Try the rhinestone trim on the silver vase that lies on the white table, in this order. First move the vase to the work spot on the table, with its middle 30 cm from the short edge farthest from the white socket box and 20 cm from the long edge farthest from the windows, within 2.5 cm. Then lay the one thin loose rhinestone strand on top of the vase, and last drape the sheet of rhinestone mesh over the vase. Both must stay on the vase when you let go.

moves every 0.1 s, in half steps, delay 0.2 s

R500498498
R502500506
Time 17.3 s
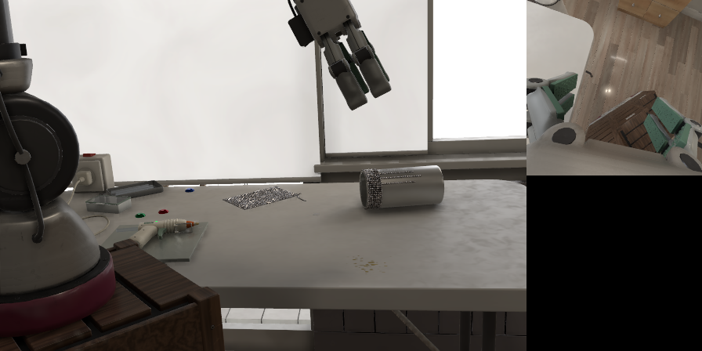C515 R529529436542590489482496402112

R503504518
R507510543502498500500
R512518569502496500500
R514524587502494500500
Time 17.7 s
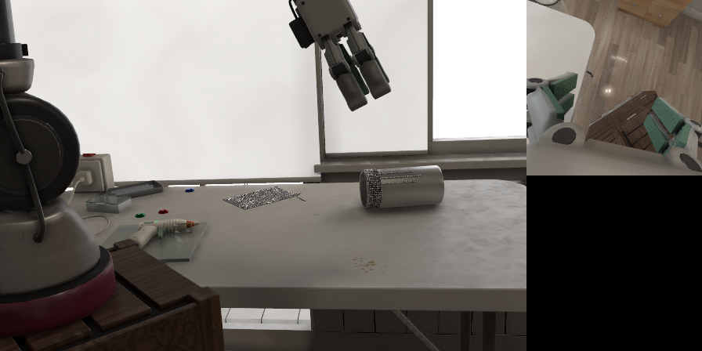C515 R530530439542590489482496402112

R516526597
R517526601502494498500
R517528601502494498500
R517528601502494500500
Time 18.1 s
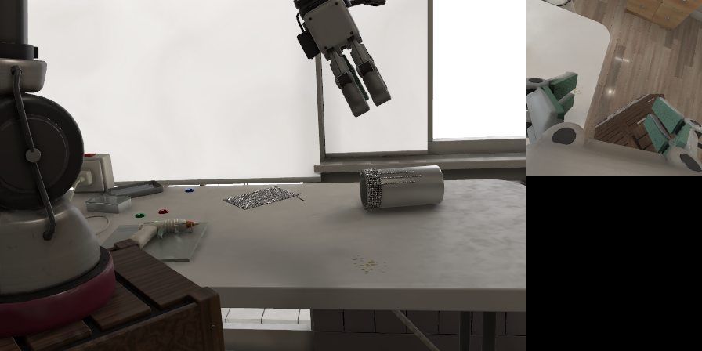C515 R533536458542590490485496401112

R517528601502494500500
R516528601504494500500
R516528601504494498500
R517526601
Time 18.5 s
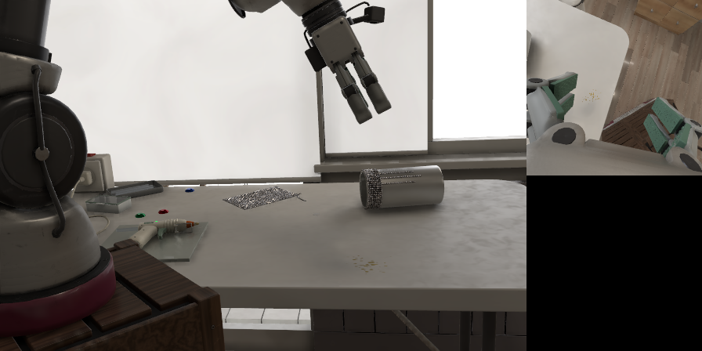C515 R537542480543590492489496401112

R517526601502494500500
R517526601502494500500
R517526601504494498500
R517528601504494498500
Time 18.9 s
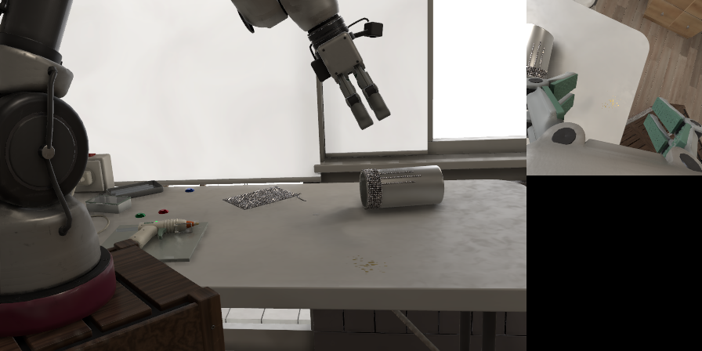C515 R540548499543590494492497400112

R519526601502494500500
R517526601502494500500
R517526601
R517526601504494498500
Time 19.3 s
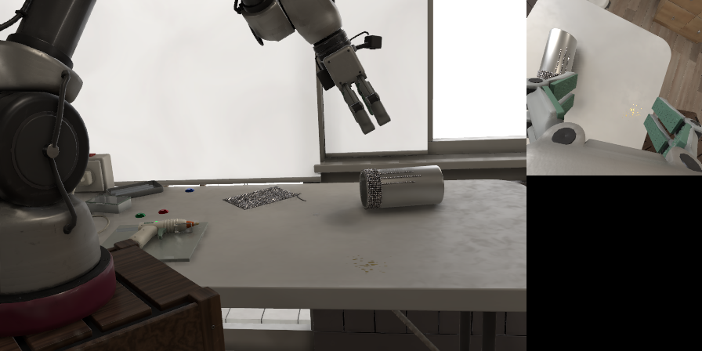C515 R544555523544590496496498400112

R517526601
R517526601502494498500
R517526601502494498500
R518530593502494498500
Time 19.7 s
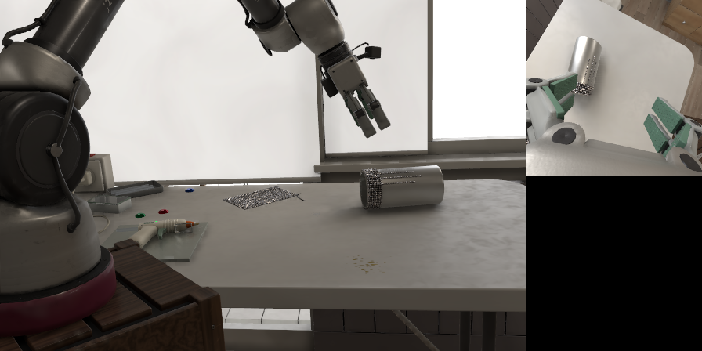C515 R547561545544590499499499400112

R519536581504494500500
R522546560
R524552536
R519550515
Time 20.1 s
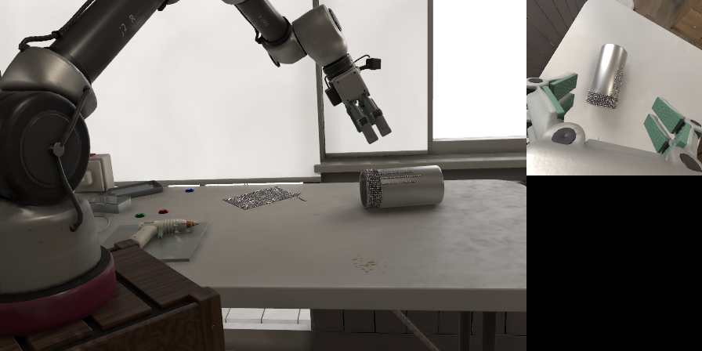C515 R551569564544590501503500400112

R514536503
R508518497
R504504496
hold
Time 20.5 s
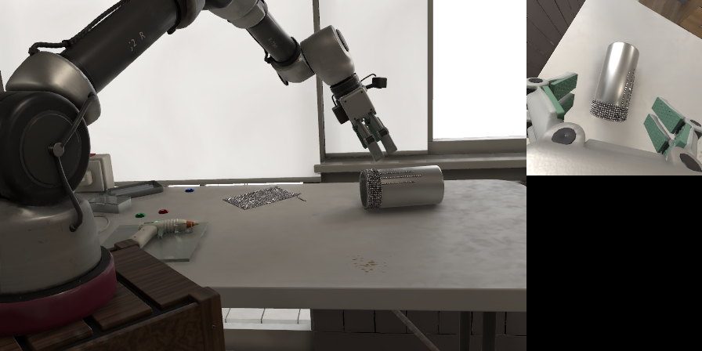C515 R555578568544590501503500400112

hold
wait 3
R498492496
R498490494
hold
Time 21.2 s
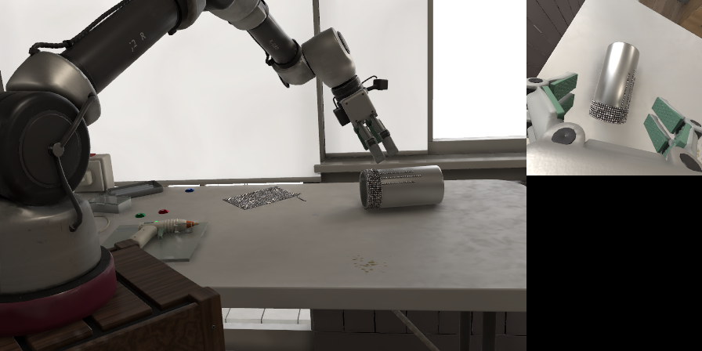C515 R555579568544590502503501400112

R500496496
hold
hold
R504506498
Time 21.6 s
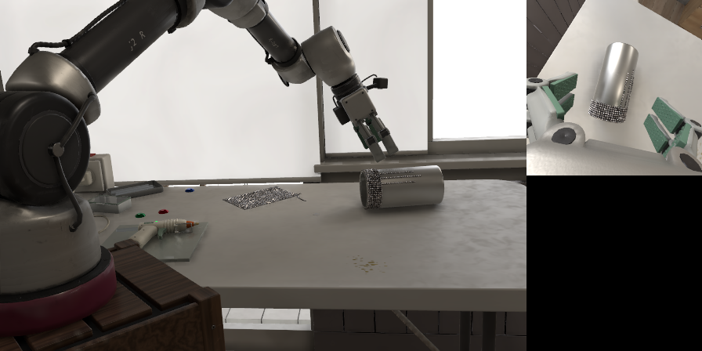C515 R555579567544590502503501400112

R510518499500498500500
R518540497
R526556498500498498500
R528564498500496498500
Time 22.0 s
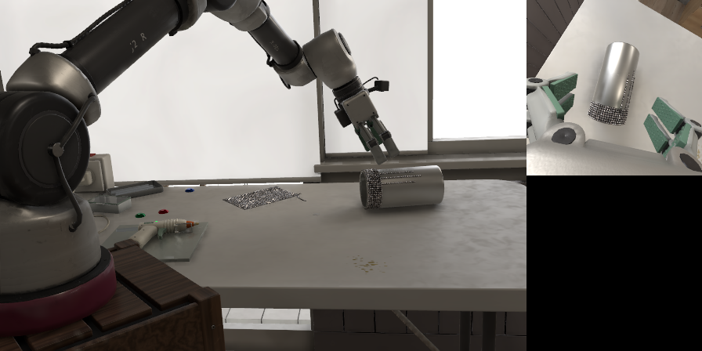C515 R556581567544590502504501400112

R528560498
R524550498500498500500
R520540497
R514526499
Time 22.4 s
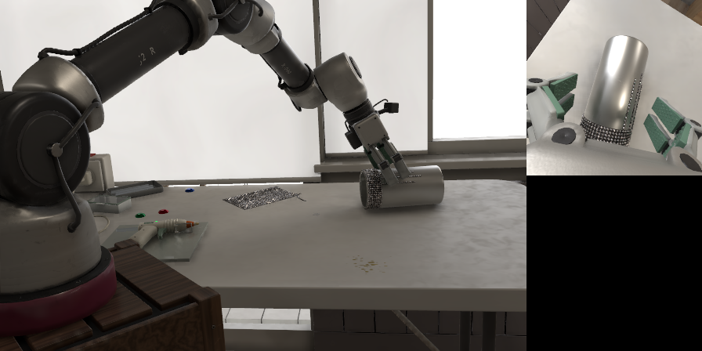C515 R562594567545589503506500400112

R508514499
R502504498
hold
R500496498
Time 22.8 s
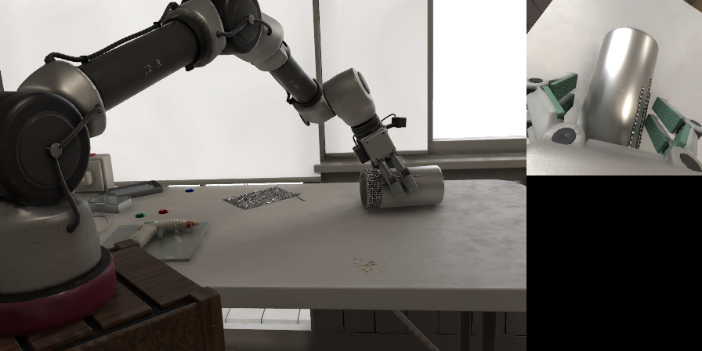C515 R565601568544590502506500400112

R500496498500500500460
R500496498500500500460
R498496498500500500460
hold
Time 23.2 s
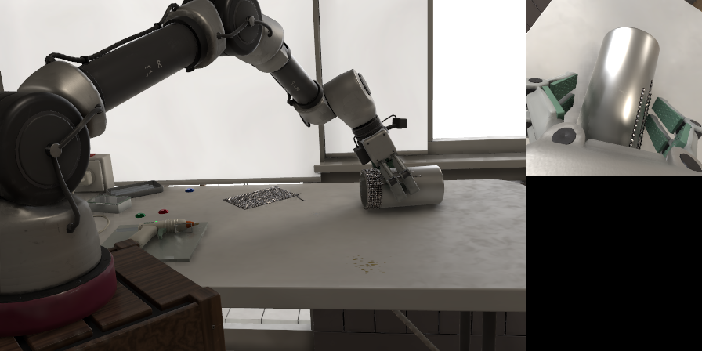C515 R565601568544590503506500400112

R498496496500500500460
R500496498500500500490
R500496498500500500490
R500488496502500500490
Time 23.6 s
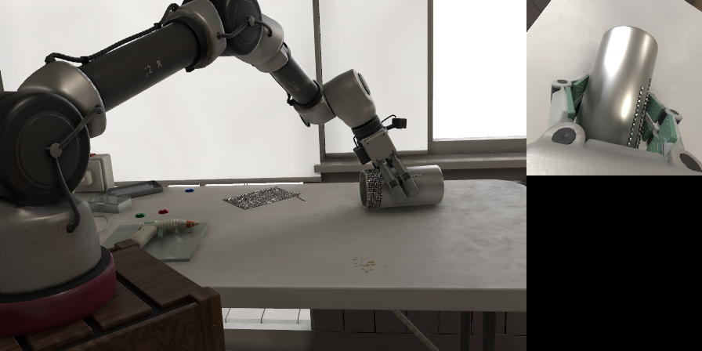C515 R565601568544590502506500400084

R498478496
R499460492
R497444488
R497442484
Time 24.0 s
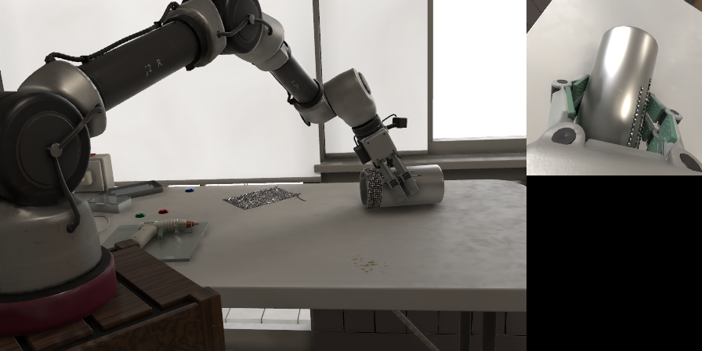C515 R565600567544590503506500400084

R495454486
R497474490
R498488494
hold
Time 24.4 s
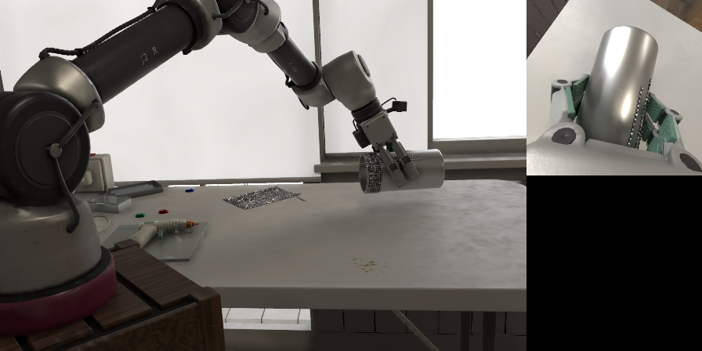C515 R565591565544590503506501400084

hold
R497492484
R494494468
R488494439
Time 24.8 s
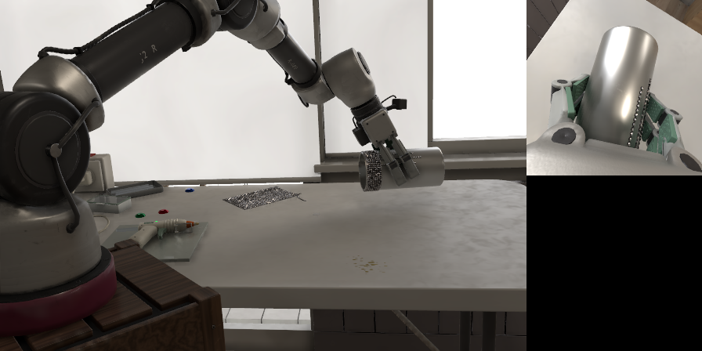C515 R565590564544590503506500400084

R483496417
R480496401
R479498394498500500500
R479498390
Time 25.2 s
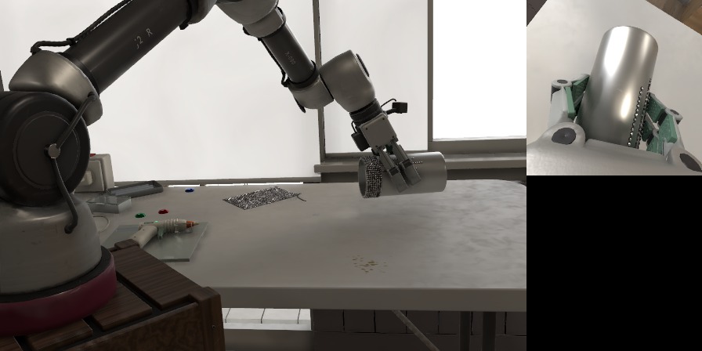C515 R562590551545589503506501400084

R479498392
R481502399
R482508407
R487522425
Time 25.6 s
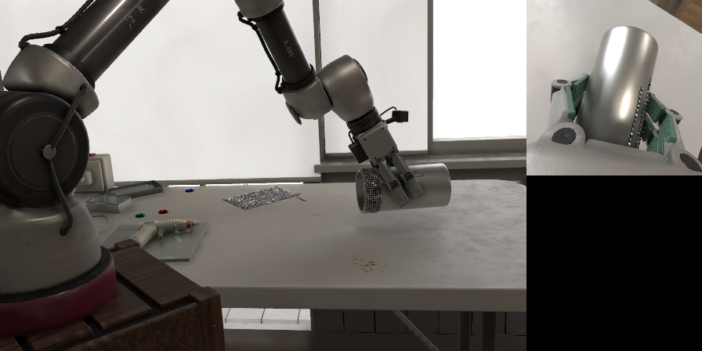C515 R558591529545589503506500400084

R490532445
R492534465
R495528480
R497518490
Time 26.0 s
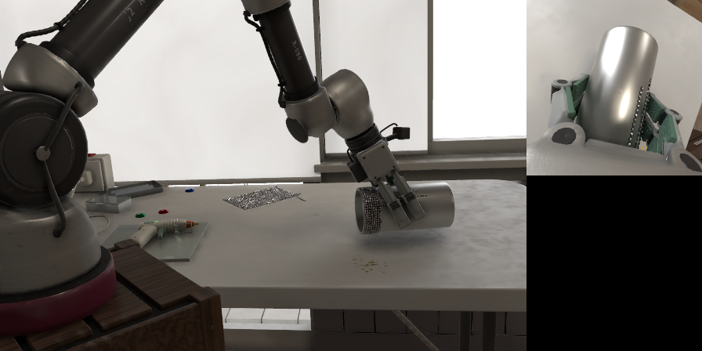C515 R555597516544590502506500400084

R498510496502500500510
R500502498502500500505
hold
hold
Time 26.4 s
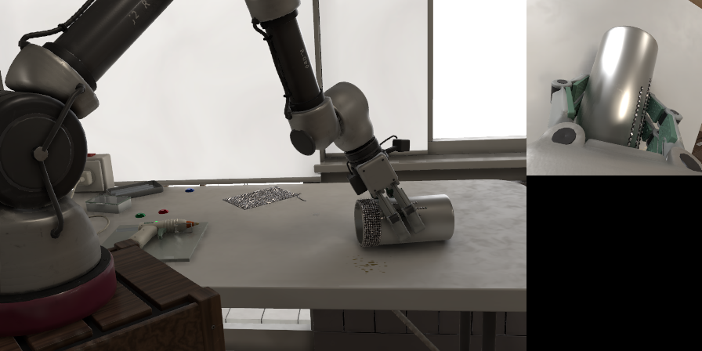C515 R555601514544590503506500400084

hold
hold
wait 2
R500496498500500500522
hold
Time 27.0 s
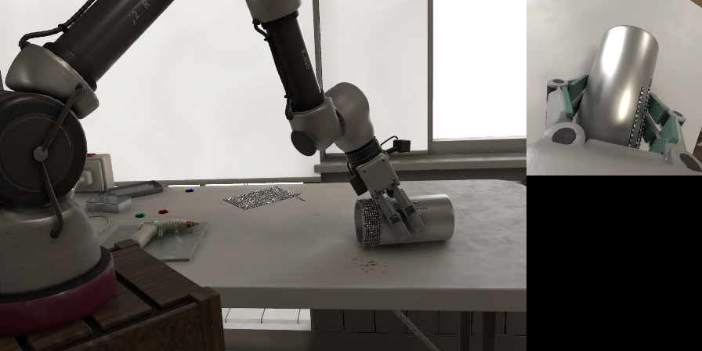C515 R555601514544590503506500400090

hold
hold
hold
hold
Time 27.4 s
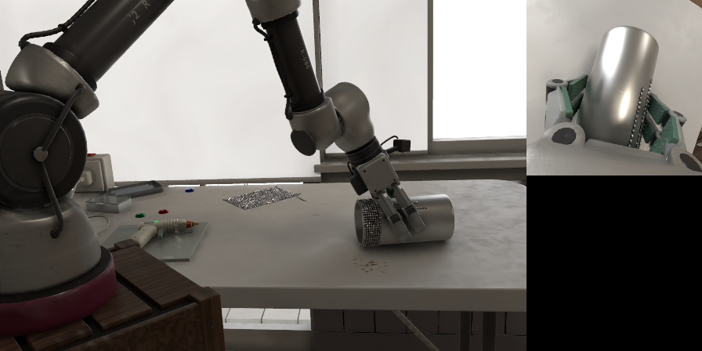C515 R555601514544590503506500400096

hold
hold
R494486496
R486472495
R476452496
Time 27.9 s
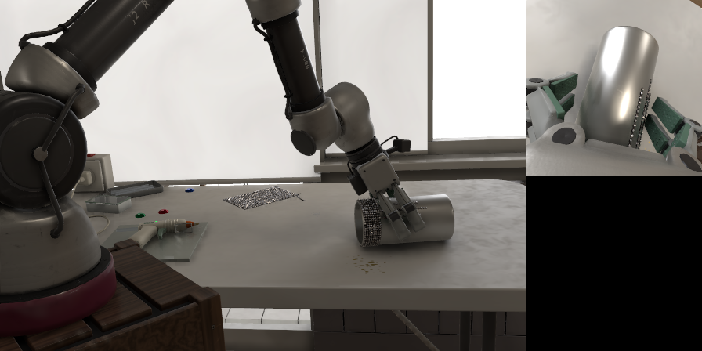C515 R555601514544590503506500400112

R468434496
R464420496
R462416498502502500497
R465428508506504502500
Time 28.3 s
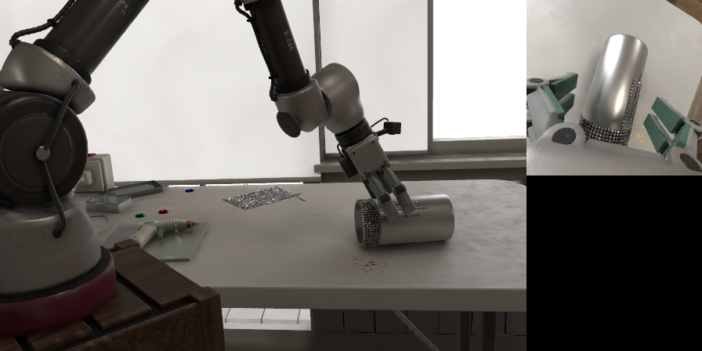C515 R550590514544590503506501400112

R471446520512508507490
R474470536517514511500
R475490544521518515483
R477500551523520518500
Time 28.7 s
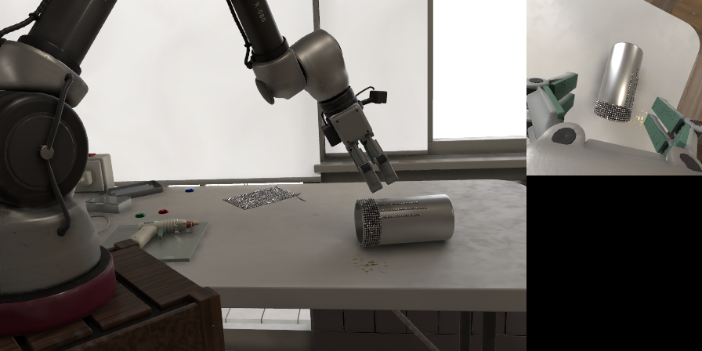C515 R543577517542590507502507400110

R479502551523522520492
R476504555521524519500
R474504554519524519491
R472504556519524521500
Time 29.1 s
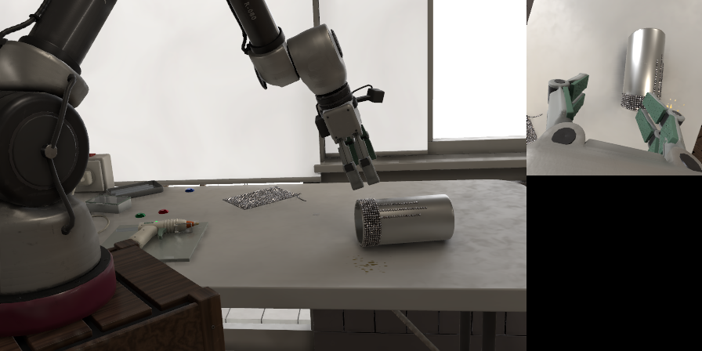C515 R539578528532593517485522404087

R474504558519526521491
R474502560517526521500
R472502558515526523491
R474502558515526523500
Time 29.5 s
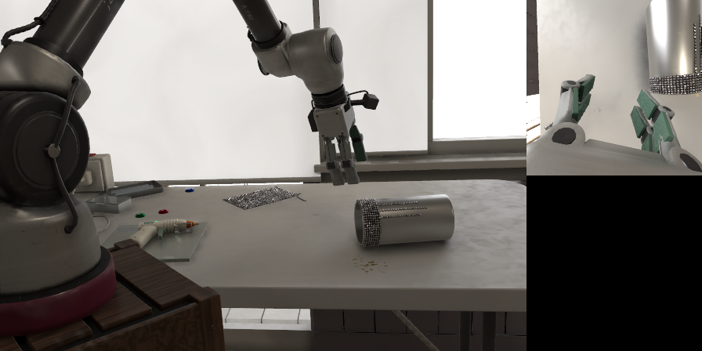C515 R533579541523594524464531412071

R474504560514526525492
R474502560512526525500
R476502559510526525492
R476502557510524525500
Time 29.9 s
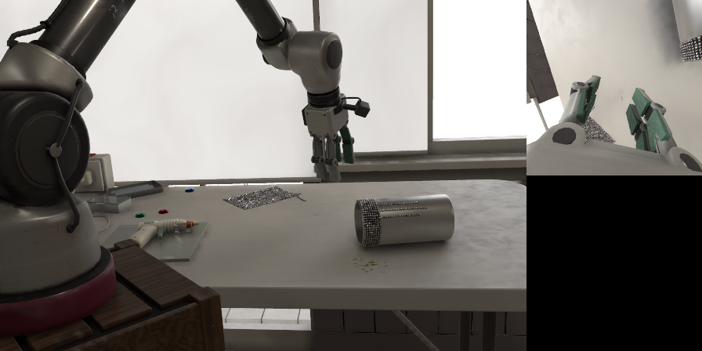C515 R528581554512595530443531424056

R476502555510524527492
R476502555508524529500
R477502553508524529492
R477502551506522528500
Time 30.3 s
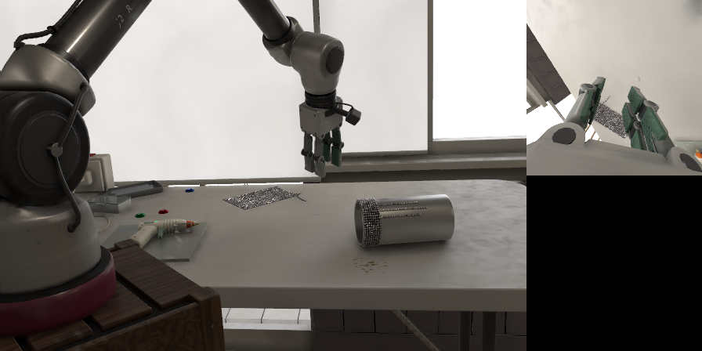C515 R522582566500594535425523438041

R479502551504520528495
R477508553502518526500
R475516552500514524500
R471524552501508516500
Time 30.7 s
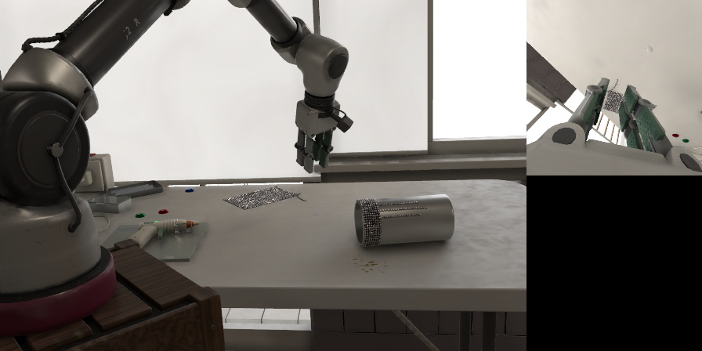C515 R518583578488591539413509451029

R473530550501504508500
R477526539
R484516525
R493504510
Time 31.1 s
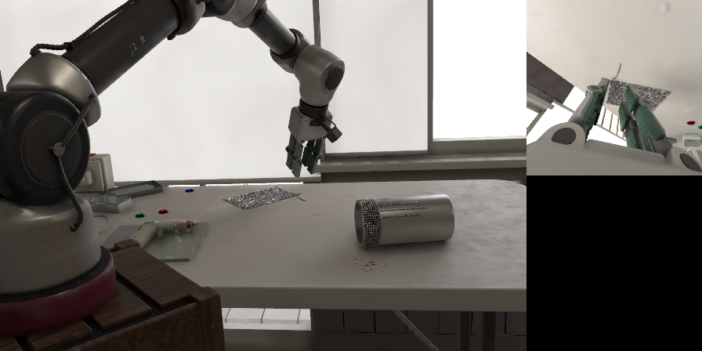C515 R512590589481590539410500456029

hold
R500496498500502500500
hold
R500496498500500500500
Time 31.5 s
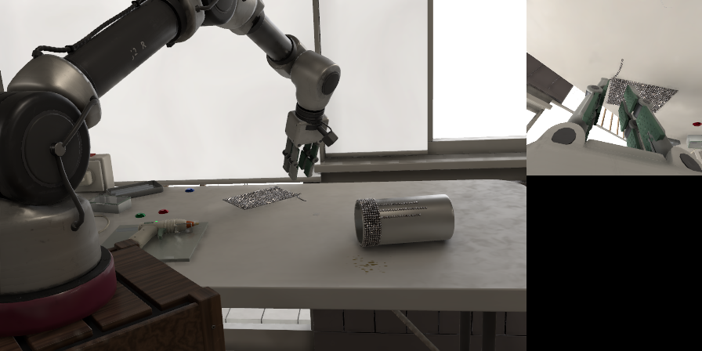C515 R510591592481590540410500456029

R500496496
R500502496494500496500
R500510494486500493500
R500520494477500488500
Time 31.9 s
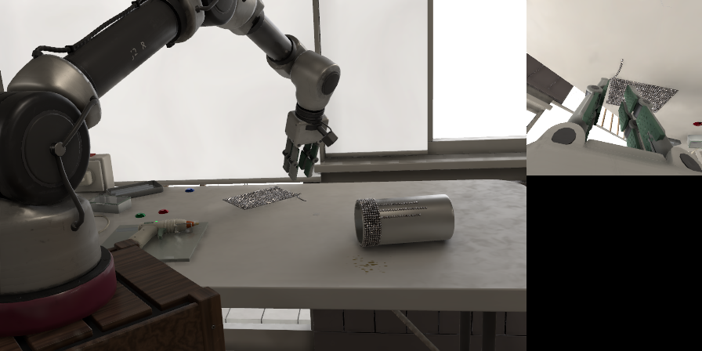C515 R511591592481590539410500457029

R503528492469500486500
R503530492465500484500
R503530492465502482500
R503530492469502482500
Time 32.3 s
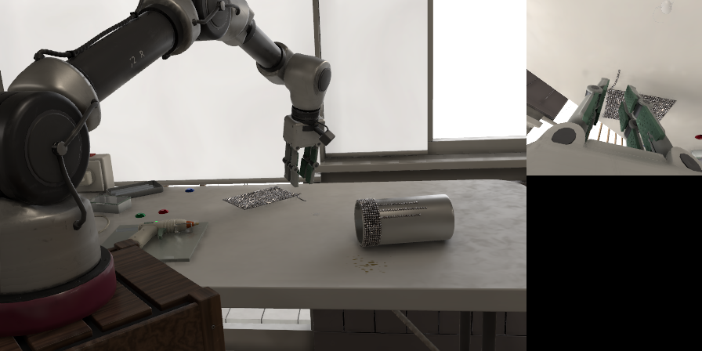C515 R511597591489597522410499456029

R502528494475500486500
R502528494484500493500
R498524496
R498518496498500498500
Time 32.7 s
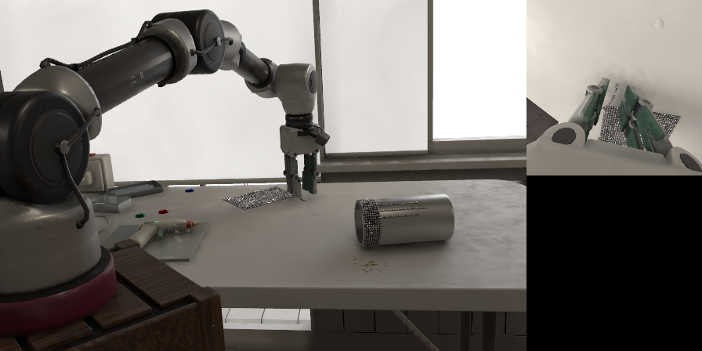C515 R512603590499600502410500457029

R500510498
R500504498
hold
R498504498500500500497
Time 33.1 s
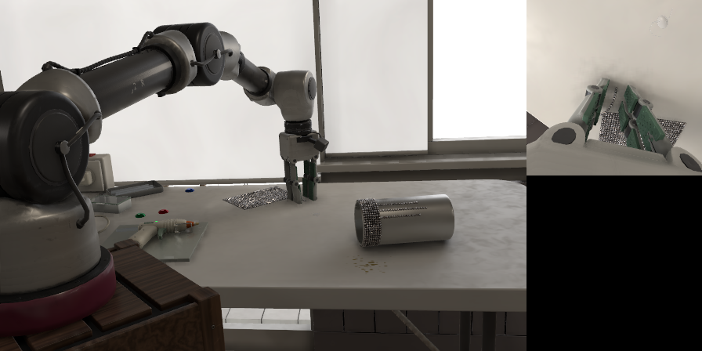C515 R512607590500600500410500457029

R498504498502500500496
R498504498502500500509
hold
R500504498
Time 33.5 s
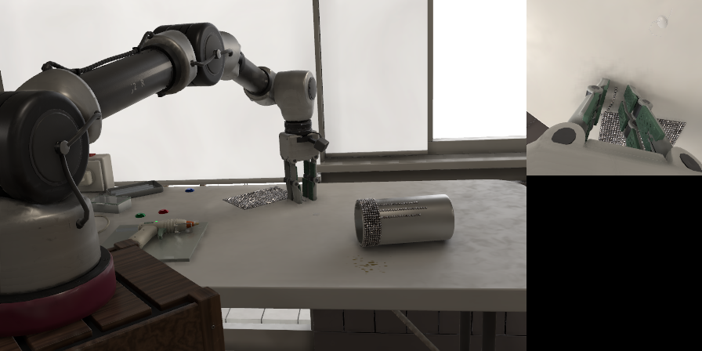C515 R512607589500600500410500457026

hold
hold
hold
hold
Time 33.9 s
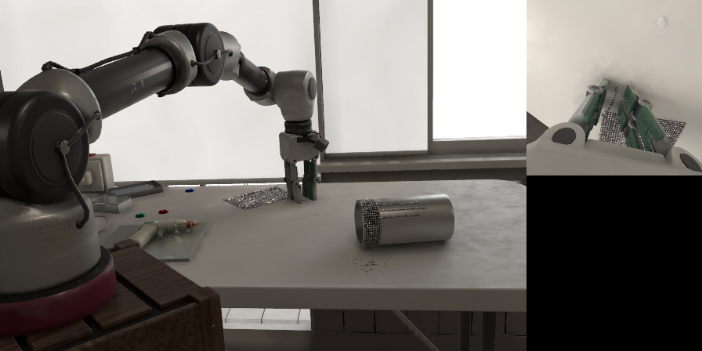C515 R512607590500600500410500457028

R498504498500500500490
R498504498500500500490
R498504498502500500490
hold
R500504498500500500490
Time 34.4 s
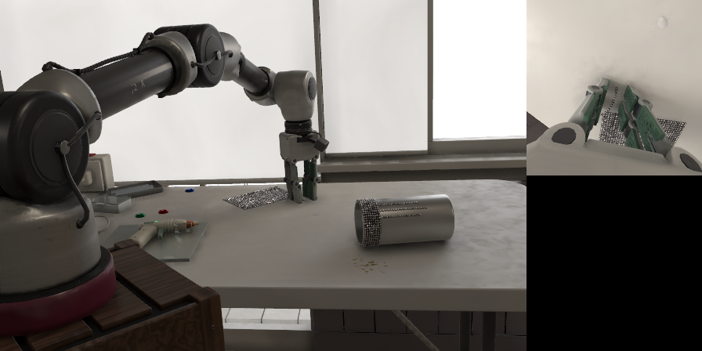C515 R512607590500600500410500457028

R500504498500500500481
hold
hold
hold
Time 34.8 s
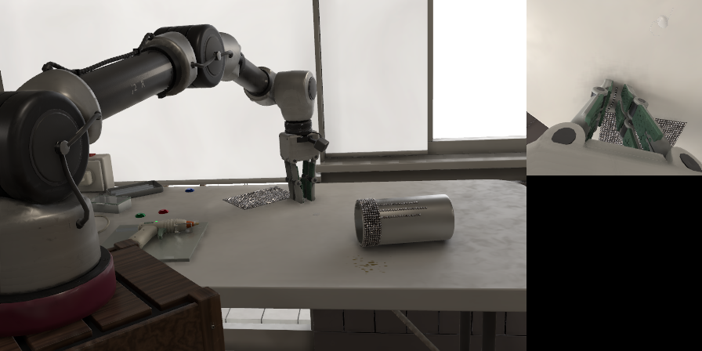C515 R512607590500600499410500457018

hold
hold
hold
R500498494
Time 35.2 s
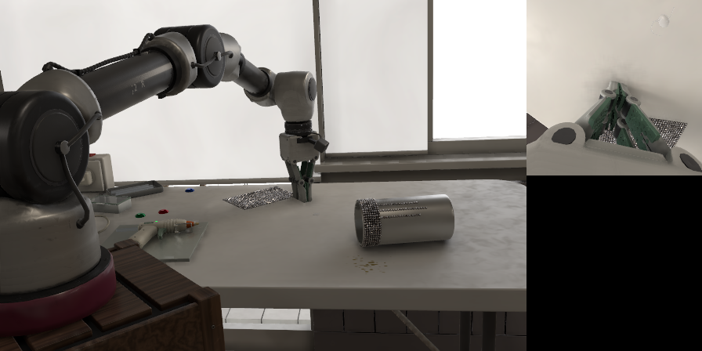C515 R512607590500600500410500457000

R503494490
R505486484504500500500
R507474478508500503500
R510462477514500507500
R512456475521500511500
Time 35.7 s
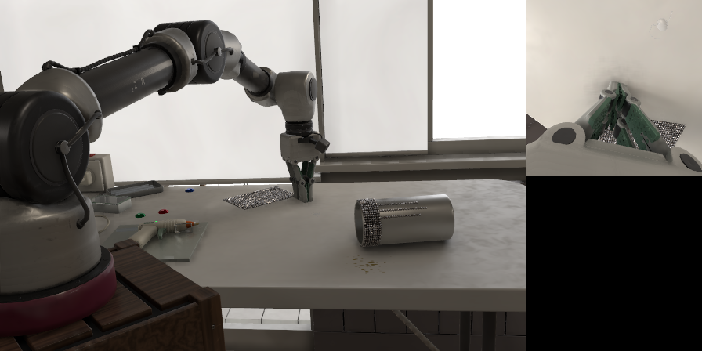C515 R512607588500600500410500457000

R512458477523500512500
R509464483520500507500
R505478488512500505500
hold
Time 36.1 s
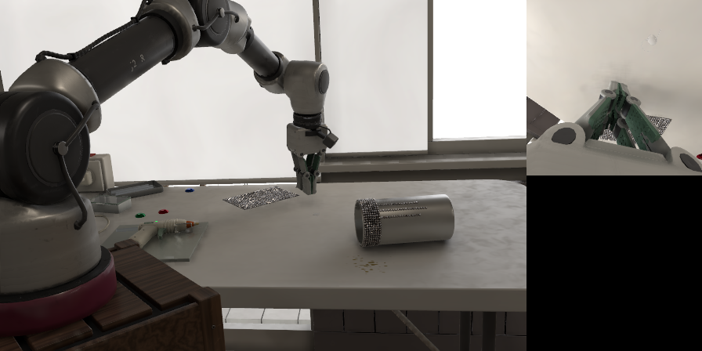C515 R515599584493599513410500457000

R500494496
hold
hold
R509484485506502502500
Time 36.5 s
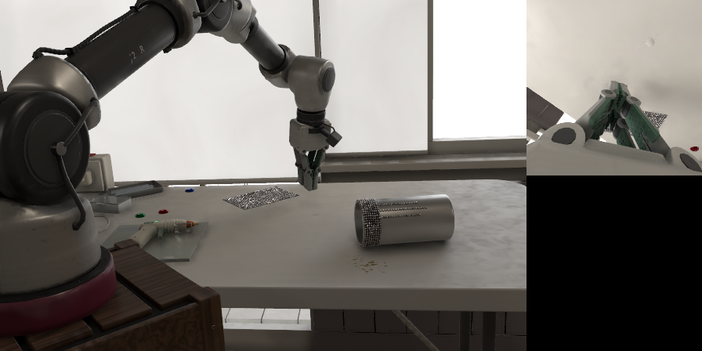C515 R515597583491598518410500457000

R520470469510504505500
R537450450516508505500
R544438439522510505500
R553430427524510506500
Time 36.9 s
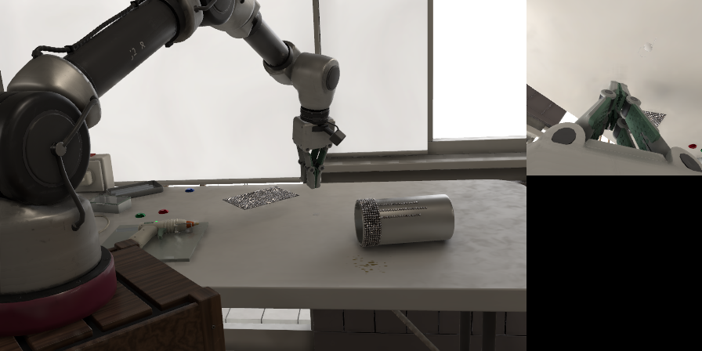C515 R517594580490597522409500458000

R551432429524510506500
R542446443520510503500
R529460460514506503500
R513478479
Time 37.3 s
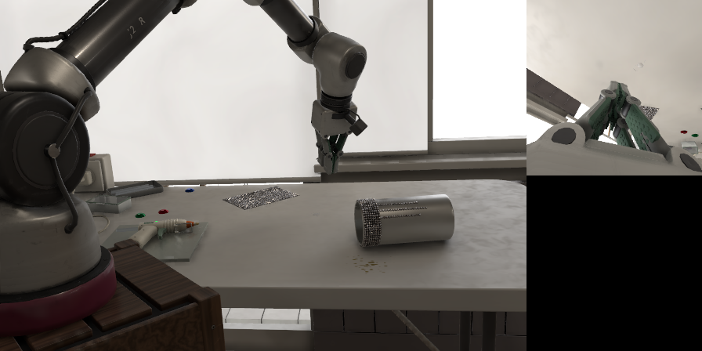C515 R527582567489592538406503465000

hold
hold
hold
R509494487500502500500
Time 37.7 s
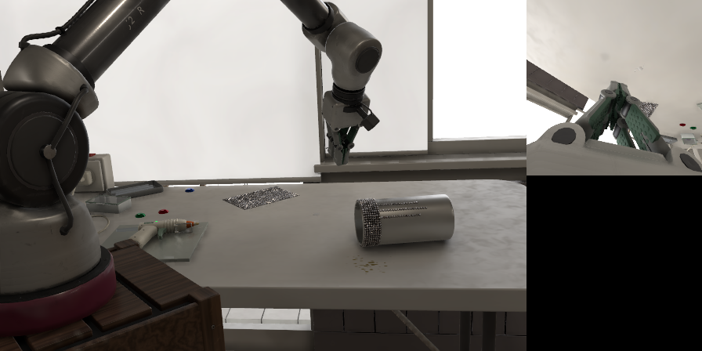C515 R531577562489589544405504468000

R520492471500506500500
R537488448500508498500
R551488429500510498500
R560488416500512498500
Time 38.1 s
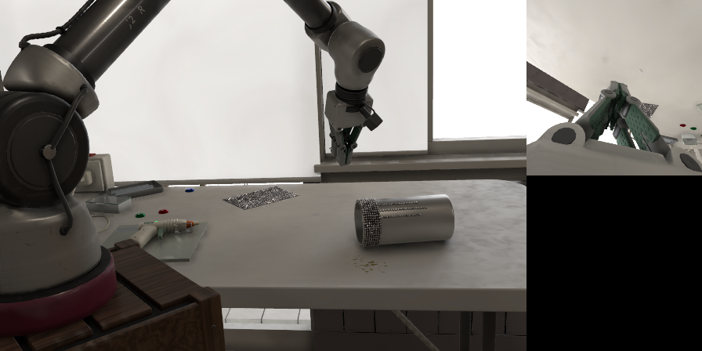C515 R533577559490589544405504470000

R564488412496514500500
R564492414488514499500
R561498418480514499500
R561502422472512500500
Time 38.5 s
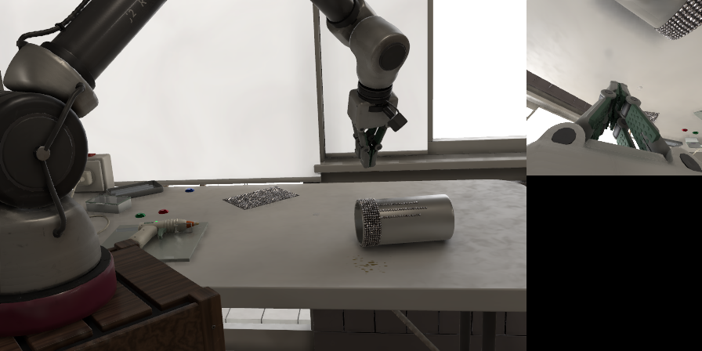C515 R545575543494589544403505478000

R561506424468512500500
R559508424464514500500
R553510427464514498500
R546518435468510498500
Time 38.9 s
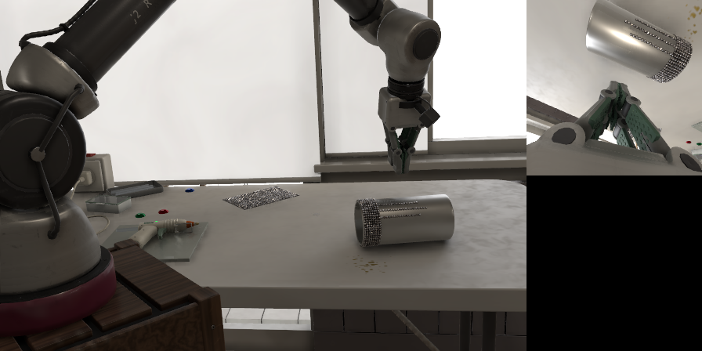C515 R558576527497596528401501486000

R536526446472506498500
R523530459478502499500
R510528473486500497500
R503520482492500497500
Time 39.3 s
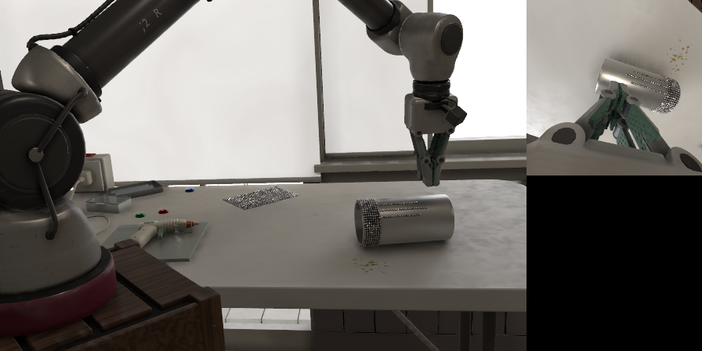C515 R568580514499600507400500493000

R501510492
R500502496
hold
hold
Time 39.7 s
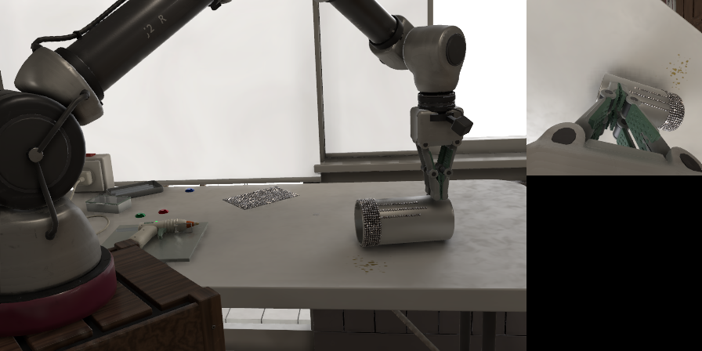C515 R569584510500600500400500494000

hold
R498496498500500500526
hold
hold
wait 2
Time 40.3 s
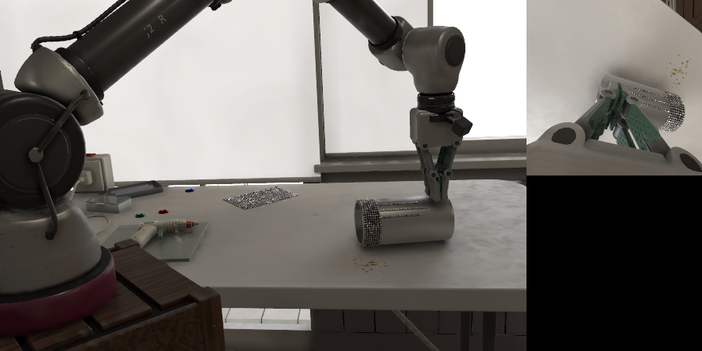C515 R569585510500600500400500494001

hold
hold
hold
R500486498504500496500
R498474500507502490500
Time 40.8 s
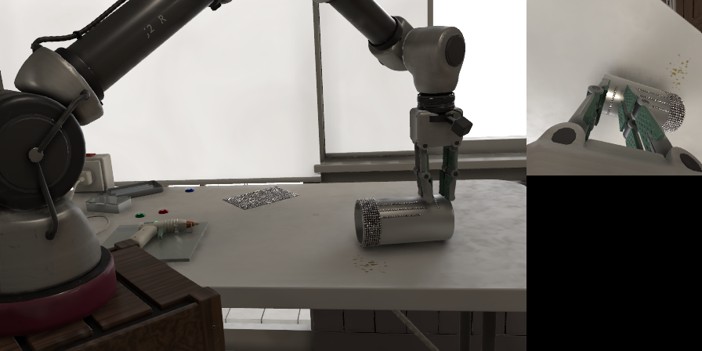C515 R569585510500600500400500494026

R489462509511504485500
R476460523513508481500
R455468541515516481500
R438482558515524483503
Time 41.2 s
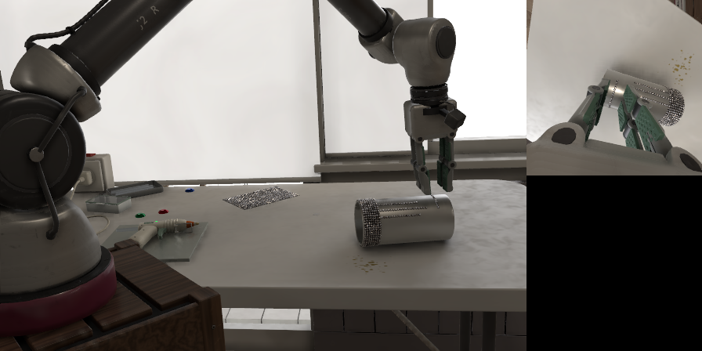C515 R568580512508600505400508496026

R425492571515526487500
R421494577517528489505
R419494577517528489500
R419496575517528491506
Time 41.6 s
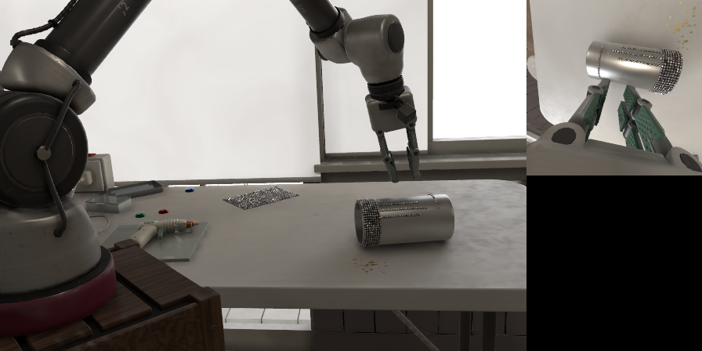C515 R555577525521597513403519514026

R419496575516528495500
R419498577516528497500
R419498577516528499500
R417500575516528499504
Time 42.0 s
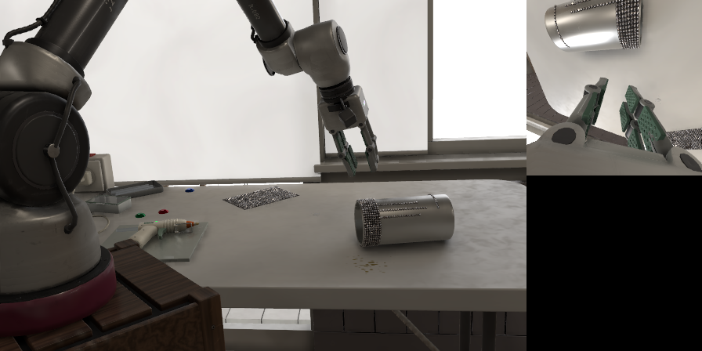C515 R538576541530594518409522535032

R417500575518530499500
R417502575518532501500
R419504573518534503500
R419506573518532503504
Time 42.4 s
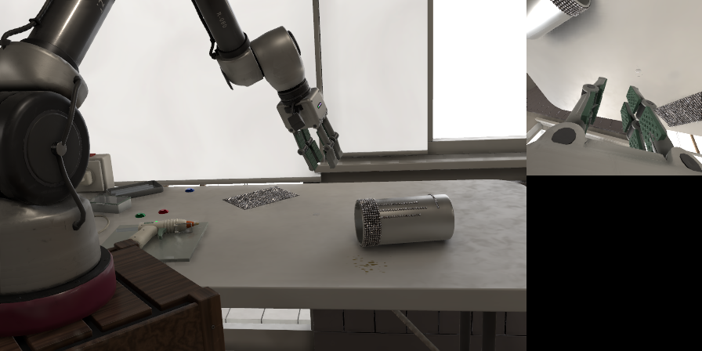C515 R521577558535591522419518556036

R419506575518532505500
R419506575518532507500
R421510571516528507500
R426514567512524507500
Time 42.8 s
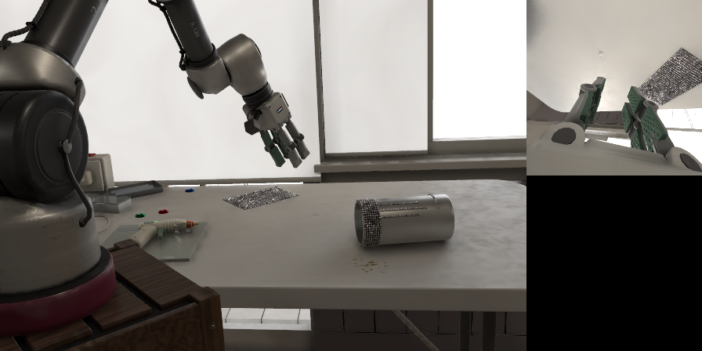C515 R504579574538589523434509575040

R434524562508516505500
R446530555504508502500
R463524538
R476514523
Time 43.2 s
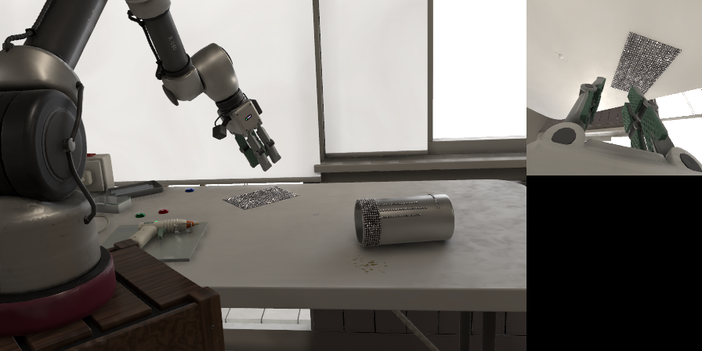C515 R489584588539589523447501585040

R487504509
hold
hold
hold
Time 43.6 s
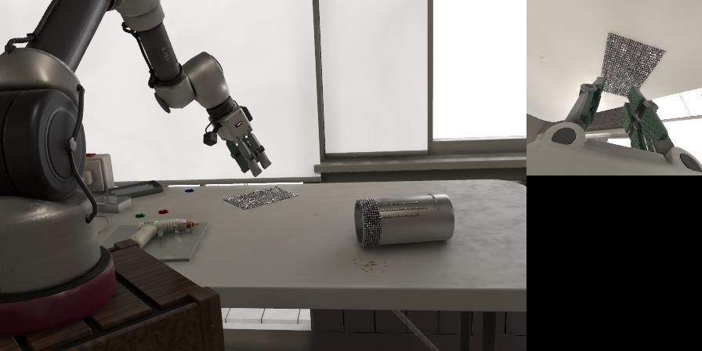C515 R484587593539589523447501585040

hold
hold
R502496496
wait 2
R500496498
hold
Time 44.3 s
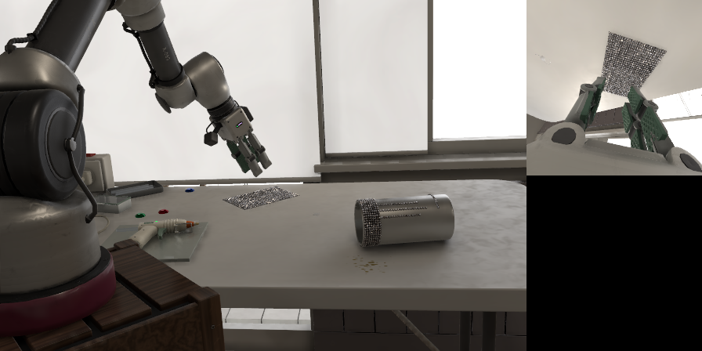C515 R485587592539589524447501585040

R500498498
R506506500
R514518505502498500500
R523534510
R527546512500498500500
R525550512500498500500
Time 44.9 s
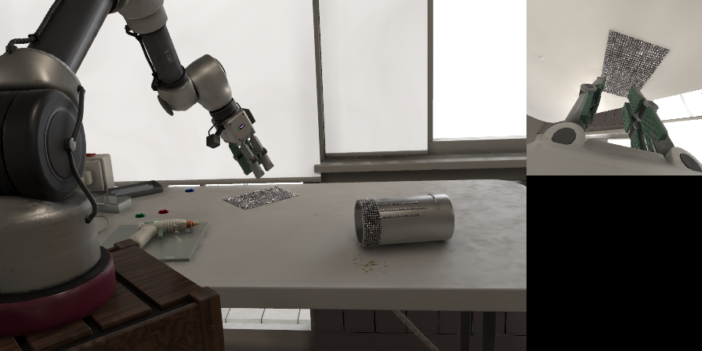C515 R486590593539589524447501584040

R521544509
R514532505502498500500
R504524502
R500516498
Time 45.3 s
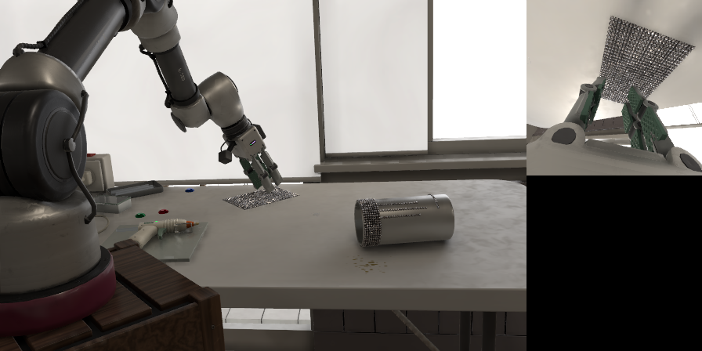C515 R491600596538589524446501584040

R500510498
hold
hold
R500504496500500500490
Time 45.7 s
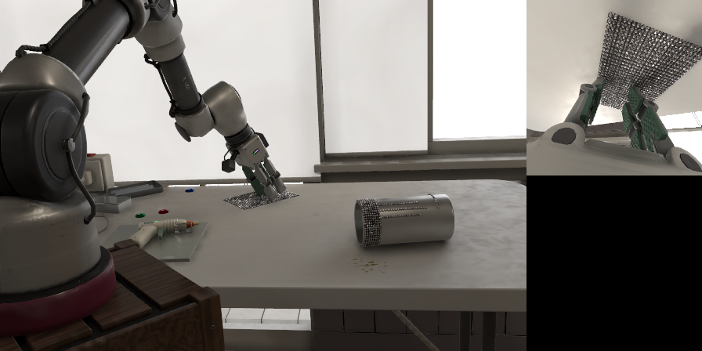C515 R492604596538589525445500584041

R500506496500500500490
R500504496498500500490
hold
R500504496500500500490
R500504496500500498490
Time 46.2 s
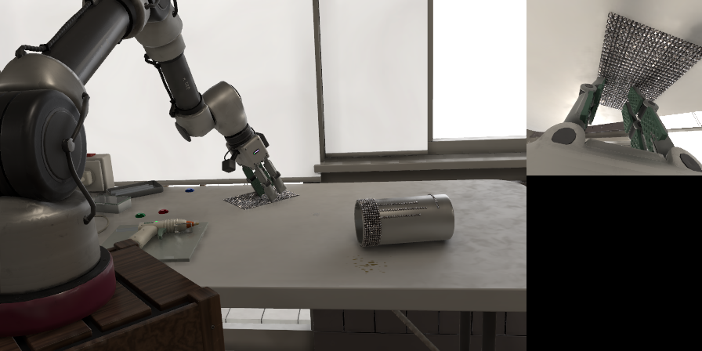C515 R492604596538589525445500583038

R500504496500500498490
R498504496500500500490
R500504496500500500490
R500504498498500500490
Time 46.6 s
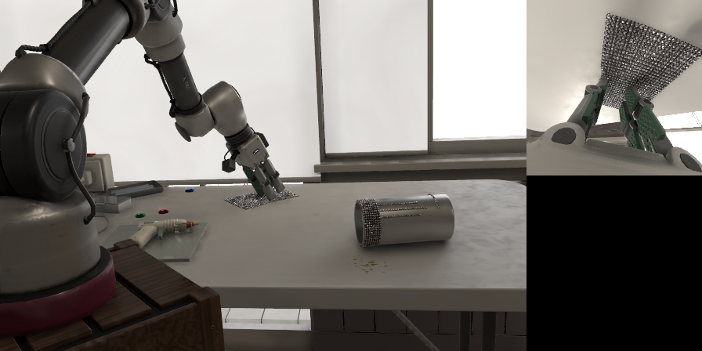C515 R492604596538589525445500583029

R500502498498500500490
R498502496500500498494
R500502496500500498500
hold
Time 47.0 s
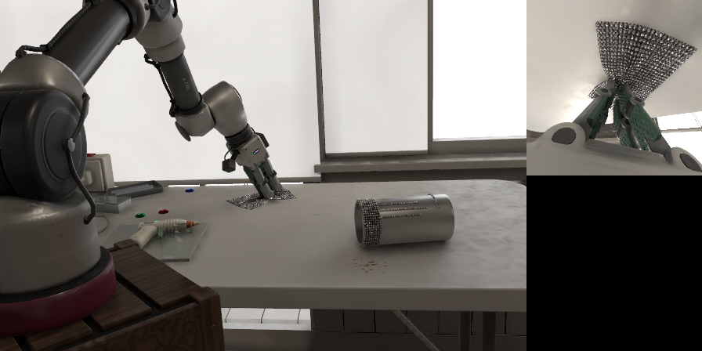C515 R492604597537589525445500583009

hold
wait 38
R498500496
R498490496
R500476496
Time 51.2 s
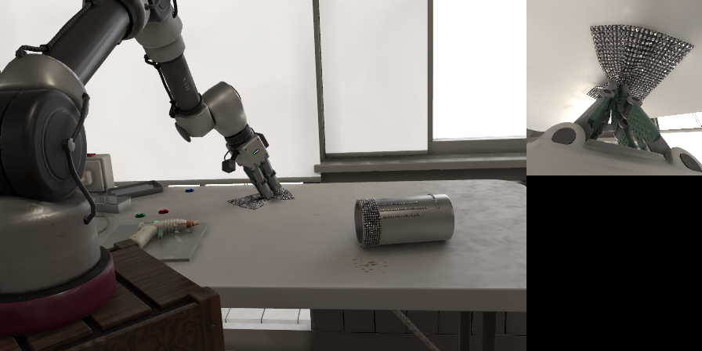C515 R492604597538589525445500583003

R500450498500500500495
R498430498
R498416498
R500412496
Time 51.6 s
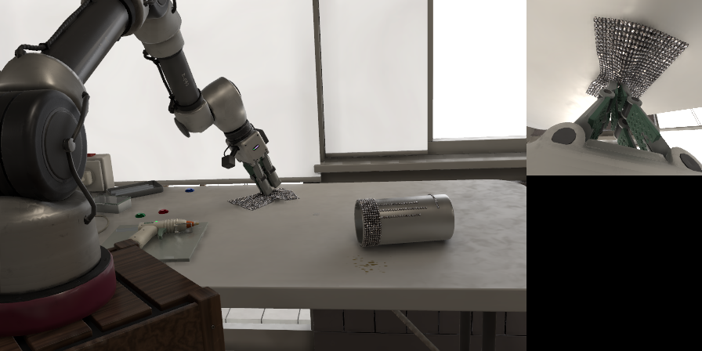C515 R492600596538589525445500583003

R500424498
R498444498
R498470498
R500486498
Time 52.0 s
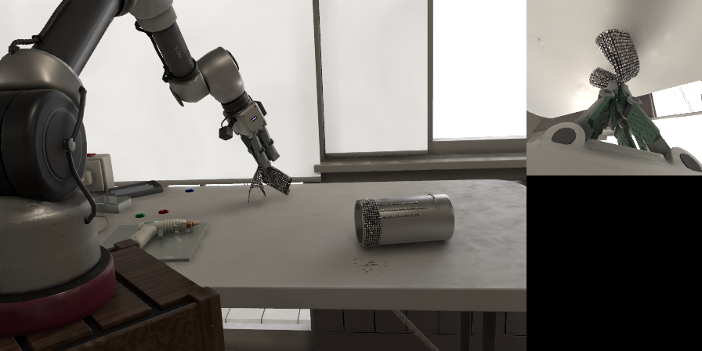C515 R492584596538589525445500583003

hold
hold
hold
hold
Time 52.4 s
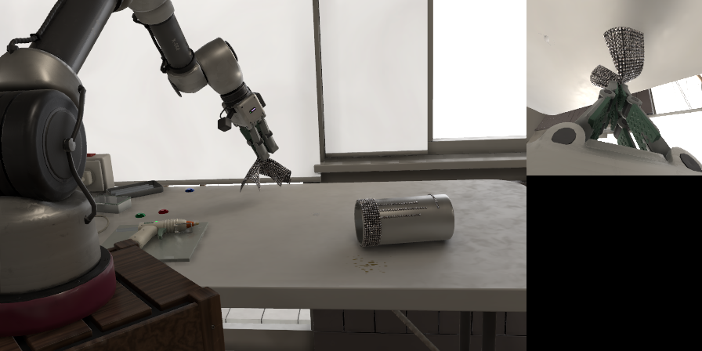C515 R492580596538589525445501583002

hold
hold
hold
R498496498
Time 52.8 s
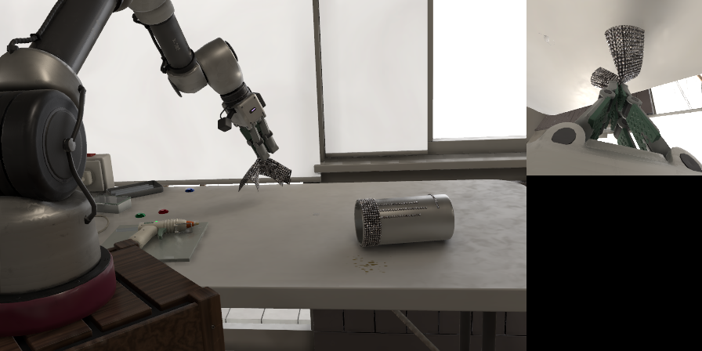C515 R492580596538589525445501583002

hold
hold
hold
hold
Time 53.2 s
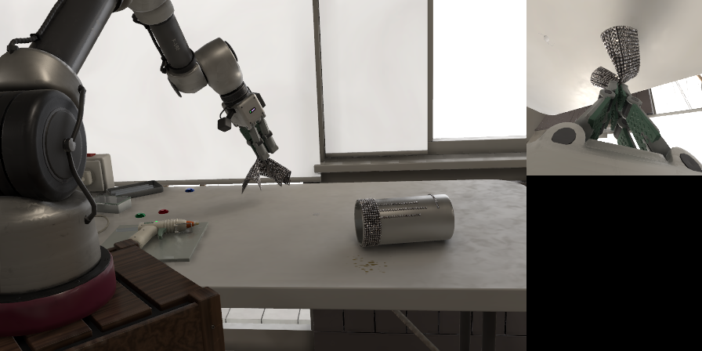C515 R492581596538589525445501583002

hold
hold
hold
hold
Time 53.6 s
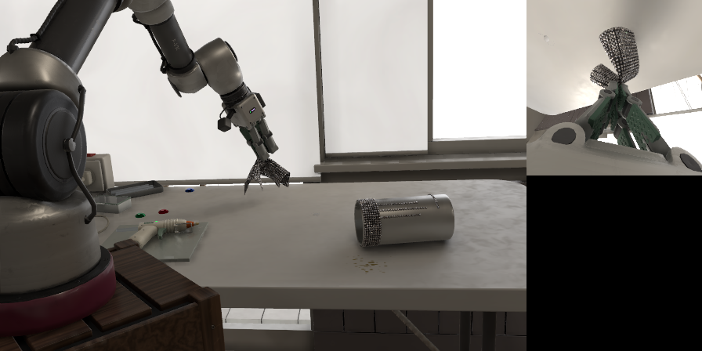C515 R492581596538589525445501583002

hold
hold
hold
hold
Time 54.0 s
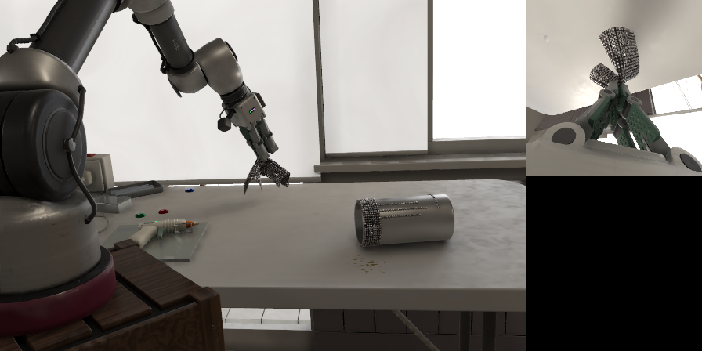C515 R492581596538589525445501583002

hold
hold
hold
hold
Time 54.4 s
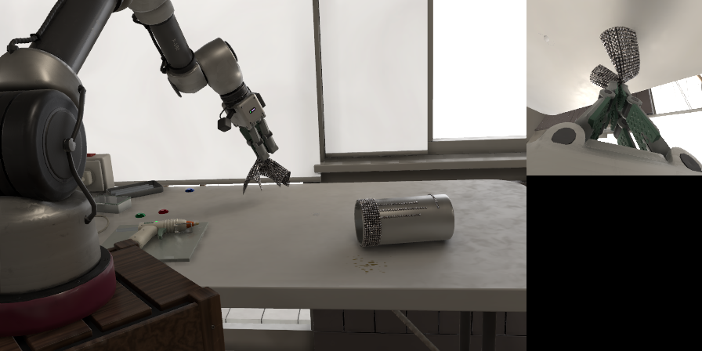C515 R492581596538589525445501583002

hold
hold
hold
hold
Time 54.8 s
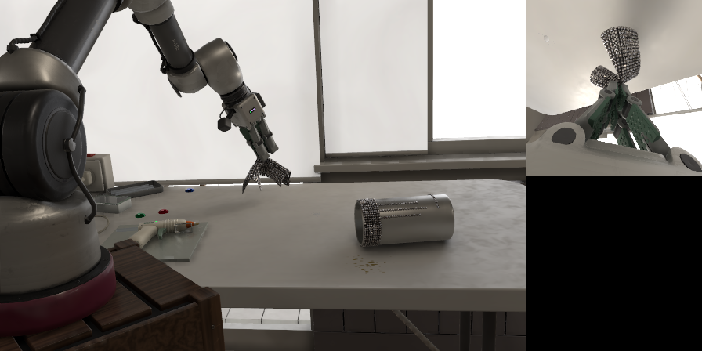C515 R492581596538589525445501583002

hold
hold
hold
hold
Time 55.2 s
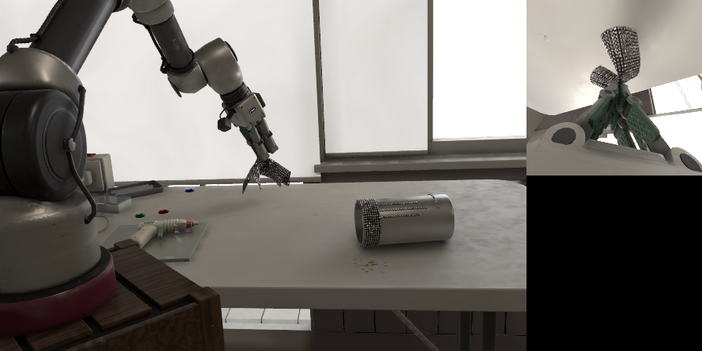C515 R492581596538589525445501583002

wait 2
R505494482500494502500
R510492465498486504500
R520490439495478508500
R525490419491470511500
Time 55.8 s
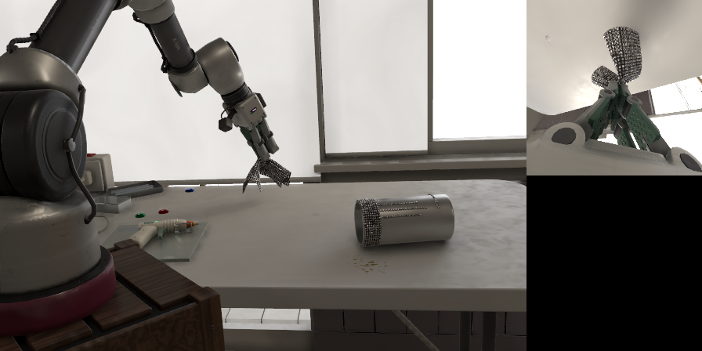C515 R493580595537589525443500582002

R530488406489464511500
R530486404492462507500
R530488402492462505500
R533488398494462504500
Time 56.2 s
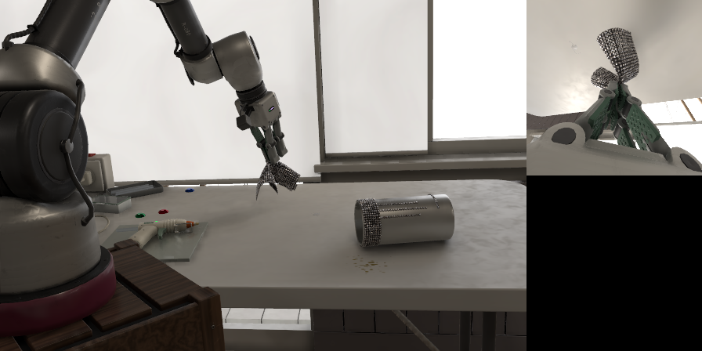C515 R498579578525593528426500567002

R533488398496462502500
R535486398498460500500
R535488400500460500500
R533488400502460500500
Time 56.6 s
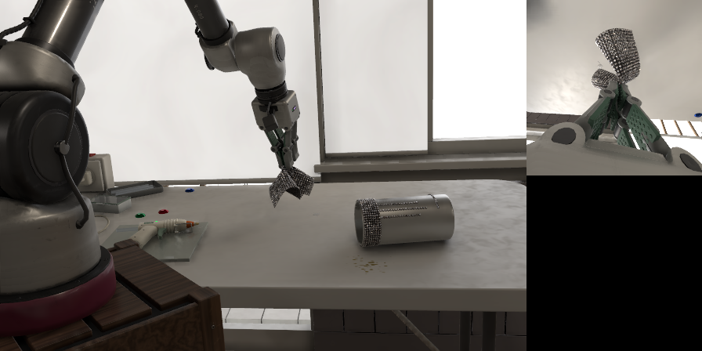C515 R505577558515594531410500544002

R532488402504462498500
R532486404508462499500
R532488406512464499500
R536490410512466501500
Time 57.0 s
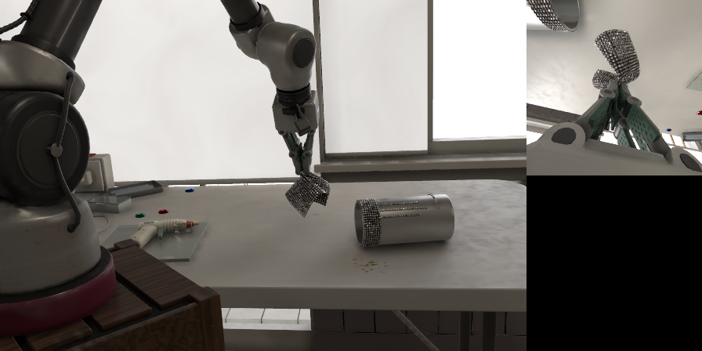C515 R512575538507593537402501517002

R547498423510474501500
R560506438506482500500
R569510456
R570512470
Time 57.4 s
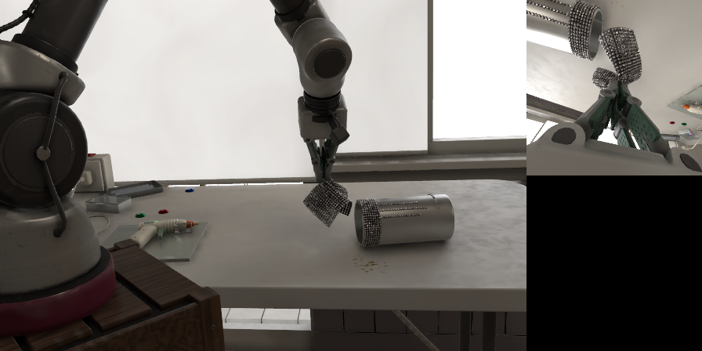C515 R521574521499589545400500496002

R569508486500500500500
R566506496
R564504500
R562506500
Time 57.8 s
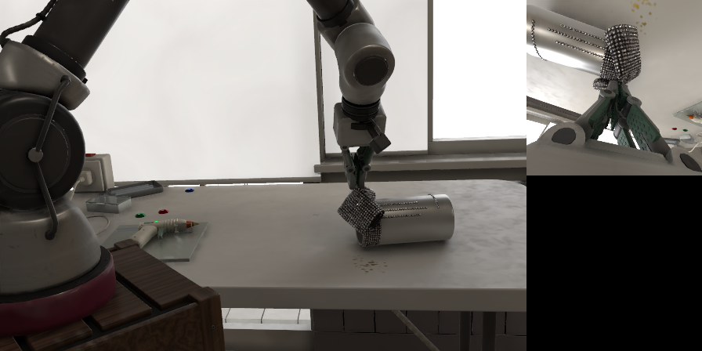C515 R533577516497589545400500494002

R558508502
R552508501
R544508501
R534508500
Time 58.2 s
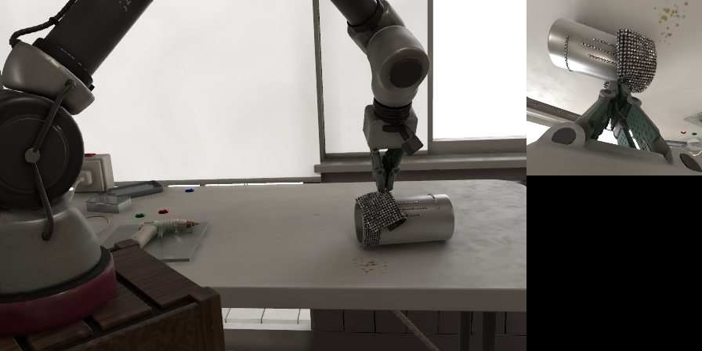C515 R548579517497589545400500494002

R522506499
R512502497
R506498496
hold
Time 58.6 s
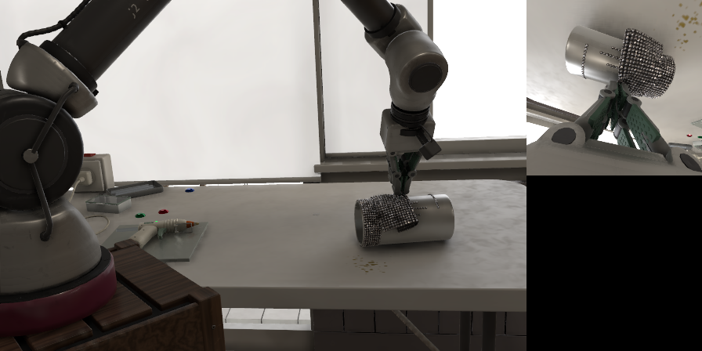C515 R554581517497589545400500494002

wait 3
R498496498500500500540
hold
hold
R500498498
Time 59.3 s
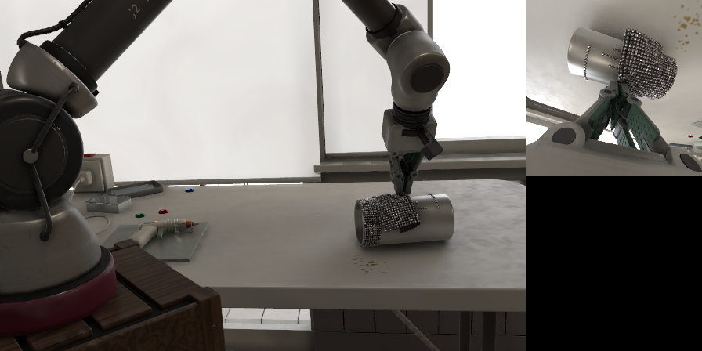C515 R555581517497589545400500494002

hold
hold
R500494498
R500488498
R500480496500500500507
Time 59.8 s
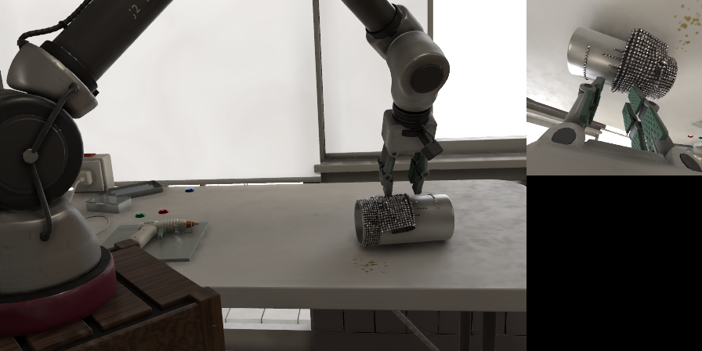C515 R555582517497589545400500494042

R499464492
R499446486502500500532
R500428474
R502418462500500500540
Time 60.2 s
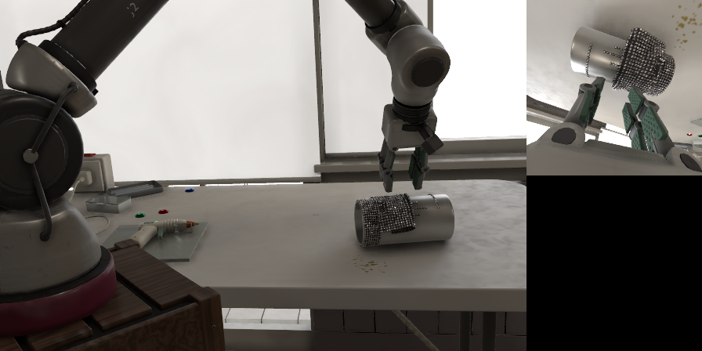C515 R555578517497589545400500494042

R503414454500500500534
R503418454500500500526
R502438462
R500458474
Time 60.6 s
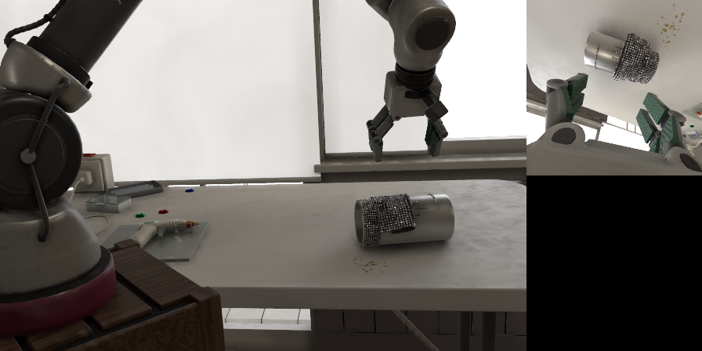C515 R555565511498589545400500494090

R499480486
hold
hold
R500496498
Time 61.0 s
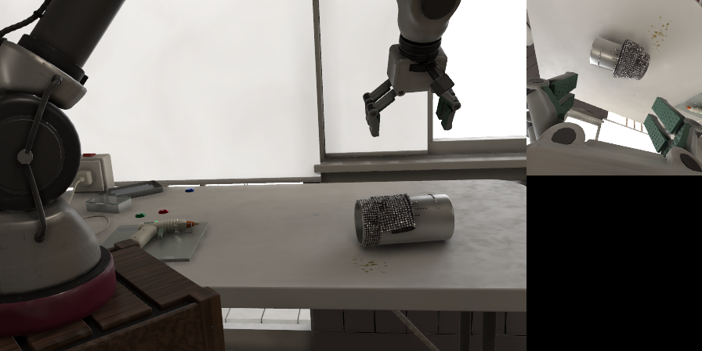C515 R556553505498589545400500494112

hold
R500496498
hold
hold
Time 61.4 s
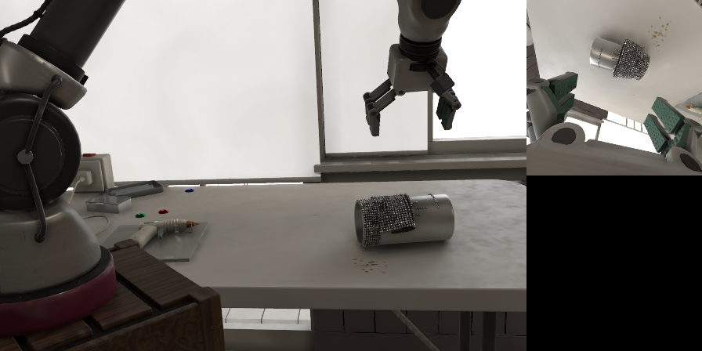C515 R556553505498589545400500494112

hold
hold
hold
hold
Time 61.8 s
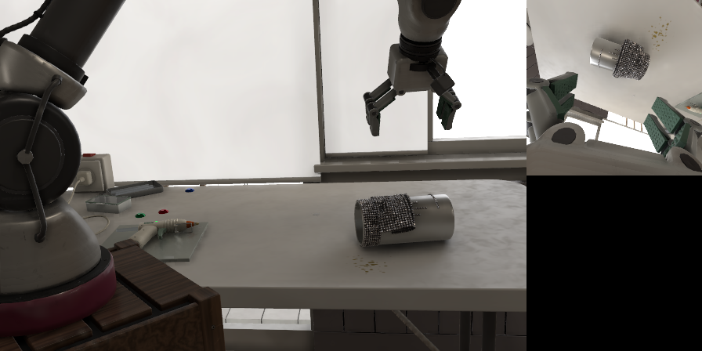C515 R556553505498589545400500494112

done
